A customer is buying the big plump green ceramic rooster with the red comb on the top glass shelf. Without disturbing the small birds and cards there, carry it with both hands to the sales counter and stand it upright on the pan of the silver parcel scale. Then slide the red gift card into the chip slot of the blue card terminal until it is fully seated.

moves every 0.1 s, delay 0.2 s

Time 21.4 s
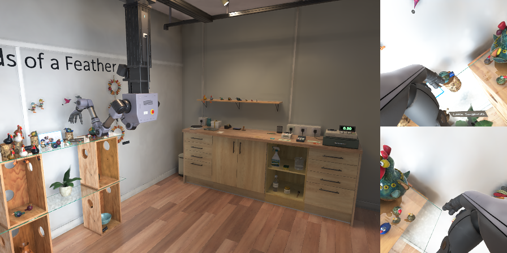C510 R292603906500600500414500551096t515488623i526605624m505606625r484606622l460602603e354609854 L241593803500600500586500449096t515512623i526395624m505394625r484394622l460398603e307609779

hold
B499505496
B496517486
B492533473
B490546462
B489552458
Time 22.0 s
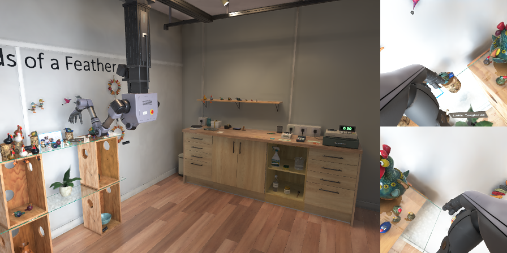C510 R295602904500600500416500554096t515488623i526605624m505606625r484606622l460602603e355609849 L240593803500600500584500446096t515512623i526395624m505394625r484394622l460398603e304609776

B490549460
B492539469
B495523481
hold
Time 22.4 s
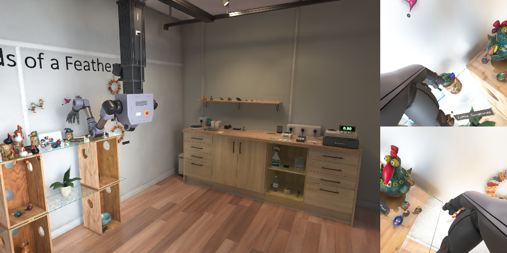C510 R301603895500600500422500563096t515488623i526605624m505606625r484606622l460602603e355609834 L235593801500600500578500437096t515512623i526395624m505394625r484394622l460398603e297609767

hold
hold
hold
hold
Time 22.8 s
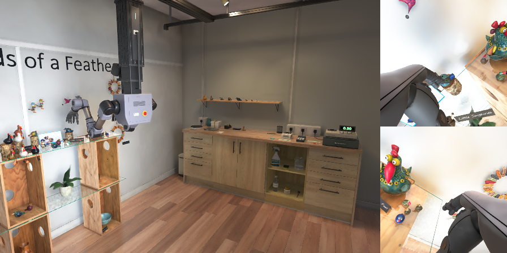C510 R302603895500600500423500564096t515488623i526605624m505606625r484606622l460602603e355609833 L235593801500600500577500436096t515512623i526395624m505394625r484394622l460398603e296609767

hold
hold
Lt500503499i500496498m500498499
Lt500511495i502486492m500491495r500495498l500498499
Lt500519489i502479486m500485490r499486492l498492494
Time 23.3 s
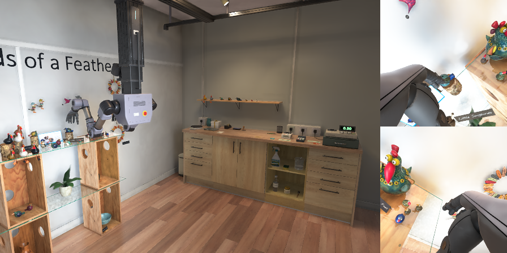C510 R302603895500600500423500564096t515488623i526605624m505606625r484606622l460602603e355609833 L235593801500600500577500436096t515512623i526394624m505393625r484394622l460398603e296609767

Lt500521486i503478484m500479484r498479485l496484487
Lt500515489i502485486r498478483l496482484
Lt500509493r499487488l496483483
Li501496495m500494495r499493493
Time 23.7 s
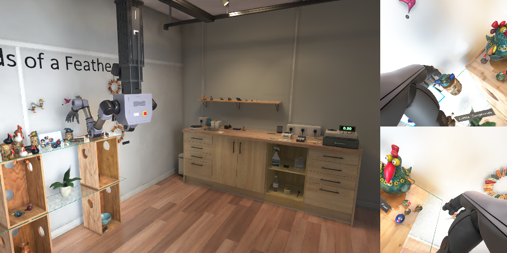C510 R302603895500600500423500564096t515488623i526605624m505606625r484606622l460602603e355609833 L235593801500600500577500436096t515534610i528372609m505373611r482374608l457385593e296609767

Ll499496495
Ll499498497
Rt500497499i500504498m500502499
Rt500489495i501512493m500509495r500505498l500502499
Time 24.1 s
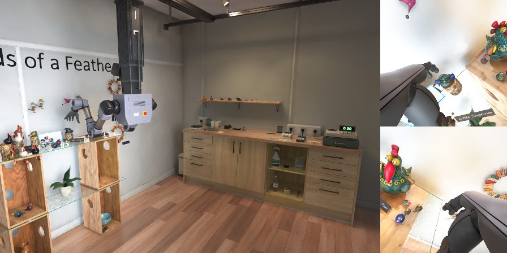C510 R302603895500600500423500564096t515488623i526606624m505606625r484606622l460602603e355609833 L235593801500600500577500436096t515537608i529368604m505367606r481367602l455376583e296609767

Rt500482490i502519488m500518488r499514492l499507496
Rt500478486i503526481m500519486r498522485l497515488
Rt500484488i502516486m500518485r498522483l496517485
Ri501508491m500511490r499513488l496517483
Ri500503496r499506493
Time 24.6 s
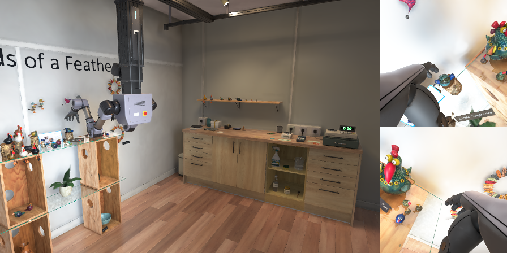C510 R302603895500600500423500564096t515468612i528627611m505625613r482623611l458611597e355609833 L235593801500600500577500436096t515537608i529368604m505367606r481367602l455376583e296609767

hold
R499500500i500498502m500499502r500498502l501497503 L500500501t500501499i500501501m500501501r500501501l500502503
R494499500498500502500t500503502i499494506m500495505r501494506l502493508 L500501509502500499500t500498501i499504505m500505505r501505505l501505506
R487498500496500504500t500507504i499490508m500492507r501491509l502491510 L500501519505500497500t500494503i499508507m500508507r501508508l502507509
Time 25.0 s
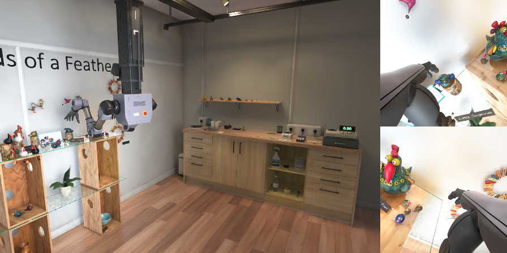C510 R302603895500600500423500564096t515463607i529632605m505633605r481632602l455624583e355609833 L235593801500600500577500436096t515537608i529368604m505367606r481367602l455376583e296609767

R480497500494500507500t500508508i499489509m500490509r501490509l502492509 L500502532508501495500t500492507i499510509m500510509r501510509l502508509
R474496500492499509500t500511508i499489508m500489509r501489508l501497503 L499503540510501493500t500489509i499511509m500511509r501511509
R470496500491499511500t500507505i499496503m500495504r501494504l501496503 L500504545512500493500i500501500m500501500r501506504l501502502
R469495500491500512500t500505502i500496503m500495503r500496503 L500504547513500493500t500490506i500505503m500503501r501506504l501503503
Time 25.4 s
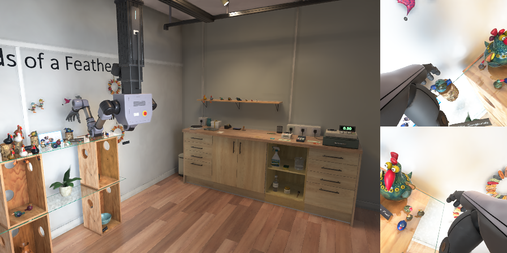C510 R295602894493600493423499564096t515469613i528621614m505624614r482622612l457614594e354606836 L235594811505600508576502435096t515531613i528377613m505376614r482376610l457384593e297607771

R468496499491500512500t500502501m500497502 L500505548513501492500t500502499m500503502r500502501
R467496499490499512500 L500505550513501492500t500501499i500503503m500504503r500503502
R468496499490499511500m500499500 L499504549513500493500t500501498i500503502m500504503
R468496499490500511500t500503502i500497501m500498501 L500504549513500492500t500498500i500501501m500500501
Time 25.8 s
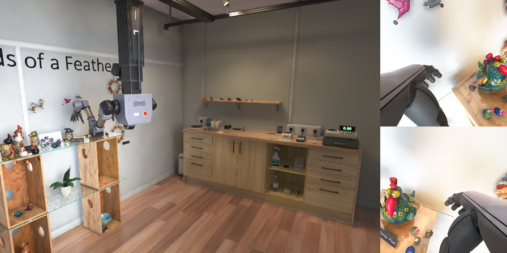C510 R281600893478595480423496564096t515476618i527616618m505617619r483617616l459609599e353603840 L235596831516595525576504435096t515523618i527382616m505381617r483382615l458388596e298604776

R471496499492500510500t500501500i500499500m500499500l500502498 L500504543512500493500t500490504i500507503m500504502
R475497500493500509500t500501500i500501500m500500501 L500503537510500494500t499500500i500500501m500500501
R482498500495500508500 L500503529508500496500t500501499i500500501m500501500
R487499500496500506500i500501500l500502498 L500502520506500498500t500504498m500499500
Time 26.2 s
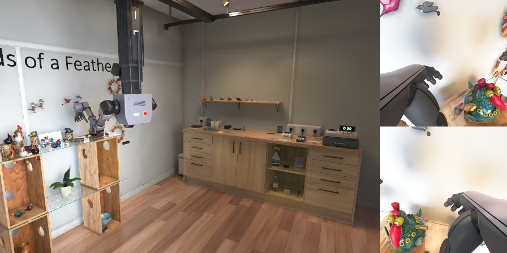C510 R268598892465588467423493563096t515478618i527614619m505616619r483617616l459608599e351600843 L235597851526588540576507436096t515519619i527386619m505384619r483384616l458388596e299600780

R493499499 L500502511
R497499500499500501500
Rl499504497
hold
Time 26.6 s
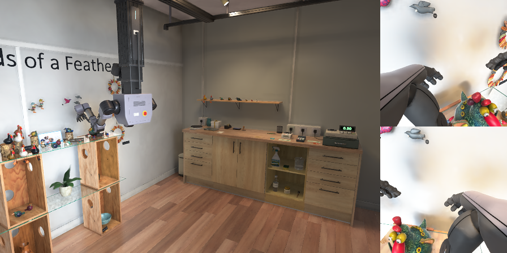C510 R263597892460584463423491564096t515478618i527616619m505617620r483617616l459607600e351599844 L236597859529584546576509436096t515522618i527384619m505383619r483384616l458388596e299599781

R500501500l499502498 L500501500500500499500
R498508498l500502498 L501508502
R495517495 L503516505
R492527492l500502498 L506527508
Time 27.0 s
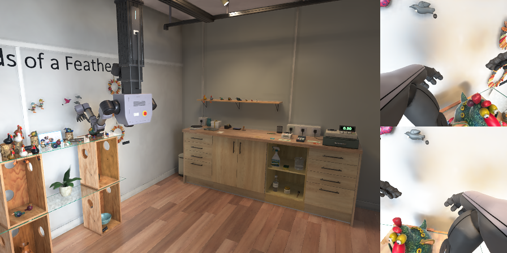C510 R263598892460583463423491564096t515478618i527616619m505617620r483617616l459609598e351599844 L236598859529584546576508436096t515522618i527384619m505383620r483384616l458388596e299599781

R489534490 L508533511
R487537489 L508537513
R487538488l500502498 L509538514
R488532489 L508532513
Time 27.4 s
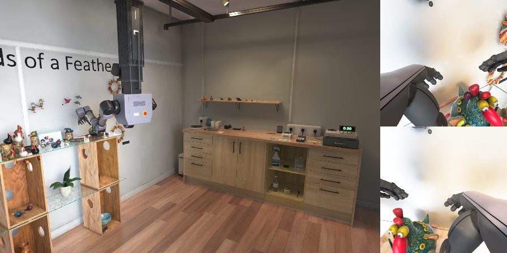C510 R259609889460584463423492564096t515478618i527616619m505617620r483617616l459608599e352603839 L238609863530584546576508436096t515522618i527384619m505383620r483384616l458388596e304603781

R488528489 L509528513
R490521491l500502498 L507521511
R492517492 L506517510
R493513494 L505514508
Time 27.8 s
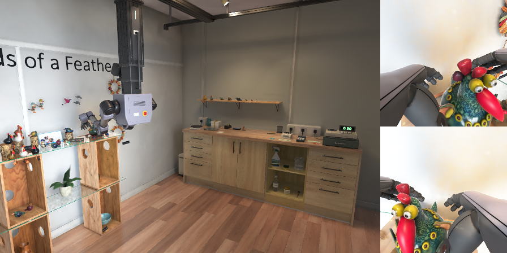C510 R254622884460584463423492564096t515478618i527616619m505617620r483617616l459607600e351604834 L241622868530584546576508436096t515522618i527384619m505383620r483384616l458388596e308605782

R495510496 L503510505
L501505503
hold
R500500500
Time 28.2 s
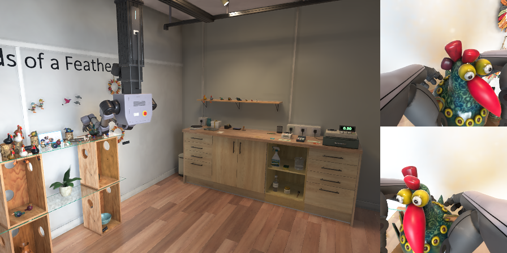C510 R252627882460583463423491564096t515478618i527616619m505617620r483617616l459606601e351605833 L243628871530584546576508436096t515522618i527384619m505383620r483384616l458388596e309605783

hold
R500501500t500502501i500497502m500498501r500497501l501496503 Lt500499501i500504502m500502501r500501501l500501501
R500503500t500505503i499494504m500494503r501494503l502493504 L500503500t500495503i499507504m500505503r500504503l501505503
R500506500t500508505i499491505m500491505r501491505 L501506500t500492505i499510505m500509505r501507505l502508505
R500507499t500510505i499489505m500489504r501490505 L501507500t500491505i499511505m500511505r501510505l502509506
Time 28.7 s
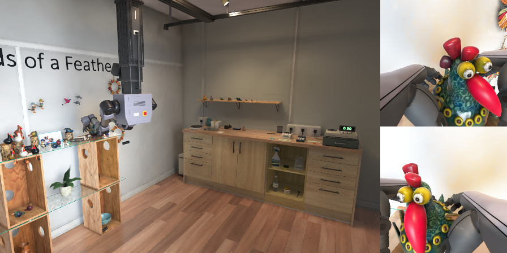C510 R252628882460583463423491564096t515478618i527614620m505616620r483615616l460604602e351605833 L243628872530584546576508436096t515522618i527386620m505384620r483384616l458389597e309605783

R499506499t500505502i499488503m500489502r501489503l501497502 L501506501t500495502i499511503m500511503r501511503l502508505
R498504498t500503501i499489502m500489501r501489501l501497502 L502504502t500495502i499510502m500511501r501511501l502508505
R498502497t500507502i500499500m500499501r500495500l500499501 L503502503t500492502i500499500m500499500r500505500l501503502
R498501496t500522505i500496502m500498501 L504502503500500500500t501477506i500504502m500500501
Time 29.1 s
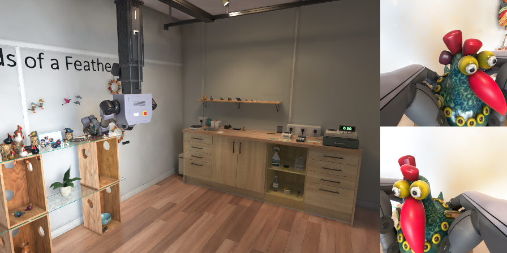C510 R251630881460583463423491564096t515486622i526603625m505602625r484603622l461598605e351605833 L243630872529584546577508436096t515515622i526397625m505397625r484396621l461400604e309605782

R497501495t502535505i499488504m500496501 L504502503t501464506i499513504m500503501
Rt503535504i498479505m500492501 Lt501466505i499520505
R497501495t504534503i498471506m500489500 L504502503t502471503i498523505m500505500
Rt505533503i497470506r500496500l501498501 Lt503472503m500504500
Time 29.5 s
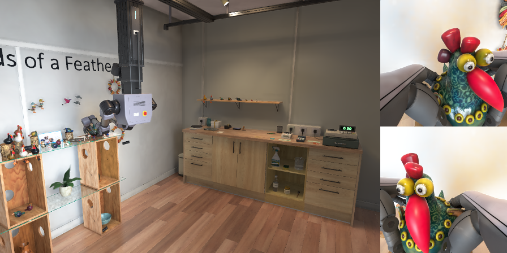C510 R251630881459584463424491564096t513494624i526609623m505600626r485599622l461597606e351605832 L243630872529584546577508437096t514507624i526391623m505400626r484399621l461401605e310605783

Lt504473502i498526505m500505500
Rt506534503 Lt505472502i498526505
R498499494 L505499504
R497495494t507534503 L505496504
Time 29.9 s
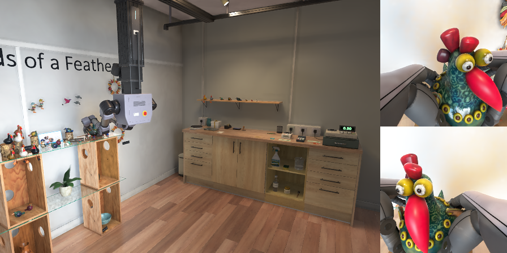C510 R251630881459584463424491565094t512494624i526607624m505598626r485596622l462595607e351605832 L243630872529584546577508437092t512504625i526393623m505401626r484399621l461401605e310605783

R497489494 L505489504
R495482495 L504482505t507473502i497526505
R495474496t508534503m499491500 L503474506
R495469496 L504470506
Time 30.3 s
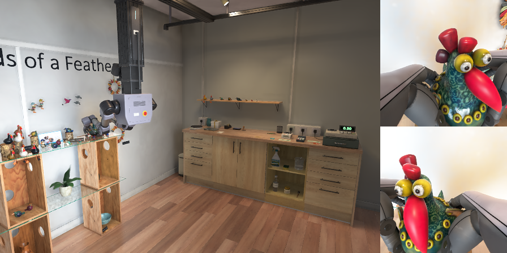C510 R251628881459584463424492565094t512494624i526607624m505598626r485596622l462595607e351604832 L244628872529584546577508437092t512504625i526393624m505401626r484399621l461401605e310605783

R495470494t505535502i498478504 L505470506t505469502i499519504m500503500
R494473493 L506472507
R494480492 L506479507
R494485492 L506484507
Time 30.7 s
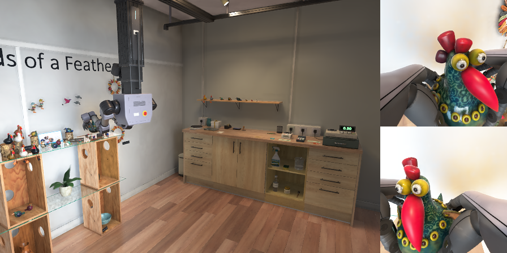C510 R252617882460584464424491565086t508498625i526602625m505595626r485596622l462595607e349602833 L243617871528584546577508437090t507502625i526395624m505400626r484399621l461401605e309602785

R495491492 L506490507
hold
hold
L506497507
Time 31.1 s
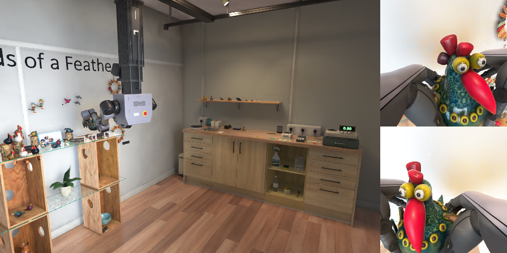C510 R252612882460584464424491565085t506500625i526603625m505596626r485596622l462595607e348600833 L243613871528584546577508437090t505501625i526395624m505399625r484399621l461401605e308601786

R494498493 L506496507
R494492493 L506491507
R494487493 L506485507
R494488493 L506486508
R494494492
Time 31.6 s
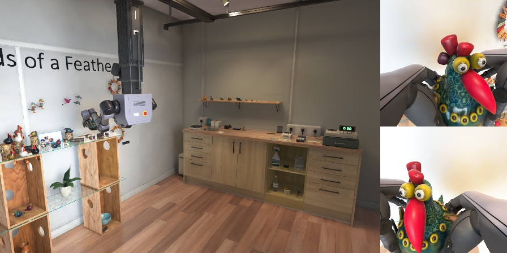C510 R252611882460584464424492565085t506500625i526603625m505596626r485596622l462595607e347600834 L243611871528584546577508437090t505501625i526394624m505398625r484399621l461401605e308600786

R495498492
hold
B500499500
B502495496
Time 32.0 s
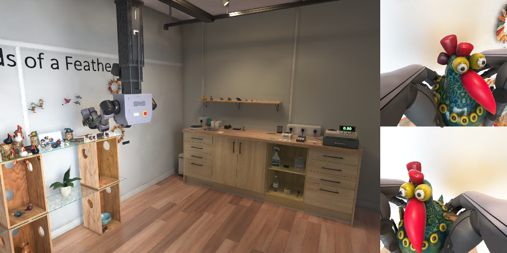C510 R252609882460584464424491565085t506500625i526603625m505596626r485596622l462595607e347599834 L243609871528584546578508437090t504501625i526394624m505398625r484399621l461401605e308600786

B507487489
B512477480
B516467471
B520457463
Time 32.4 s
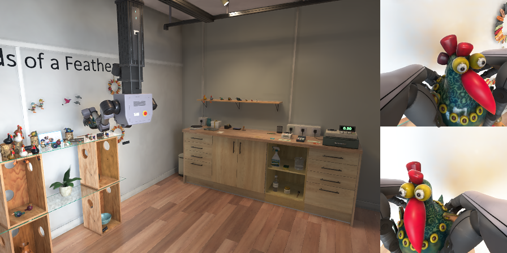C510 R255609888459584465426492566085t506500625i526603625m505596626r485596622l462595607e350599840 L246609877529584545576508436090t504501625i526394624m505398625r484399621l461401605e310600794

L508497509 B523451457
B526444452
B528440448
B528438446
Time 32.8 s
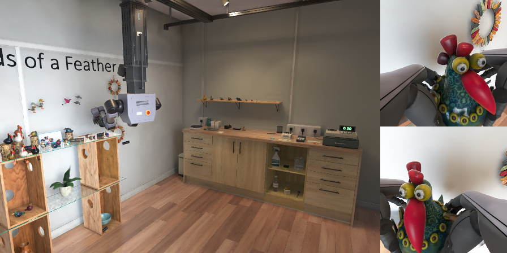C510 R275609921455584470434491574085t506500625i526603625m505596626r485596622l462595607e366599865 L265609912534584542569508428090t504501625i526394624m505398625r484399621l461401605e320600824

B529436445
Rt509531502m500494500 B528438447
B527441450
B525445453
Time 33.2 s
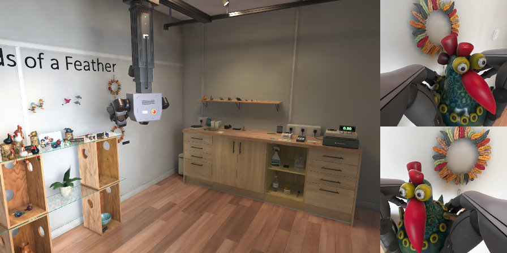C510 R310609965451584477446491584085t505500625i526603625m505596626r485596622l462595607e391599894 L299609957540584536557508418090t504501625i526394624m505398625r484399621l461401605e339599861

B522452458
B518461465
B514470473
B511479481
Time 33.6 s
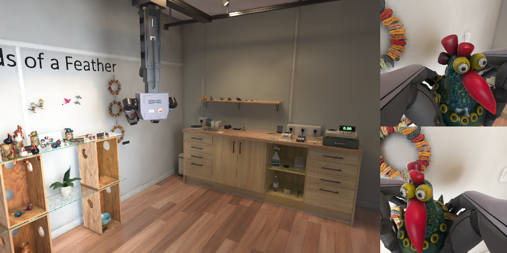C510 R345609996448584484458492590085t505500625i526603625m505596626r485596622l462595607e414599914 L333609990544584531545508411090t504501625i526394624m505398625r484399621l461401605e358599888

B506489491
B504495495
B508494492
B517488482
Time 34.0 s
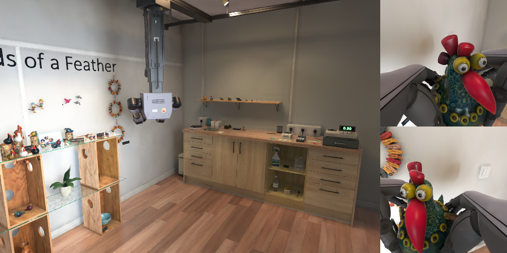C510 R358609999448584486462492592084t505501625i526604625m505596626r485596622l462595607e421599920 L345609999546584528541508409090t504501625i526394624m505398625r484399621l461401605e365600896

B527480473
B535472465
B542467459
B547463452
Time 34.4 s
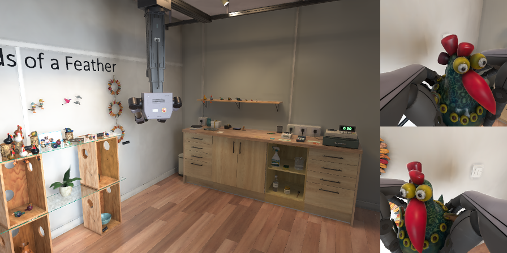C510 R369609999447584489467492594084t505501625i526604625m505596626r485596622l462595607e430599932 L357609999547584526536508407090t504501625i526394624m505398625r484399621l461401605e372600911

B551459447
B553457446
B554456445
B554457445
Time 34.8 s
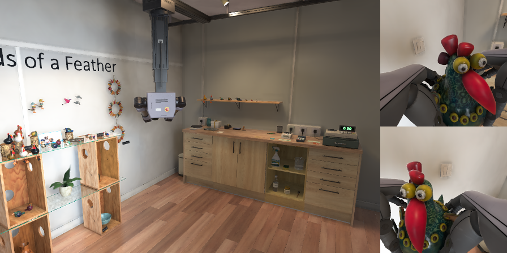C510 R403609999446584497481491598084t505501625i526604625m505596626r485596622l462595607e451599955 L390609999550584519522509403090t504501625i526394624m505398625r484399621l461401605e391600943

B552458447
B547462451
B542466456
B536472463
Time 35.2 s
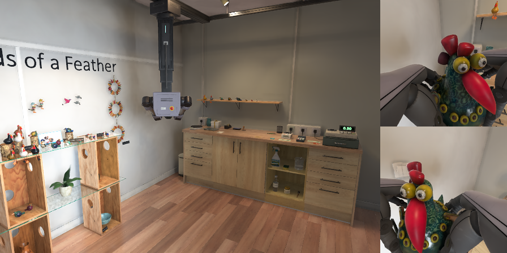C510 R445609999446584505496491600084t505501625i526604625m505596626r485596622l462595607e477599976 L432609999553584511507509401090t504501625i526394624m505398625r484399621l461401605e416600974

B529477471
B522484478
B513490487
B506497494
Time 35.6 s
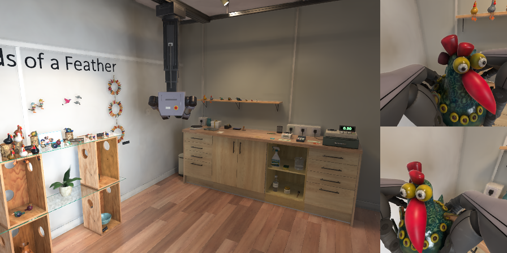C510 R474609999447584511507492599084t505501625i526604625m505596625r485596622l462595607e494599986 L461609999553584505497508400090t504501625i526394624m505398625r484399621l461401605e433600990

B508499494
B517498486
B530495476
B541492467
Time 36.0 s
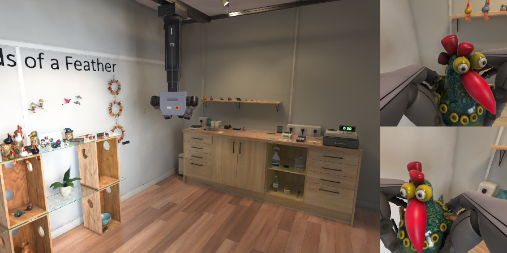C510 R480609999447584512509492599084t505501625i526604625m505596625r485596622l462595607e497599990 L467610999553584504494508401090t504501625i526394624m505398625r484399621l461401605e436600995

B550490460
B557489455
B562488450
B567486446
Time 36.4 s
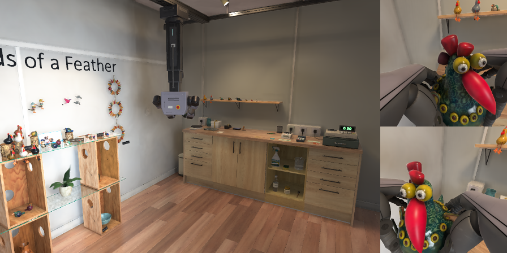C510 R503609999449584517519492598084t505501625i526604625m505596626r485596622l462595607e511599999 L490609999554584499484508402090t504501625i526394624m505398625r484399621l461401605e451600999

B569485444
B569485444
B567486446
B563488450
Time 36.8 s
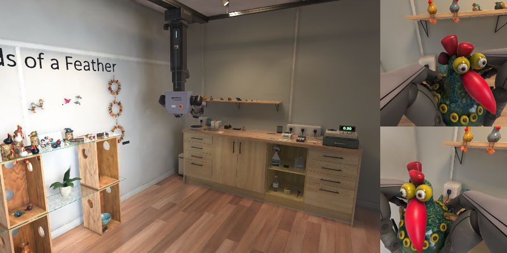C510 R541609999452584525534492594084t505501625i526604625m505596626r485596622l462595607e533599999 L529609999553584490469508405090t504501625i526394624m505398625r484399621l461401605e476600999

B556489455
B548491461
B540492467
B531494475
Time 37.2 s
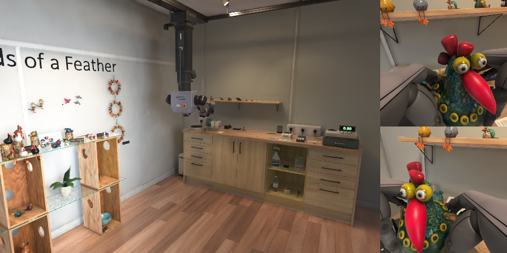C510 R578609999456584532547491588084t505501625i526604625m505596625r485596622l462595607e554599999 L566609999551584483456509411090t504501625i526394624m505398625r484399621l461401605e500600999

B519497484
hold
hold
hold
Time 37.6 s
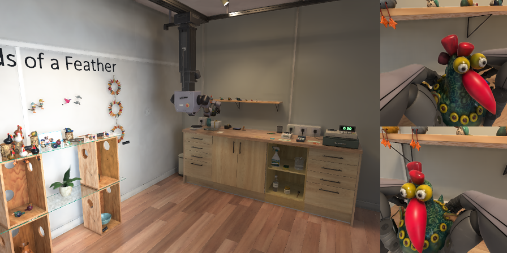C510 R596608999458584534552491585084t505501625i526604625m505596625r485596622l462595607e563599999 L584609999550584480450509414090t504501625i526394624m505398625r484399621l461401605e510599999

hold
hold
hold
hold
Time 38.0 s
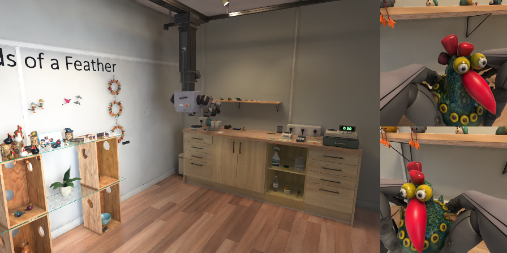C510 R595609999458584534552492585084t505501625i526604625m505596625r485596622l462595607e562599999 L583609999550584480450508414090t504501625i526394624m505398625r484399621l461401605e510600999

R492500505 L508499495
R492506505e497506502 L508505495e503506499
R491515504e497515502 L508514495e503515499
R491523504e497522501 L507522495e502521499
R491526504e496523500 L507525495e502522498
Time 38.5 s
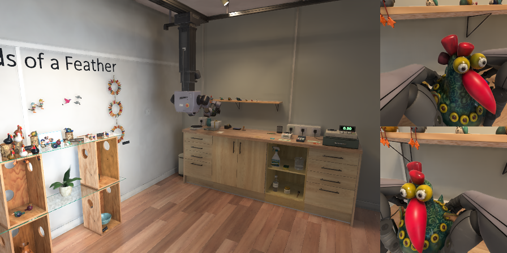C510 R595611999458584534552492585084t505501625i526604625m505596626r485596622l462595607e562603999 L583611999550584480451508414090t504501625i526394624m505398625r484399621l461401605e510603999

R492524505e497521501 L508523495e502521498
R492522504e497521501 L508521495e503520498
R492520504e497520502 L508519495e503519499
R492519505e497520502 L508518495e503519499
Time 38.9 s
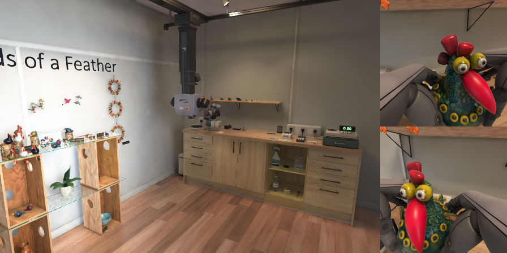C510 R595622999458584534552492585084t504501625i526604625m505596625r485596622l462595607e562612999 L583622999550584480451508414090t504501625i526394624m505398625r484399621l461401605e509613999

R492517505e497519503 L508515495e504518500
R492511505e497515503 L508509495e504514500
L508502496
hold
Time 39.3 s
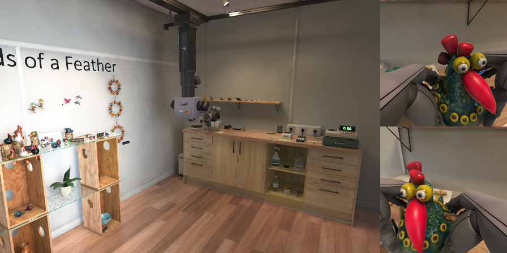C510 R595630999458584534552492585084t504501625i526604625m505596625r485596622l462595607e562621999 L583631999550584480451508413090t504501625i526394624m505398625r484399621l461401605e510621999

hold
R492499504 L508498495
hold
R492501504 L508500495
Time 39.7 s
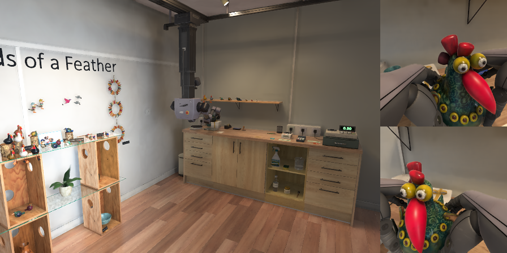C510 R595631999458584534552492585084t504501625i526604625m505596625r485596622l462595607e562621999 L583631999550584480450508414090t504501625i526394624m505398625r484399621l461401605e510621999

R491506505 L508505495
R491513505501498500500 L507512495500502498500
R491519505502498500500 L507519496
R490523505 L506523496501502498500
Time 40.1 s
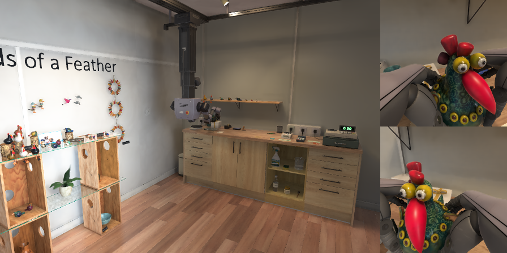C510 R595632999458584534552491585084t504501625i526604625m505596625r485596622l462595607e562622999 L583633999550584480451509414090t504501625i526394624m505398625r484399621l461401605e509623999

R491526505502498500500 L506525496
R491527505503498500500 L507527496501502498500
R491527505 L507527496
R491526505502498500500 L507527496501502498500
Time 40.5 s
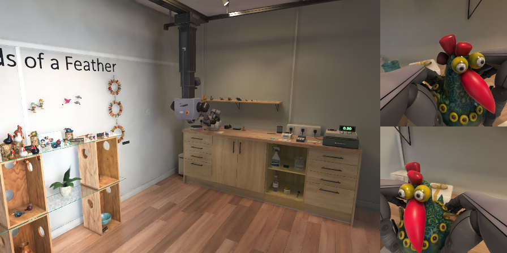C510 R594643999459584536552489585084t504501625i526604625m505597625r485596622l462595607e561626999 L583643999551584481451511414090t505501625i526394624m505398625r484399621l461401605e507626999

R491522505502498500500 L507523496
R491518505 L507519496
R491512505 L507513496
R492508505 L507508496
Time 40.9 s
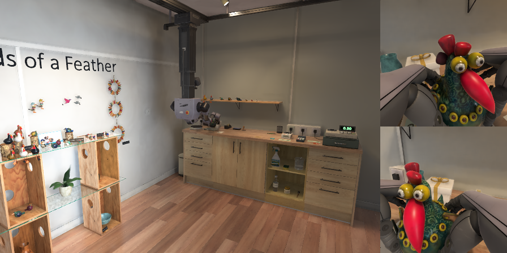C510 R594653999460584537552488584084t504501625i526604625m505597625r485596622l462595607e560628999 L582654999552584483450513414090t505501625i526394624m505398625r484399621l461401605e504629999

R492505505 L508505496
R492503505 L508503495
R492501505 L508501495
R492500505 L508501495
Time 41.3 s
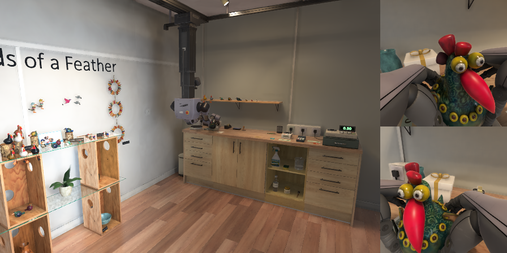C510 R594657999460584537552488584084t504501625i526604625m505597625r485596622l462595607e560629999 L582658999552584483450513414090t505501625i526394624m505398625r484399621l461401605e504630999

hold
hold
hold
R492499505 L508499496
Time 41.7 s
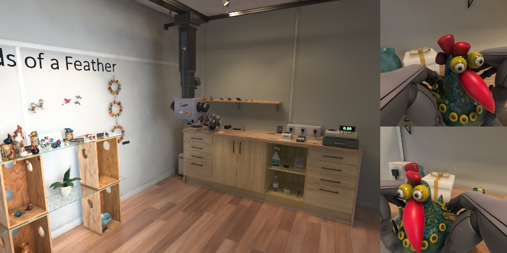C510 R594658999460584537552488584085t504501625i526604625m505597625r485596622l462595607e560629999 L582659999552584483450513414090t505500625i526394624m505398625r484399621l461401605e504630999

R492501505 L508501496
hold
hold
hold
R492499503t508523502i499484503m500495500 L506499495t507479503i499515504m500505501
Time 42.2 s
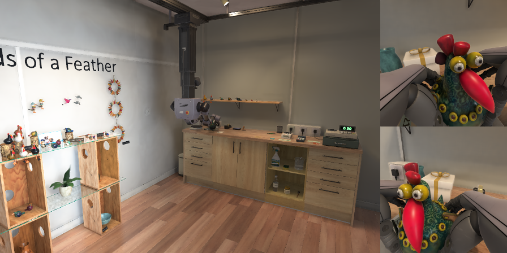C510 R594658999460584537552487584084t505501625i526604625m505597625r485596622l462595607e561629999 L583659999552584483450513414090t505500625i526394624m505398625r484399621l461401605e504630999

R493498502t502508501i500495501m500498500 L505498495t502493501i500505501m500502500
R495498502t500499500i500501500m500501500 L504498496t500501500i500499500m500499500
R497497502r500501500l500501500 L504497498r500499500l500499500
R499494501t501500500i500501500m500501500r500502500l500501499 L501494500t501501500i500499499m500499500r500498500
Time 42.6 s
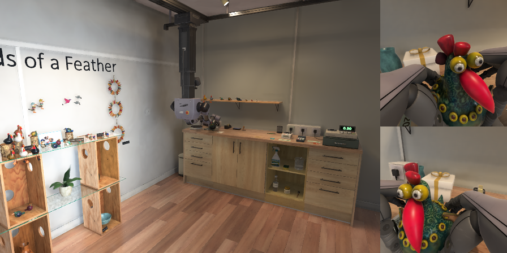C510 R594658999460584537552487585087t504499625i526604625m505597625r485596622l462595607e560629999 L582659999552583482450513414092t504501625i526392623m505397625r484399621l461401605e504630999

R502490498t501500500m500501500l500502499 L497489502t501500500m500499500r500498500l500498499
R508481493t501499500i500503499m500503500r500504500l499504498 L490480504t501501500i501495497m500497500r500496500l499496498
R513472488t504491498i501507497m500508500r499508500l498509496 L484472506t504510497i501491494m500493498r499492498l498490494
R516467485t507485495i501512494m500513497r499514497l497513492 L480467507t507516494i501491493m500490495r499488495l498493495
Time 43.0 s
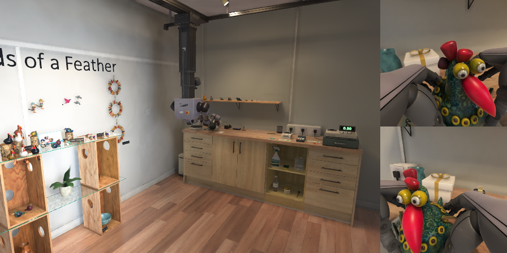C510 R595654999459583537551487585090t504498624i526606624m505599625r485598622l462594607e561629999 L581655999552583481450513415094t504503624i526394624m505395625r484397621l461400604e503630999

R516466484t508482494i501510494m500515494r498516494l497512493 L478467506501500500500t508518493i501489492m500489493r499487493l498491494
R514468481500499498500t507487495i501508495r499510495 L475471502503500501500t506516494i501488491m500490493r499489493l498490492
R513470474499498495500i501505496r499506497 L469475497505500503500t504513492i502486489m500490492r499490493
R509473467498497492500l499503497 L462482490507499505500t502513491i501488490m500488491r499490492l498492492
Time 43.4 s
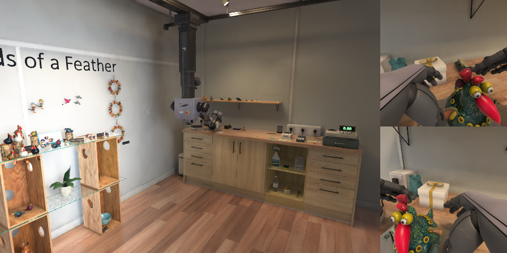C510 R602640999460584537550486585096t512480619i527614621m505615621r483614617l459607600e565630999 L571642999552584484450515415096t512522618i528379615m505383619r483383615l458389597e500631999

R507474462497497489500l499503497 L456488485510499506500t502511491m500488490r499488490l498491490
R505478458497496487500t501500500 L453494480512499507500r499492493
R504480457497495486500 L452497478513499507500m500495496r499495495
R503482456497495486500 L452499476514499508500l499497495
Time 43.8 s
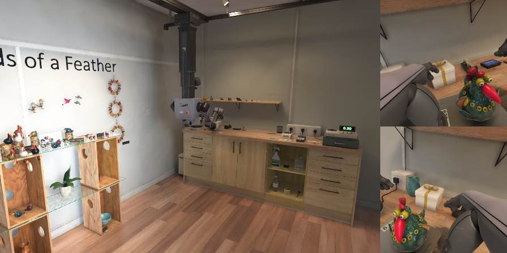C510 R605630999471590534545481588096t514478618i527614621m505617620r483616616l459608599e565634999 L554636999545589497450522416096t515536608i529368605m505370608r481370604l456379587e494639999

R503482457496496485500 L452500477514499508500
R503482456496496485500 L451500476514499508500
R502483458496495486500 L452500477514499508500i500501501
R502485462497495487500 L457500479512499508500
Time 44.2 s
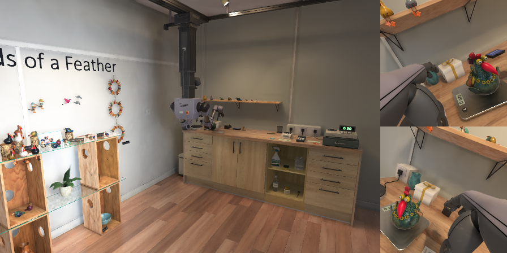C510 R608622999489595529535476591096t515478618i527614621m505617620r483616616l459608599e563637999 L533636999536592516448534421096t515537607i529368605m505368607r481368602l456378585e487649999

R502487468497496489500 L464501482510499507500
R501490476498498492500 L474501488508499505500
R501493482498498494500 L481500491506499503500
R501496490 L489500495
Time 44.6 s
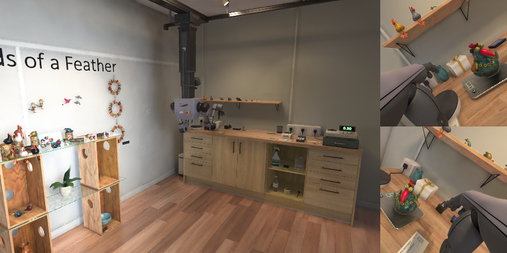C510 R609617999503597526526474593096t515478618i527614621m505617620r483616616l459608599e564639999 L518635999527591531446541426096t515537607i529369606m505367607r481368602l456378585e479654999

R501498498499500499500
hold
R500500501
hold
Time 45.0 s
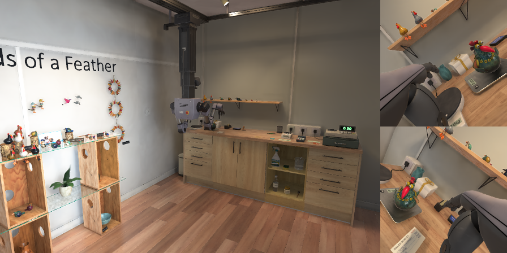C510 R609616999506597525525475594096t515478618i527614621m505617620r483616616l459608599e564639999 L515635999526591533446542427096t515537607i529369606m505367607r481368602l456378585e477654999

B499497500
B499492500
B500486500
R501500499 B500479500
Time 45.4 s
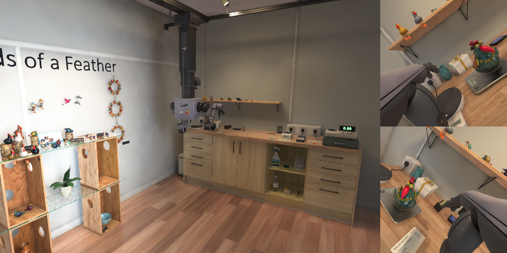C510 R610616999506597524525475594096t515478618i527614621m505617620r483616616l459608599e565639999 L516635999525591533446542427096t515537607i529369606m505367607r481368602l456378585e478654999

B500473500
B499468500
B499462500
B499457500
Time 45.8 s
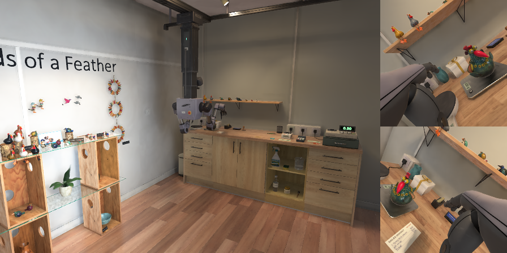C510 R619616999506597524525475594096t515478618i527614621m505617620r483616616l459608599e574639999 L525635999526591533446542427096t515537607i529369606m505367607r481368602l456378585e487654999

B500452500
B499448500
B499443500
B499438500
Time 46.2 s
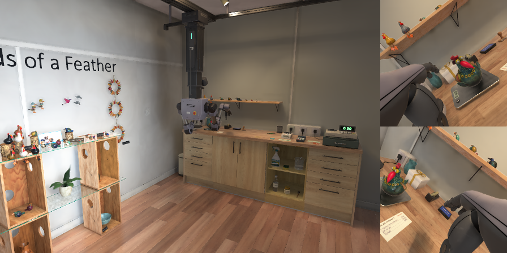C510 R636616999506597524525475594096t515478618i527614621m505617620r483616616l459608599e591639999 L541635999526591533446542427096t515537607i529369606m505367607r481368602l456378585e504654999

B499436500
B499432500
B499430500
B499427500
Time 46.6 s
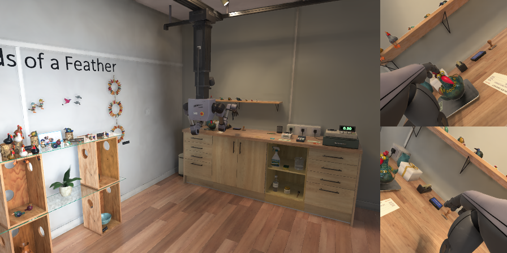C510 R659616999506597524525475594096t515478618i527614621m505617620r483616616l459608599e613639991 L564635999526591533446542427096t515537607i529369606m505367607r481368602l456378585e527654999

B499427500
B499425500
B498422500
B498423500
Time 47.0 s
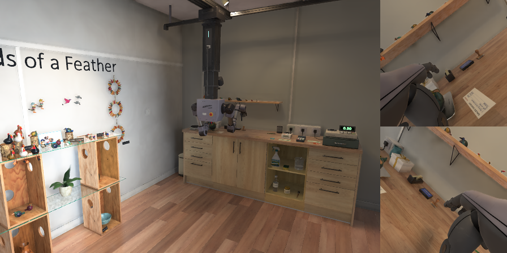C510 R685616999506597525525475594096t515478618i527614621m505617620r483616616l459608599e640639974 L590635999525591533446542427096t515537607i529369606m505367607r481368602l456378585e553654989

B498423500
B499424500
B499424500
B499426500
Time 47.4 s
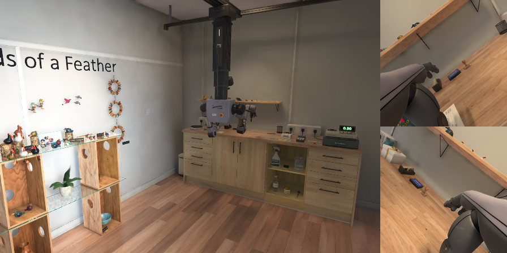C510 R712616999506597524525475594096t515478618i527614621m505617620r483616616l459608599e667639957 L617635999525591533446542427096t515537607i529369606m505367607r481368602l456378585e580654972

B499430500
B499432500
B499435500
B499439500
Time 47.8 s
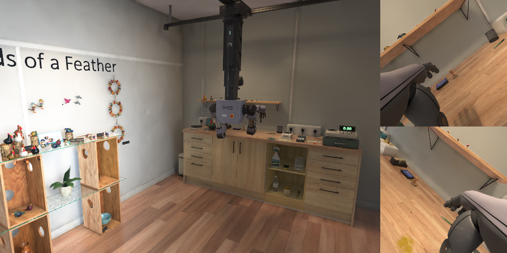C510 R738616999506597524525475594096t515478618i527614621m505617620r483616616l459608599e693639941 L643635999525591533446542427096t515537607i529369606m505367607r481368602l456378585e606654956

B499442500
B499447500
B499451500
B499456500
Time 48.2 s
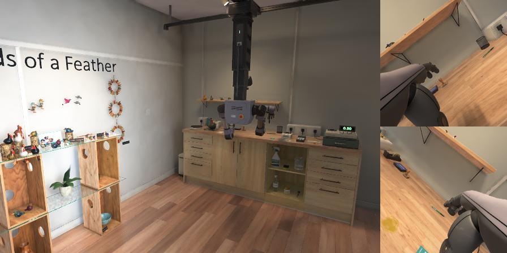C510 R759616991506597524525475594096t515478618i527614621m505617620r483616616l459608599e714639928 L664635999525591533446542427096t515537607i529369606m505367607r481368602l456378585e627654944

B499461500
B499467500
B500472500
B500478500
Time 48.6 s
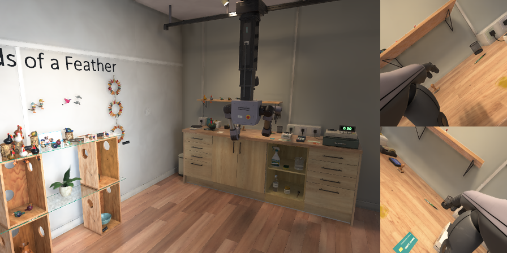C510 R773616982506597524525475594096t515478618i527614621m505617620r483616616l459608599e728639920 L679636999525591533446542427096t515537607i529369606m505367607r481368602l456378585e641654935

B500485499
B500490500
hold
B500496500
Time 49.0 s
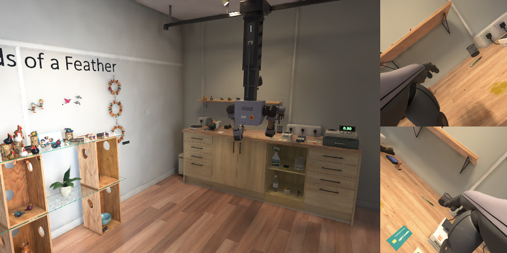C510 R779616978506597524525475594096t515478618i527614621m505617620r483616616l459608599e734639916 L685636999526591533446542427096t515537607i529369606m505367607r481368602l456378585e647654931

B499492500
B499485500
B500478500
B500472500
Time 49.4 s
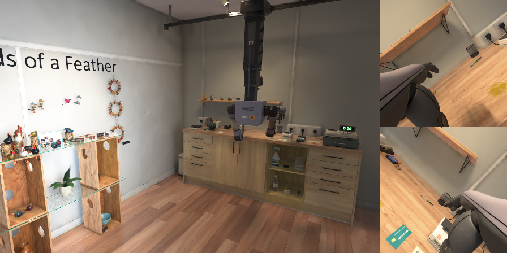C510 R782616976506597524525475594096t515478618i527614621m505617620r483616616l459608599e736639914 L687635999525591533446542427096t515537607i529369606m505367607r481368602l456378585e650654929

B499466500
B499461500
B499456500
B499451500
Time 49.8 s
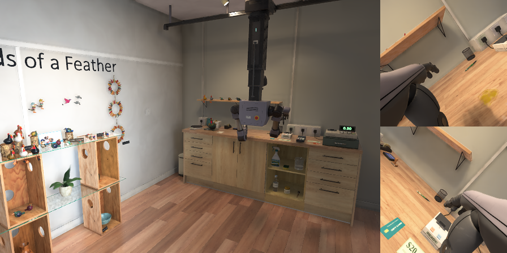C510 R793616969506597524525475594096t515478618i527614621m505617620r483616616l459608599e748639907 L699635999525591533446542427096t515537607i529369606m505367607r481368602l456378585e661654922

B499447500
B499443500
B499438501
B499434501
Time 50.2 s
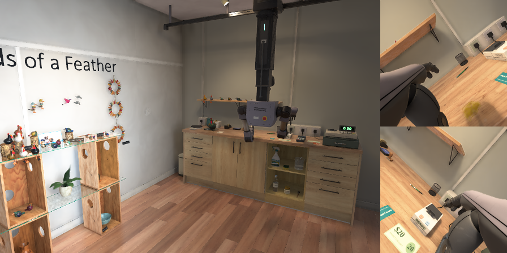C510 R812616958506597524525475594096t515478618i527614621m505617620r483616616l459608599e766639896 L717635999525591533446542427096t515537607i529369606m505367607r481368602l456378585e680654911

B499430500
B499428500
B499428500
B498425500
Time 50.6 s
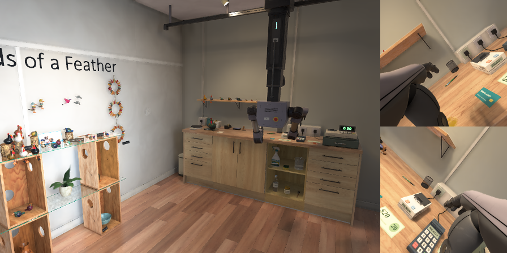C510 R836616943506597524525475594096t515478618i527614621m505617620r483616616l459608599e791639881 L742636987526591533446542427096t515537607i529369606m505367607r481368602l456378585e704654896

B498423500
B499424501
B499424501
B499423500
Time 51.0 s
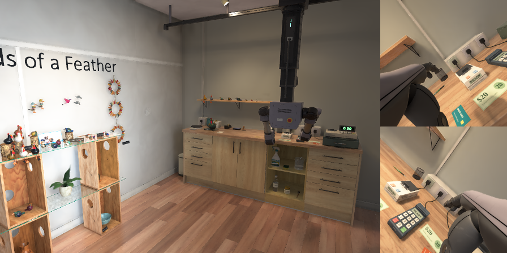C510 R863616926506597524525475594096t515478618i527614621m505617620r483616616l459608599e818639864 L768636971526591533446542427096t515537607i529369606m505367607r481368602l456378585e731654879

B498426500
B498427500
B499426501
B499429500
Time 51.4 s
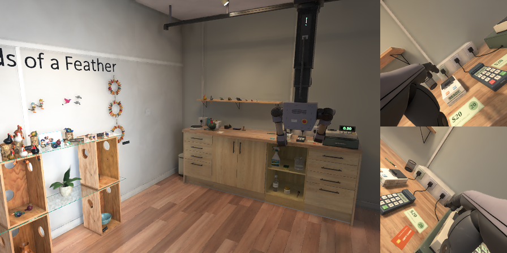C510 R889616910506597525524475594096t515478618i527614621m505617620r483616616l459608599e845639847 L795635954525591533446542427096t515537607i529369606m505367607r481368602l456378585e758654862

B499432500
B499437500
B499440500
B499443500
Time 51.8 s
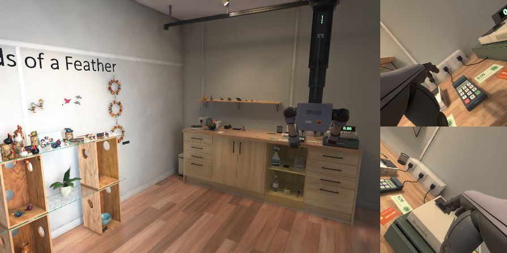C510 R914616895506597524524475594096t515478618i527614621m505617620r483616616l459608599e869639832 L820636939525591533446542427096t515537607i529369606m505367607r481368602l456378585e782654847

B499447500
B499452501
B499456501
B499462500
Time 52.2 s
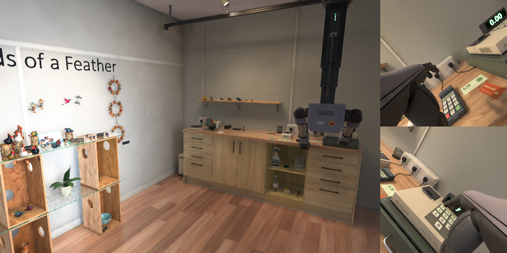C510 R933616883506597524524475594096t515478618i527614621m505617620r483616616l459608599e888639821 L838635927525591533446542427096t515537607i529369606m505367607r481368602l456378585e801654835

B499469500
B500474500
B500480500
B500486500
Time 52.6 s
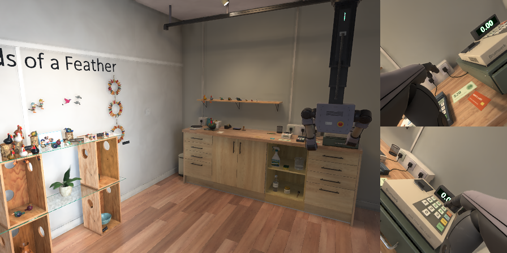C510 R945616876506597524524475594096t515478618i527614621m505617620r483616616l459608599e900639813 L850636920525591533447542426096t515537607i529369606m505367607r481368602l456378585e813654828

B500492500
hold
hold
hold
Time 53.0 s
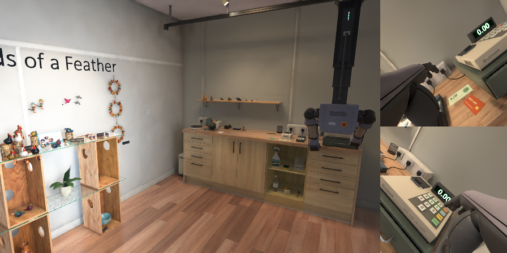C510 R948616874506597524524475594096t515478618i527614621m505617620r483616616l459608599e903639811 L854636918525591533447542426096t515537607i529369606m505367607r481368602l456378585e816654826

hold
hold
L503508502500501500500
L507517505501502500500
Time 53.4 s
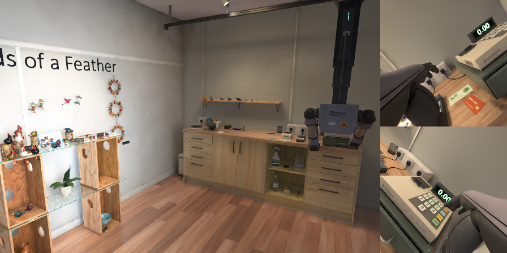C510 R948616874506597524524475594096t515478618i527614621m505617620r483616616l459608599e903639812 L853635918525591533447542426096t515537607i529369606m505367607r481368602l456378585e816654826

L511526508501504499500
L513532510501505499500
L514536512501505499500
L515538512502505498500
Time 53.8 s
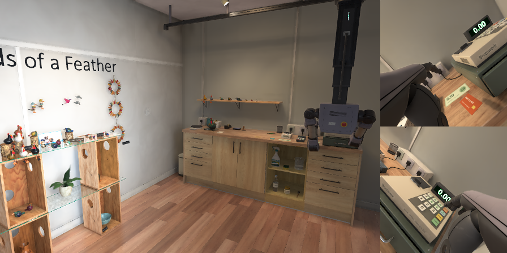C510 R948616874506597524524475594096t515478618i527614621m505617620r483616616l459608599e903639812 L857645921527590533443543430096t515537607i529369606m505367607r481368602l456378585e812656825

L516539512502506498500
L515537511502505499500
L514533511502505499500
L512528509502504499500
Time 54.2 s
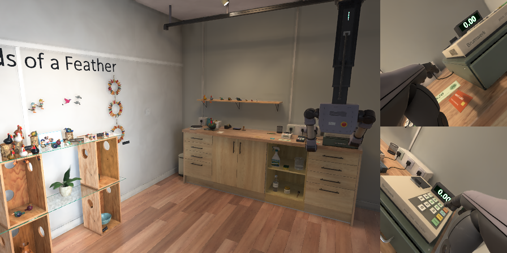C510 R948616874506597524524475594096t515478618i527614621m505617620r483616616l459608599e903639812 L864661926531589532439545435096t515537607i529369606m505367607r481368602l456378585e808656825

L509521507501503499500
L506515505
L503508503500501500500
hold
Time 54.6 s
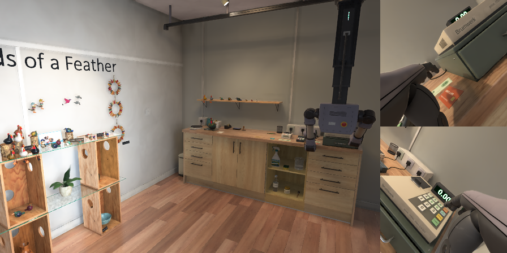C510 R948616874506597524524475594096t515478618i527614621m505617620r483616616l459608599e903639812 L868670930534588532436547439096t515537607i529369606m505367607r481368602l456378585e807656827

hold
hold
L500505499
L500512499
L500519498
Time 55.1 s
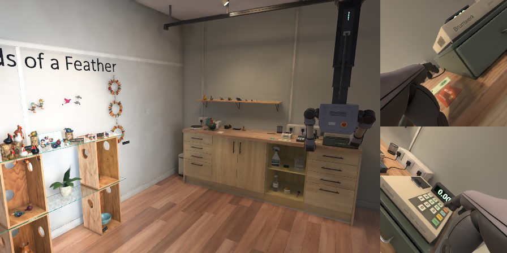C510 R948616874506597524524475594096t515478618i527614621m505617620r483616616l459608599e903639812 L868671930534588532436547439096t515537607i529369606m505367607r481368602l456378585e807656827

L499523498
L499524498
L500522499
L500516499
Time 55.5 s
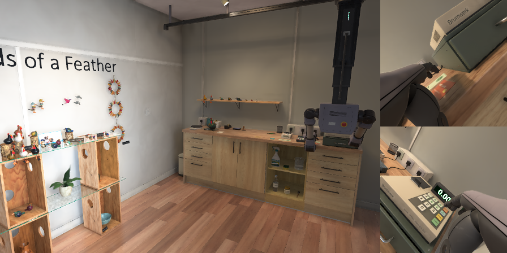C510 R948616874506597524524475594096t515478618i527614621m505617620r483616616l459608599e903639812 L868680929534588532436547439096t515537607i529369606m505367607r481368602l456378585e805657826

L500511500
L500507500
L500505500
hold
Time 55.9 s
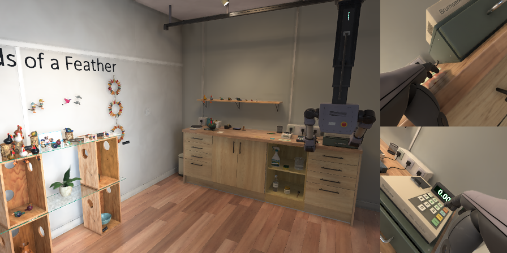C510 R948616874506597524524475594096t515478618i527614621m505617620r483616616l459608599e903639812 L868686929534588532436547439096t515537607i529369606m505367607r481368602l456378585e805657825

hold
hold
L496501497500503500500
L492501494500507500500
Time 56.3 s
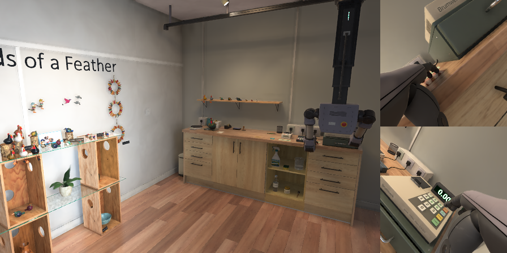C510 R948616874506597524524475594096t515478618i527614621m505617620r483616616l459608599e903639812 L868687929534588532436547439096t515537607i529368606m505367606r481368602l456378585e805657825

L486500492500511500500
L483500490500514500500i500501500m500501500
L481500488500516500500
L481500487500517500500
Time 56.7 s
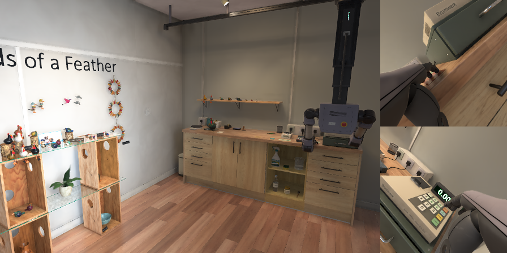C510 R948616874506597524524475594096t515478618i527614621m505617620r483616616l459608599e903639812 L864687926537588528429547447096t515537607i529368606m505367606r481368602l456378585e795657827

L483499489499515500500
L486500491499512500500
L489500493499510500500
L492500494500507499500
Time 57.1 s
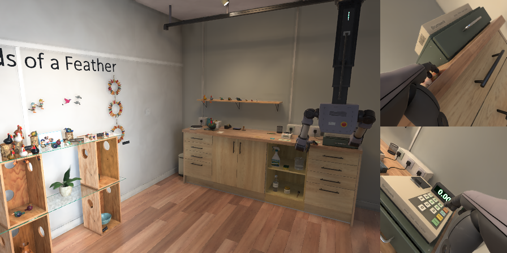C510 R948616874506597524524475594096t515478618i527614621m505617620r483616616l459608599e903639812 L857687921542588520419547464096t515537607i529369605m505368606r481368602l456378585e781656832

L496500497500504499500
L499500499
hold
hold
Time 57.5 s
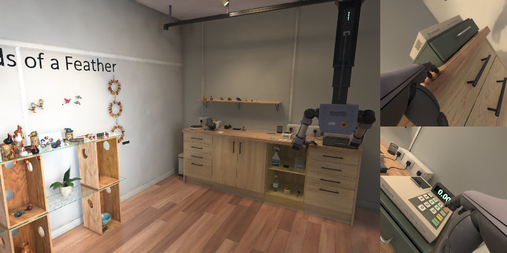C510 R948616874506597524524475594096t515478618i527614621m505617620r483616616l459608599e903639812 L855687919545588516417547471096t515537607i529369605m505368606r481368602l456378585e776655834

L499496500500501498500i500501502m500501502r500501501l501503503
L498491499501504494500t500497502i499505505m500505505r500504505l501506507
L497486499502506490500t500493504i499508507m500508507r501508507l502508508
L497484499503507488500t500492508i499510509m500511509r501510509l502508507
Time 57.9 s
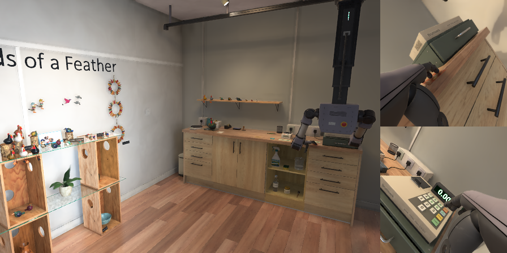C510 R948616874506597524524475594096t515478618i527614621m505617620r483616616l459608599e903639812 L855685919547587515418549472096t515537607i529369606m505368607r481368603l456380588e774654835

L497483498504507486500t500489508i499511508m500511508r501511509l502509507
L497484498504507485500t500488507i499511508m500511508r501511508l502509507
L497489498503506484500t500488506i499512507m500511507r501511508l502509507
L498492499503504483500i499511507m500511507r501511507l502509506
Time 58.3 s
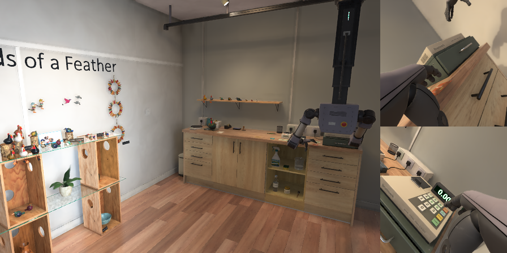C510 R948616874506597524524475594096t515478618i527614621m505617620r483616616l459608599e903639812 L854678918563576514425564483096t515527616i527381617m505381617r482380614l459391598e764650840

L499496499503501483500i499511505m500512504r501512505l502509505
L500498499503500483500t499498501i499511504m500512503r501512502l502509504
L500500498503500482500t499497501i499511502m500511501r501511501l502509504
L501501499503500482500i499508500m500510500r501511500
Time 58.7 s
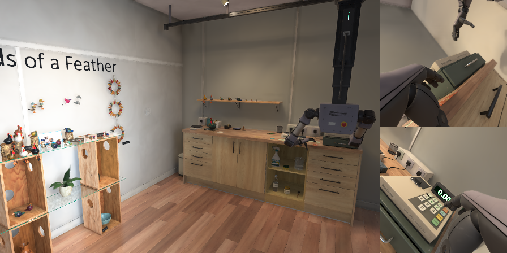C510 R948616874506597524524475594096t515478618i527614621m505617620r483616616l459608599e903639812 L854675917579559515442581490096t516517621i526395624m505395625r484394622l461402605e762647843

L501502499503499483500t500496502i499508500m500510500r501511500l500501501
L501502499503499483500t500494502i499508500m500511500r501511500l500502501
L501503498503499482500t500492502i499510500m500511500r501511500l501505501
L501502499503499482500t500490502i499511500m500511500r501511500l502508501
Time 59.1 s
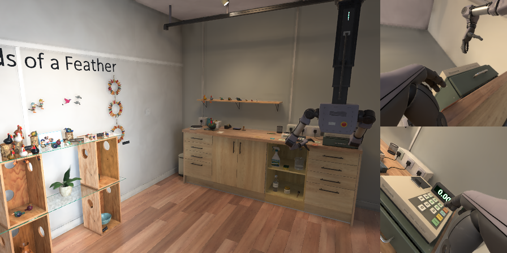C510 R948616874506597524524475594096t515478618i527614621m505617620r483616616l459608599e903639812 L854675917591537518464593494091t515513622i525407625m505408625r485409622l463409608e767649845

L501502499502499485500t500489501i499511500m500511500r501511500l502510500
L501502499502499488500t500489500i499511500m500511500r501511500l502510500
L501502499502499491500t500489500i499511500m500511500r501511500l502510500
L501501500501500493500t500490500i499511500m500505500r500505500l502510500
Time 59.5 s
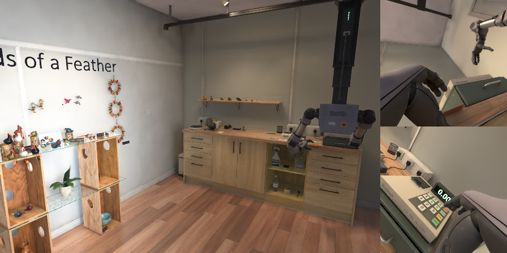C510 R948616874506597524524475594096t515478618i527614621m505617620r483616616l459608599e903639812 L855675917597513521487599497065t515501625i523420626m505422625r486422622l465419609e776650850

Lt500490500i499505500m500505500r500505500l501504500
L500500500t500489500i500504500m500503500l501504500
Lt500488500m500503500
Lt500488500
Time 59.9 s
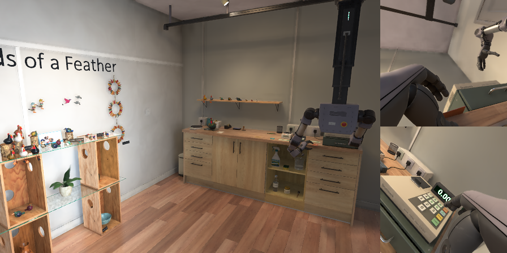C510 R948616874506597524524475594096t515478618i527614621m505617620r483616616l459608599e903639812 L855675917598505521495600499043t515488625i522431626m505430625r487431622l467429609e780649852

Lt500496499i500503499m500502499
Lt500499500i500501500m500501500l500501500
L503500501t500498500i500499500
L507501502t500493499i500502500m500501500
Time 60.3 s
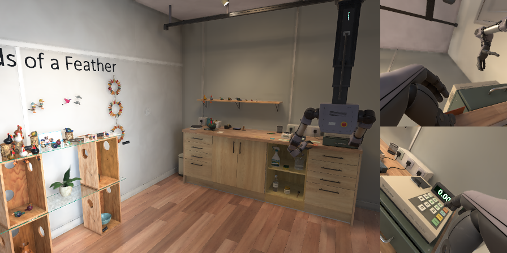C510 R948616874506597524524475594096t515478618i527614621m505617620r483616616l459608599e903639812 L855675916598505521495600499029t515477624i522434625m505433625r487432622l467431610e780649852

L512501504t501482496i499508498m500504499
L515502504t500498500i500499500m500499500
L515502504
L513502504
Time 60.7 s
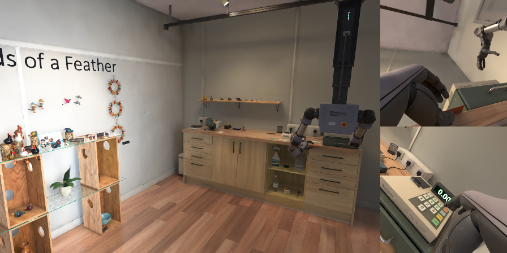C510 R948616874506597524524475594096t515478618i527614621m505617620r483616616l459608599e903639812 L858675917598505521495600499016t515467622i522438624m505435625r487432622l467431610e784649854

L511502503i500498500
L508501503
hold
L501500501
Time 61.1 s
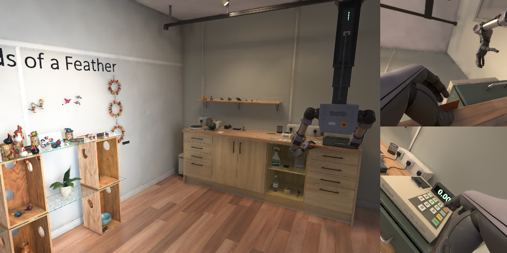C510 R948616874506597524524475594096t515478618i527614621m505617620r483616616l459608599e903639812 L864676919598505521495600499026t515473624i522432625m505432625r487432622l467432610e789648857

hold
hold
Lt500499500m500501500r500502500l500501500
Lt500496500i500503500m500504500r500505500l501505500
Lt500495500i500504500m500505500r500505500
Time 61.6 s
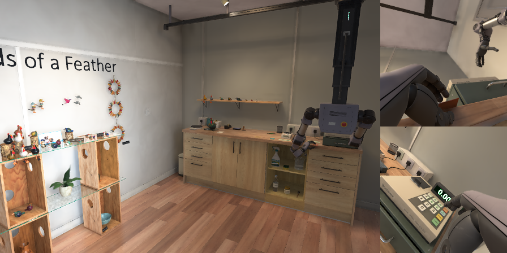C510 R948616874506597524524475594096t515478618i527614621m505617620r483616616l459608599e903639812 L864676919598505521495600499026t515473624i522432625m505433625r487433622l467432610e789648857

Lm500505500r500506500l501505500
Lt500496500i500504500m500505500r500506500l501506500
Lt500496500i500504500m500505500r500506500l501506500
Lt500496500i500504500m500505500r501506500l501506500
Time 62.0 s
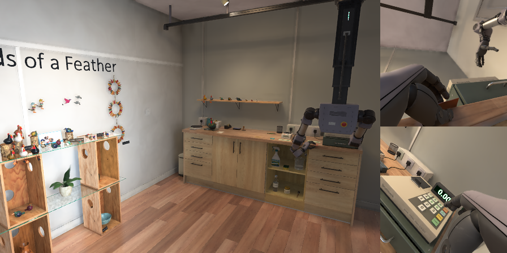C510 R948616874506597524524475594096t515478618i527614621m505617620r483616616l459608599e903639812 L864676919598505521495600499016t515468624i522437625m505438625r488440622l469438610e789648857

Lt500496500i500504500m500505500r501506500l501506500
Lt500496500i500504500m500505500r501506500l501506500
Lt500496500i500504500m500505500
Lt500496500i500504500m500505500r500501499
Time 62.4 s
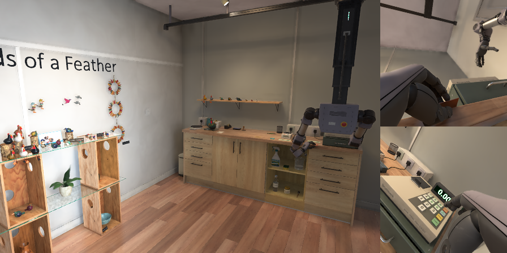C510 R948616874506597524524475594096t515478618i527614621m505617620r483616616l459608599e903639812 L864676919598505521495600499006t515464624i521441625m505445625r489446622l470445610e789648857

Lt500496500i500504500m500501500r500500499
Lt500495500i500505500
Lt500497499i500503500m500503499r500501499l500501500
Lt501485494i499507497m500507497r500503499l501503500
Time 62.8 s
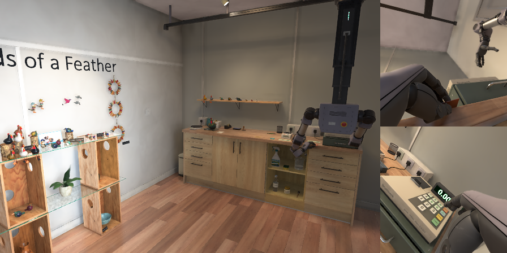C510 R948616874506597524524475594096t515478618i527614621m505617620r483616616l459608599e903639812 L864676919598505521495600499000t515460625i521446626m505446626r489446622l471448610e789648857

Lt503474487i499513493m500511495r500505498
Lt505469483i499516492m500512494l500504499
Ri500497501m500499501r500498501l501497502 Lt505470484r500505498
R499499502499500502500t500503502i499487505m500495503r501494503l502491506 L501496499502501500500m500512494l500504499
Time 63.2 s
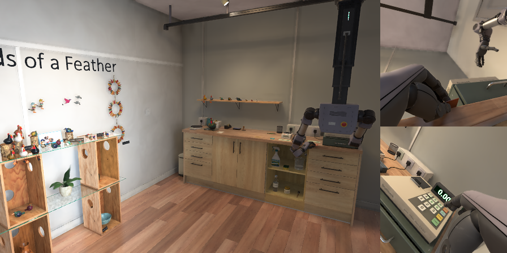C510 R948616874506597524524475594096t515478618i527614621m505617620r483616616l459608599e903639812 L864676919598505521495600499000t515457624i521447625m505447626r489447622l471449610e789648857

R497499506499499505500t500507504i498485505m500492505r501491505l502489506 L501489500504501500500l500504499
R495497511498498509500t500510505i499487502m500489505r501489505l502490505 L500480501507502500500
R494496515497498512500t500506503i499492499m500489503r501489503 L500472502510503501500
R492496519496498514500t500504501m500489501r501489501l500498501 L501466503512504501500i499518492
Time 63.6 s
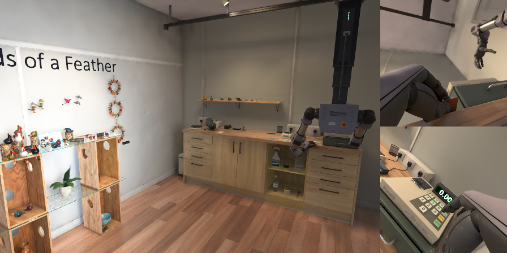C510 R947615876499597523525478594096t515484621i525596627m505609624r484608621l461597606e905637813 L865671919598504520495600505000t515457623i521446625m505448626r489449621l472453609e787648856

R491496521496498515500t500504501i500495499m500489500r501489500l500498501 L501462502513505501500
R490496521495497516500t500507502i499493500m500489500r501490500l501496502 L502463501515505501500
R491496521495497517500t500509501i499490500m500489500r501490500l502493502 L505465500515505501500
R491498521496498517500t500511501i499489500m500489500r501489500l502491502 L510469498516506500500
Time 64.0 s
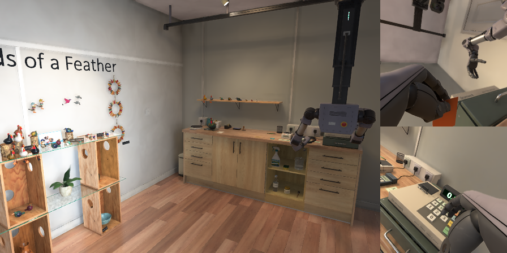C510 R942614884477596515525490596087t515490623i524589625m505595625r485594622l462593608e911631818 L865657920599503515493597524000t515457623i521446625m505448626r489449621l472453609e782647857

R491499521496498517500t500511500i499489500m500489500r501489500l502490501 L514474496516506501500
R490500521496498517500t500511500i499489500m500489500r501489500l502490500 L518478495517506501500
R491500521496497516500t500511500i499490500m500489500r501489500l502490500 L520481494517506501500
R491501521496497516500t500511500i500495500m500488500r501489500l502490500 L522482493517506501500
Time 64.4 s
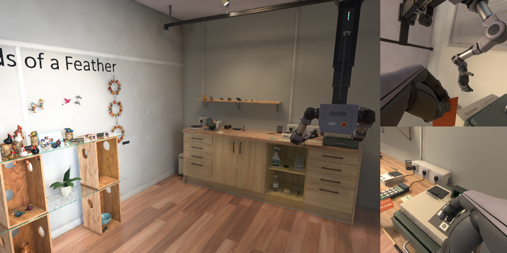C510 R937613893454588507522503598060t515503624i523575626m505581625r486580622l465580610e917626821 L870645918600503507494588546000t515457623i521446625m505448626r489449621l472453609e785645861

R491502519496498516500t500512500i500496500m500495500r500495500l501496500 L523485492516505501500
R490502519496498516500t500512500m500495500r500495500l501496500 L524486491517506501500
R490502520496498516500t500511500m500497500l501497500 L524486491517506501500
R491502521496498515500t500505499i500497499 L524486492517506501500
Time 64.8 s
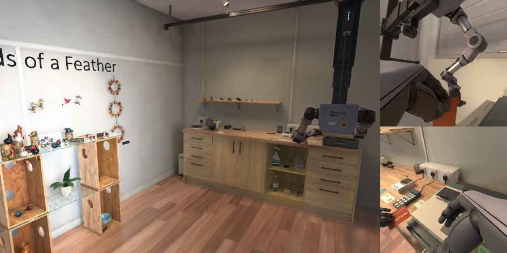C510 R932613901434575499516514598038t515517624i522569625m505571625r487571622l467572610e921620824 L880639915600503500498574567000t515457623i521446625m505448626r489449621l472453609e793643865

R491503520496498515500t499500500i500501500m500499500l500499500 L523486492517505501500
R490503519496498515500t500501500i500501500 L523486492517506502500
R490503520496498516500t500505500i500499500m500499500 L524486491517506502500
R491502518497498514500t501516497i499492498m500496499 L521488493515505501500t505472485i498519490r500502499
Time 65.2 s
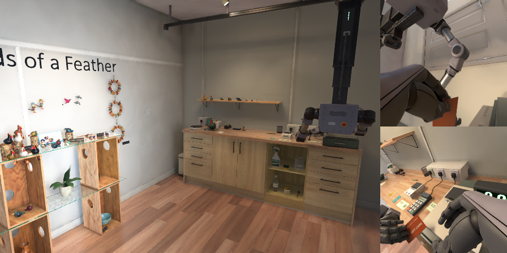C510 R927614909419558492508524597032t515522624i522568625m505569625r487569622l467570610e923613827 L890633911600506492503555583000t515457623i521446625m505448626r489449621l472453609e803640868

R492502515497499512500t500501500i500501500m500499500 L518489493513504501500
R494502512498499509500t500498500m500501500 L514491494510503501500
R496501509499500506500i500505501 L510494496507502501500
R497501505499500504500 L505497498504502500500
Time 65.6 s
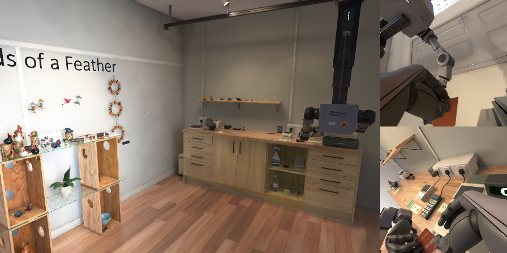C510 R924614915411543487500529596024t515528624i522567625m505567625r487569622l467570610e925606830 L898629908599510488507539592000t515457623i521446625m505448626r489449621l472453609e812637870

L502499499
R500500500
L500500500
hold
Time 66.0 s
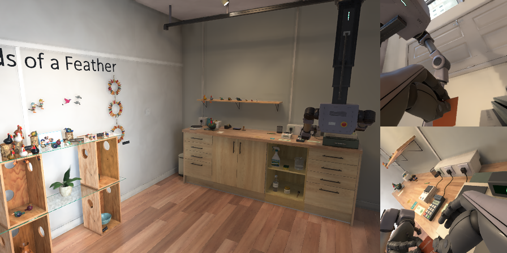C510 R923614916409539487499530595028t515526624i522568625m505569625r487569622l467570610e925604831 L899628907599510487509535593000t515457623i521446625m505448626r489449621l472453609e813636870

B500503500
B501510500
B503519500
B504528500
B506536500
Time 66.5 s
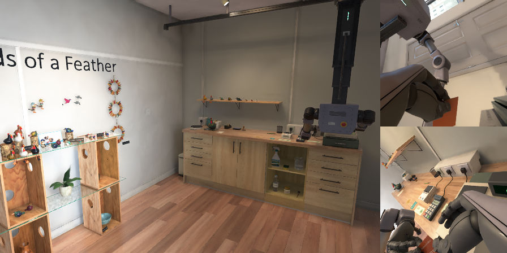C510 R921614917409540487500530595028t515526624i522568625m505569625r487569622l467570610e922605833 L898628909599510487509536593000t515457623i521446625m505448626r489449621l472453609e811636873

B507543500
B507549500
B508555500
B509561499
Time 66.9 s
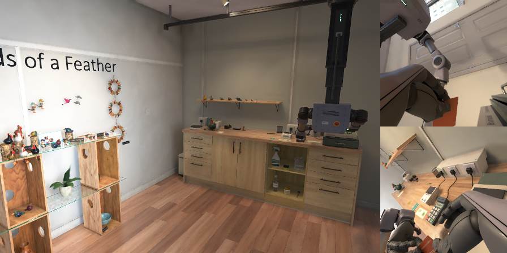C510 R909614928409540487499530595028t515526624i522568625m505569625r487569622l467570610e909605844 L885628919599510487509535593000t515457623i521446625m505448626r489449621l472453609e797636884

B509565499
B510568500
Lm500511494r500501500 B510571500
B511573500
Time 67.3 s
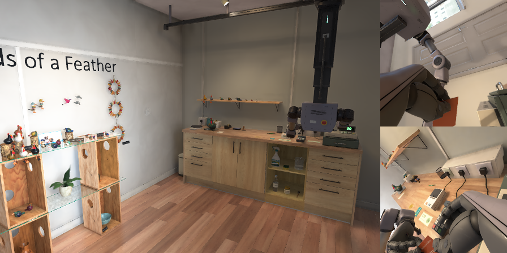C510 R888614944409540487500530595028t515526624i522568625m505569625r487569622l467570610e888604861 L865628935599510486509535593000t515457623i521446625m505448626r489449621l472453609e776636901

B511573500
B511572500
B510569500
B509567499
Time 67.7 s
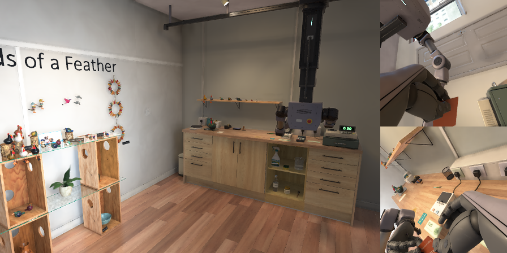C510 R864614964409539487500530595028t515526624i522568625m505569625r487569622l467570610e864605880 L841628955599510486509535593000t515457623i521446625m505448626r489449621l472453609e752636920

B509564499
B509558500
B508552500
B507546500
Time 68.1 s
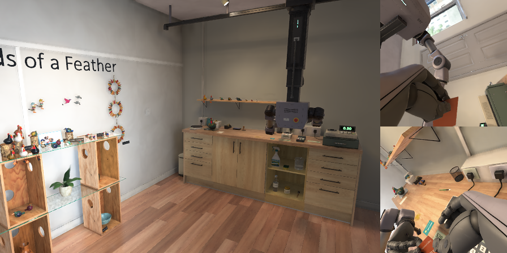C510 R843614981409539487500530595028t515526624i522568625m505569625r487569622l467570610e843604897 L819628972599510486509535593000t515457623i521446625m505448626r489449621l472453609e731636937

B505539500
B504532500
Lt504472486r500503499 B503524500
B503515500
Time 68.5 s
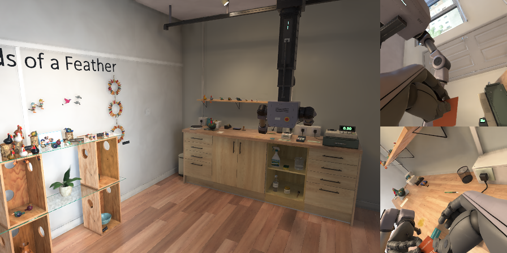C510 R828614993409540487500530595028t515526624i522568625m505569625r487569622l467570610e830604908 L805628984599510486509535593000t515457623i521446625m505448626r489449621l472453609e718636948

hold
hold
hold
hold
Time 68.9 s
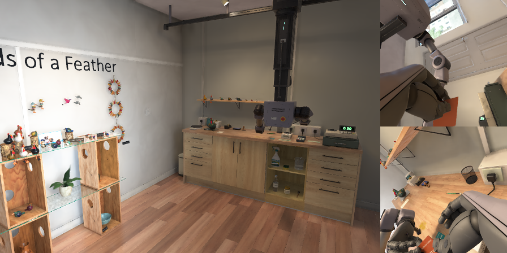C510 R824614996409540487500530595028t515526624i522568625m505569625r487569622l467570610e827604910 L801628987599510486509535593000t515457624i521446625m505448626r489449621l472453609e715636950

hold
hold
hold
R498504498499501501500
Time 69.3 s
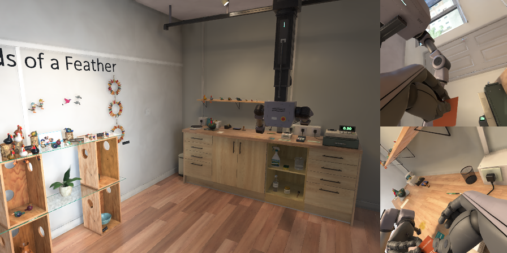C510 R825614996409540487500530595028t515526624i522568625m505569625r487569622l467570610e827604910 L801628987599510486509535593000t515457624i521446625m505448626r489449621l472453609e715636950

R495508496
R492512493498501501500
R489513493498501502500
R487512493
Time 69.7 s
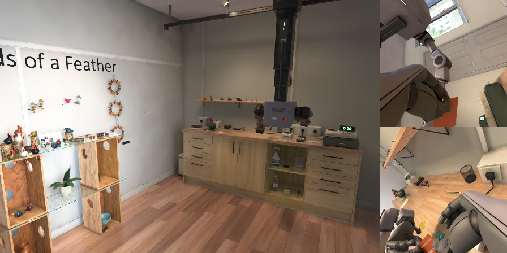C510 R823616995409539488500531595028t515526624i522568625m505569625r487569622l467570610e825609909 L801628987599510486509535593000t515457624i521446625m505448626r489449621l472453609e715636950

R486509494499501501500
R487507495
R489506497500500500500
R491504498
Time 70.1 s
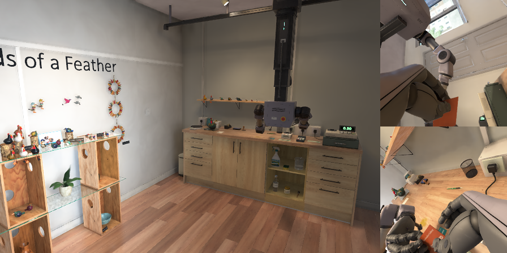C510 R818620992408537489502533594028t515526624i522568625m505569625r487569622l467570610e821617906 L801628987599510486509535593000t515457624i521446625m505448626r489449621l472453609e715636950

R494503498
hold
hold
R500500500
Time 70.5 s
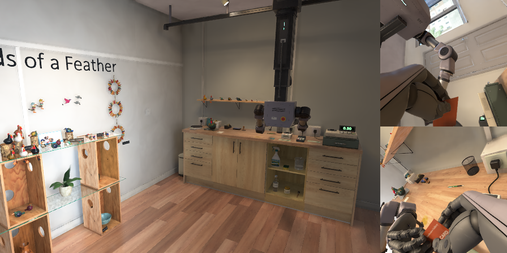C510 R815622991408537488501533594028t515526624i522568625m505569625r487569622l467570610e818619905 L801628987599510486509535593000t515457624i521446625m505448626r489449621l472453609e715636950

hold
R499500500i500499500m500499500r500498500l500498500
Rt500503500i500496500m500495500r500495500l501495500
Rr500495500l501495500
Ri500496500m500495500r500494500l501494500
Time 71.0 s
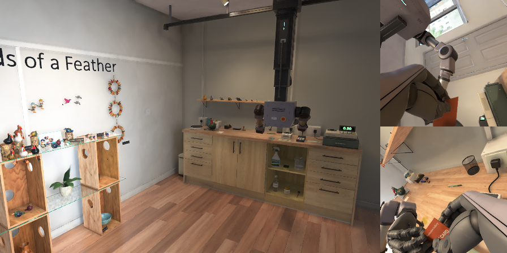C510 R814622991408537488501533594026t515526624i522567625m505567625r487567622l468568610e818619905 L801628987599510486509535593000t515457624i521446625m505448626r489449621l472453609e715636950

Rt500503501i500496500m500495500r500494500l501494500
Ri500496500m500495500r500494500l501494500
Rt500503500i500496500m500495500r501494500l501494500
Rt500505500i500495500m500495500r501494500l501494500
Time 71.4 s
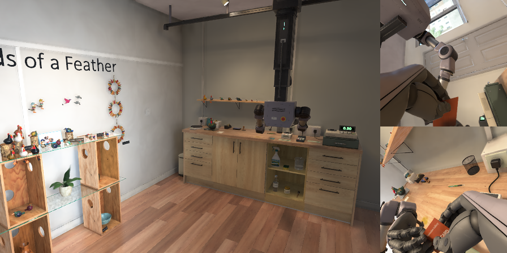C510 R814622991408537488501533594017t515530625i522562625m505561625r488559622l469560610e818619905 L801628987599510486509535593000t515457624i521446625m505448626r489449621l472453609e715636950

Rt500505500i500495500m500495500r501494500l501494500
Rt500505500i500495500m500495500r500495500l501495500
Rt500505500i500495500m500495500
Rt500505500i500495500m500496500
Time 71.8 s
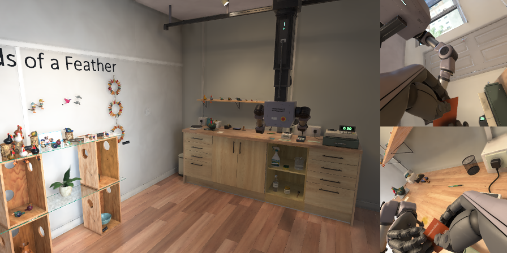C510 R814622991408537488501533594006t515535625i521556625m505555625r489552622l471554610e818619905 L801628987599510486509535593000t515457624i521446625m505448626r489449621l472453609e715636950

Rt500505500i500495500
Rt500505500
Rt501512495i500494497m500497498r500497500l501497500
Rt502524489i499488494m500493496r500496500l501496499
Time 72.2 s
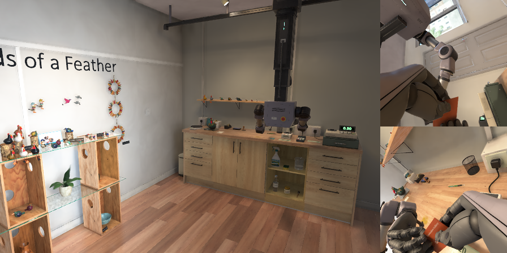C510 R814622991408537488501533594000t515539625i521553626m505551626r489551622l471552610e818619905 L801628987599510486509535593000t515457624i521446625m505448626r489449621l472453609e715636950

Rt504532483i499482491m500490495
Rm500491495r500494497 Lt503479490i499515493m500508495r500501499
Rm500490495r501493496 Lt501493497i500505498m500503498r500501500
Lt500501500i500499500m500499500r500499500
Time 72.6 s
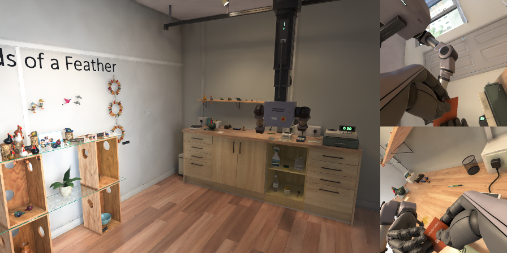C510 R814622991408537488501533594000t515542624i521552625m505551625r489549623l472548609e818619905 L801628987599510486509535593000t515457624i521446625m505449625r489450621l472453609e715636950

Rm500491495r500495498 Ll500499500
Lm500499500r500498500l500498500
Lt500500499i500500499m500499500r500498500
Lt500502500i500498500m500497500r500496500l499496500
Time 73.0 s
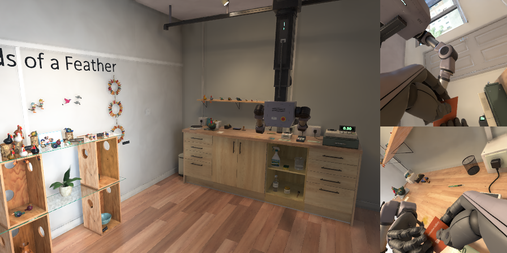C510 R814622991408537488501533594000t515542624i521552625m505550625r489548622l472548609e818619905 L801628987599510486509535593000t515459624i521444625m505447626r489449621l472452609e715636950

Lt500507500i501493500m500492500r499492500l499494500
Ri498481491 Lt500513500i501488500m500489500r499492500l497486501
Lt500513500i501488500m500488500r499487500l496483501
Lt500510501m500490500l497488500
Lm500494500r499492500l499493500
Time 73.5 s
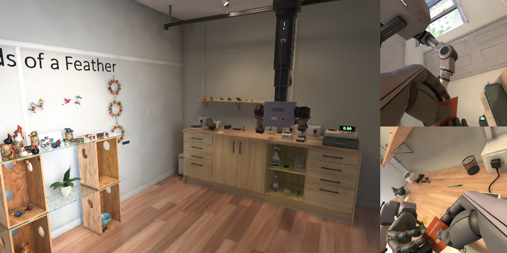C510 R814622991408537488501533594000t515542624i521552625m505550625r489548622l472548609e818619905 L801628987599510486509535593017t515468624i522436625m505438625r488441621l470442609e715636950

Ll499495500
Lt500501500
hold
hold
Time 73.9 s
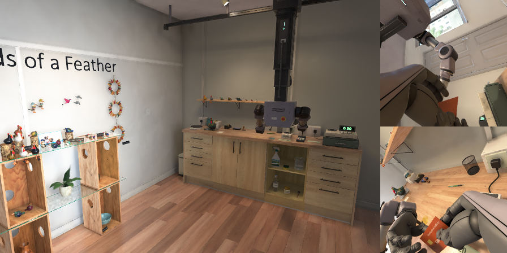C510 R814622991408537488501533594000t515542624i521552625m505550625r489548622l472548609e818619905 L801628987599510486509535593031t515476625i523430625m505430626r487431621l467431610e715636950

Li500501500
hold
R501500500 L499500500
R504498501 L496499501
R509496503 L491499501
R514494504500500498500 L486499502
R519495504501501496500 L482499503
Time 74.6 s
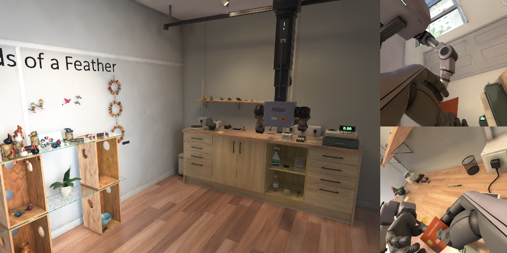C510 R815622991408537488501533594000t515542624i521552625m505550625r489548622l472548609e820618906 L800627987599510486509535593030t515476625i522431625m505430626r487431621l467430610e713636950

R523498503502502491500 L480498503
R527503502504503487500 L481499502
R528505500504503484500 L483499501
R527507499504503483500 L485499501
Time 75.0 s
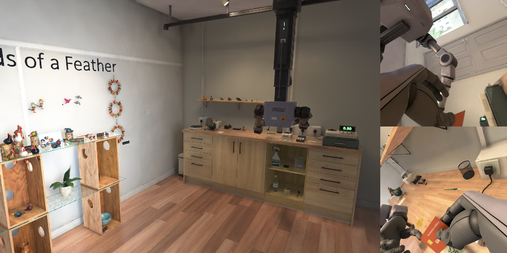C510 R824621993411545491506531595000t515542624i521552625m505550625r489548622l472548609e824613907 L792627988599510486509535593030t515476625i522431625m505430626r487431621l467430610e707637951

R525507500505503482500 L486499501
R524508500505503483500t505529485i498480490m500492496r500495497 L486500501
R524508499504503483500 L487500501
R525508499504503483500 L487500501
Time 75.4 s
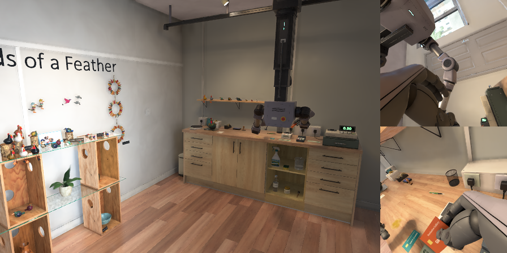C510 R836624993425566498516521596000t515542624i521552625m505550625r489548622l472548609e825613906 L786627989599510486509535593030t515476625i522431625m505430626r487431621l467430610e701638951

R524508500504503483500 L487499501
R523508499504503483500 L487500501
R523509499505504483500 L486500501
R523510499505504483500 L486500501
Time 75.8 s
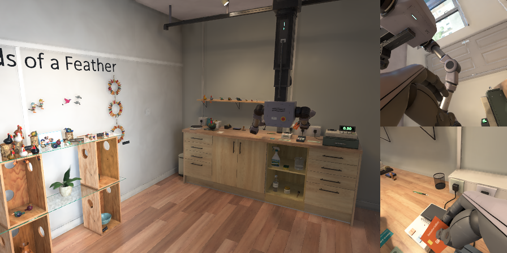C510 R847628993443582506524510596000t516541624i521552625m505550625r489547621l472548609e824615905 L780626989599510486509535593030t515476625i522431625m505430626r487431621l467430610e696638951

R523511499504503483500 L486499501
R522512500504503483500 L486499501
R519515500504503484500r500497498 L485500501
R514518499504503486500 L485501500
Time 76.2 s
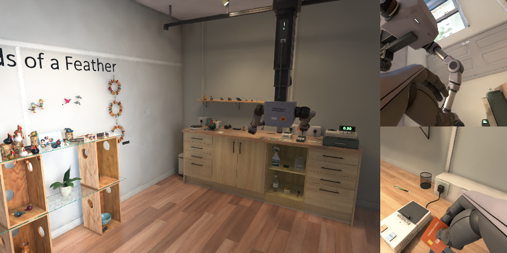C510 R857633993464592514530497595000t516541624i521552625m505550625r489547621l472548609e822620903 L775626989599510486509535593030t515476625i522431625m505430626r487431621l467430610e690638952

R507520499503502490500 L488500500
R502518500502501493500 L491500500
R500514501501501496500 L493500500
R500510500501501497500 L495500500
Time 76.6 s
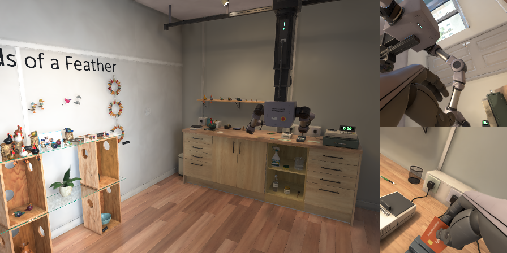C510 R863640993482596520532487594000t516542624i521552625m505550625r489547621l472548609e819625901 L769626989599510486509535593030t515476625i522431625m505430626r487431621l467430610e685637951

R500505500
R500502500
hold
hold
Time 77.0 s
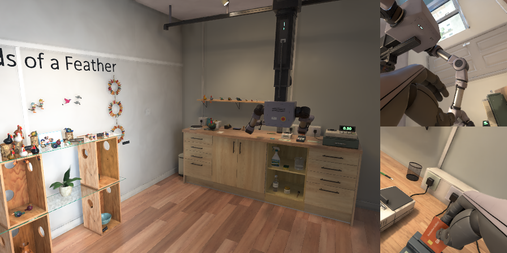C510 R863644994485597521532484593000t516542624i521552625m505550625r489547621l472548609e817627900 L767626989599510486509535593030t515476625i522431625m505430626r487431621l467430610e684637951

R499503501501501501500
R499505501502502501500
R499507501502502501500
R500505501
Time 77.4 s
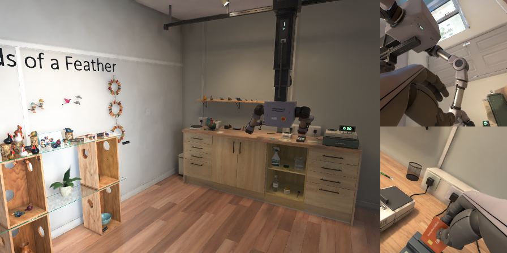C510 R863645994485596522533484593000t516542624i521552625m505550625r489547621l472548609e817628899 L767626989599510486509535593030t515476625i522431625m505430626r487431621l467430610e684637951

R500503501
R500502500t504529485r500498499
hold
R500501500
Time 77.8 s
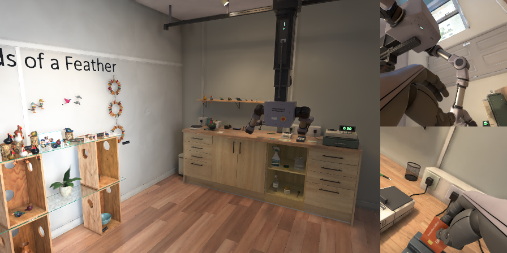C510 R863646994485596524534483592000t516542624i521552625m505550625r489547621l472548609e816628899 L767626989599510486509535593030t515476625i522431625m505430626r487431621l467430610e684637951

hold
hold
hold
R501501500500502500500
hold
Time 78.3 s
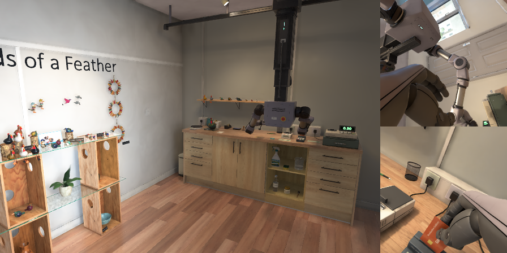C510 R863647994485596524534483592000t516542624i521552625m505550625r489548621l472548609e816628899 L767626989599510486509535593030t515476625i522431625m505430626r487431621l467430610e684637951

R500502500501502500500
R500503500
R500503499500500500500
R500502499
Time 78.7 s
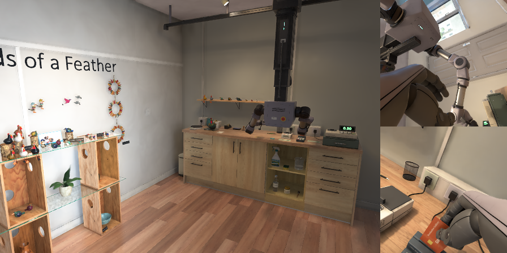C510 R863648994485596525537482591000t516542624i521552625m505550625r489548621l472548609e816629898 L767626989599510486509535593030t515476625i522431625m505430626r487431621l467430610e684637951

R501501500
hold
hold
hold
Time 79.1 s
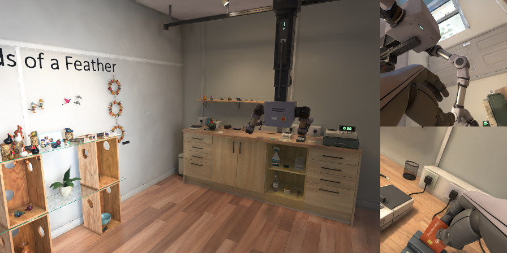C510 R863648994485596525536482591000t516542624i521552625m505550625r489548621l472548609e816629898 L767626989599510486509535593030t515476625i522431625m505430626r487431621l467430610e684637951

R498503501499500498500
R497505502497500495500
R496507502496500495500
R496508502497500495500t504528486i498479489
R497512501
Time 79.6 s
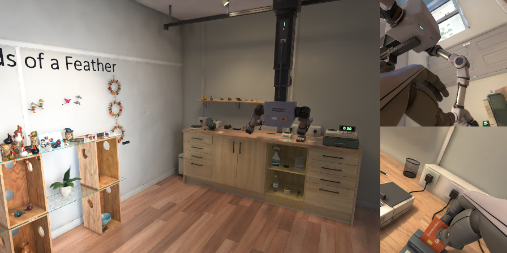C510 R863650995490597522535483592000t516542624i521552625m505550625r489548621l472548609e814629899 L767626989599510486509535593030t515476625i522431625m505430626r487431621l467430610e684637951

R498514500
R499515499
R499515499
R499513499
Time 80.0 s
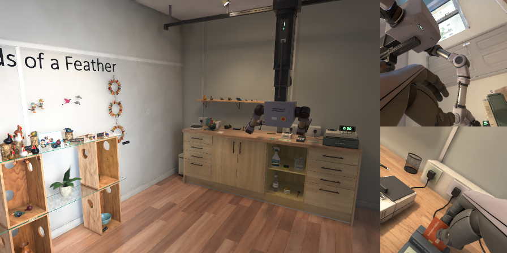C510 R862654995493598521535483592000t516541624i521552625m505550625r489548621l472548609e812630899 L767626989599510486509535593030t515476625i522431625m505430626r487431621l467430610e684637951

R499511498
R499509498
R499507498
R499507498 L499500499
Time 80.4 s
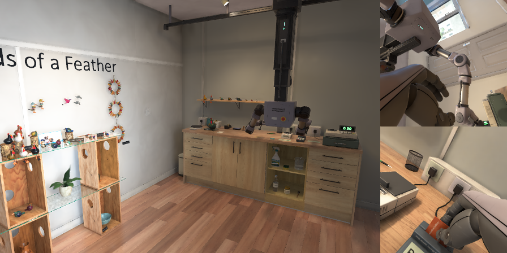C510 R862657995493598521535483592000t516542624i521552625m505550625r489548621l472548609e812631898 L767626989599510486509535593030t515476625i522431625m505430626r487431621l467430610e684637951

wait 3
R499506498t501515494i499489495m500496498r500499500
Rt500501500i500499500m500499500r500499500
R499505498t500499500i500501500m500501500r500501500l500501500
R499503499
R500496500t500500499i500500499m500501499r500501500l500502500
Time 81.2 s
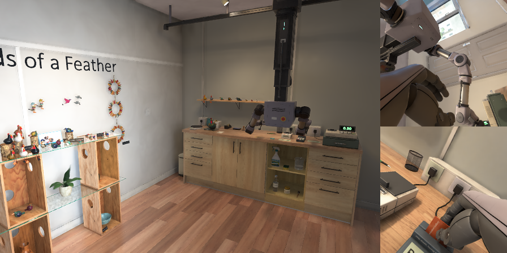C510 R862658995493598521535483592000t516540624i521553626m505551625r489548622l472548609e812631898 L767626989599510486509535593030t515476625i522431625m505430626r487431621l467430610e684637951

R500488500t500499500i500500499r500502500l500502500
R500479500t500495500i500505500m500505500r500505500l499504500
R500472500t500490500i501510499m500511500r499510500l498509500
R497469494t500487500i501512500m500512500r499514501l497513501
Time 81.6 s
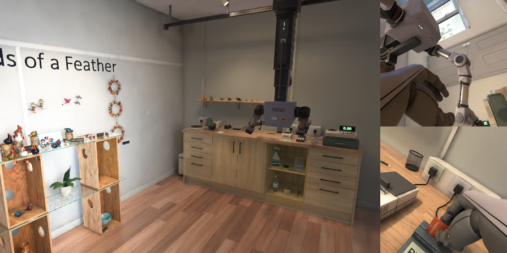C510 R862655995492598520535483592000t516539624i521555625m505552625r489550622l471550609e812630899 L767626989599510486509535593030t515476625i522431625m505430626r487431621l467430610e684637951

R493467488t499487500i501511500m500513500r499515500l497516501
R487468479t499491501i501509501m500510501r499510500l498511501
R484469474r499508500l498508500
R484473474i500502500m500503500l499505500
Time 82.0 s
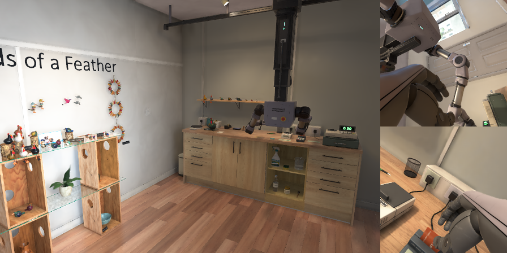C510 R860642991493598521535483592027t515525624i522568625m505566625r488565622l468565610e810630899 L767626989599510486509535593030t515476625i522431625m505430626r487431621l467430610e684637951

R486477478r500503500
R490483484
R493488488
R496494494
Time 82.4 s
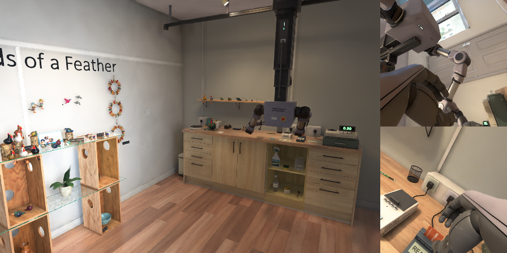C510 R854631981493598521535483592034t515522625i523571625m505571625r487571622l467571610e806633898 L767626989599510486509535593030t515476625i522431625m505430626r487431621l467430610e684637951

R498498498
hold
hold
hold
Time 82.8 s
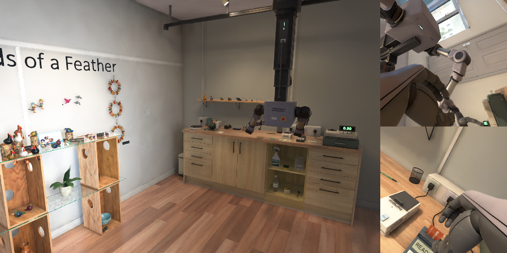C510 R852629979493598520535483592034t515522625i523571625m505571625r487572622l467572610e805633898 L767626989599510486509535593030t515476625i522431625m505430626r487431621l467430610e684637951

hold
hold
hold
hold
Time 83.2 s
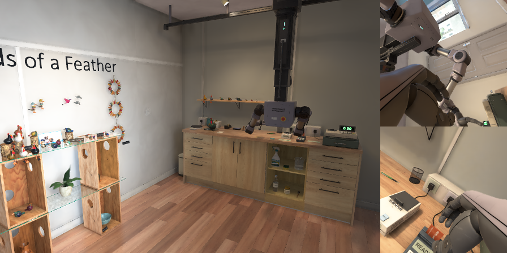C510 R852628979492598520535483592034t515522625i523571625m505571625r487572622l467572610e805633898 L767626989599510486509535593030t515476625i522431625m505430626r487431621l467430610e684637951

hold
hold
hold
hold
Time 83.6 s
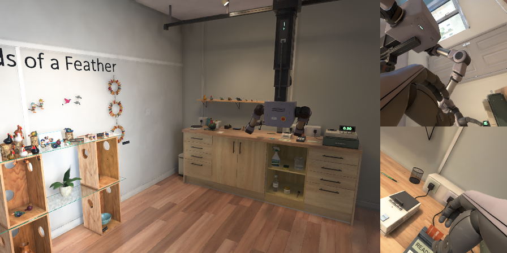C510 R852628979492598520535483592034t515522625i523571625m505571625r487572622l467572610e805633898 L767626989599510486509535593030t515476625i522431625m505430626r487431621l467430610e684637951

done
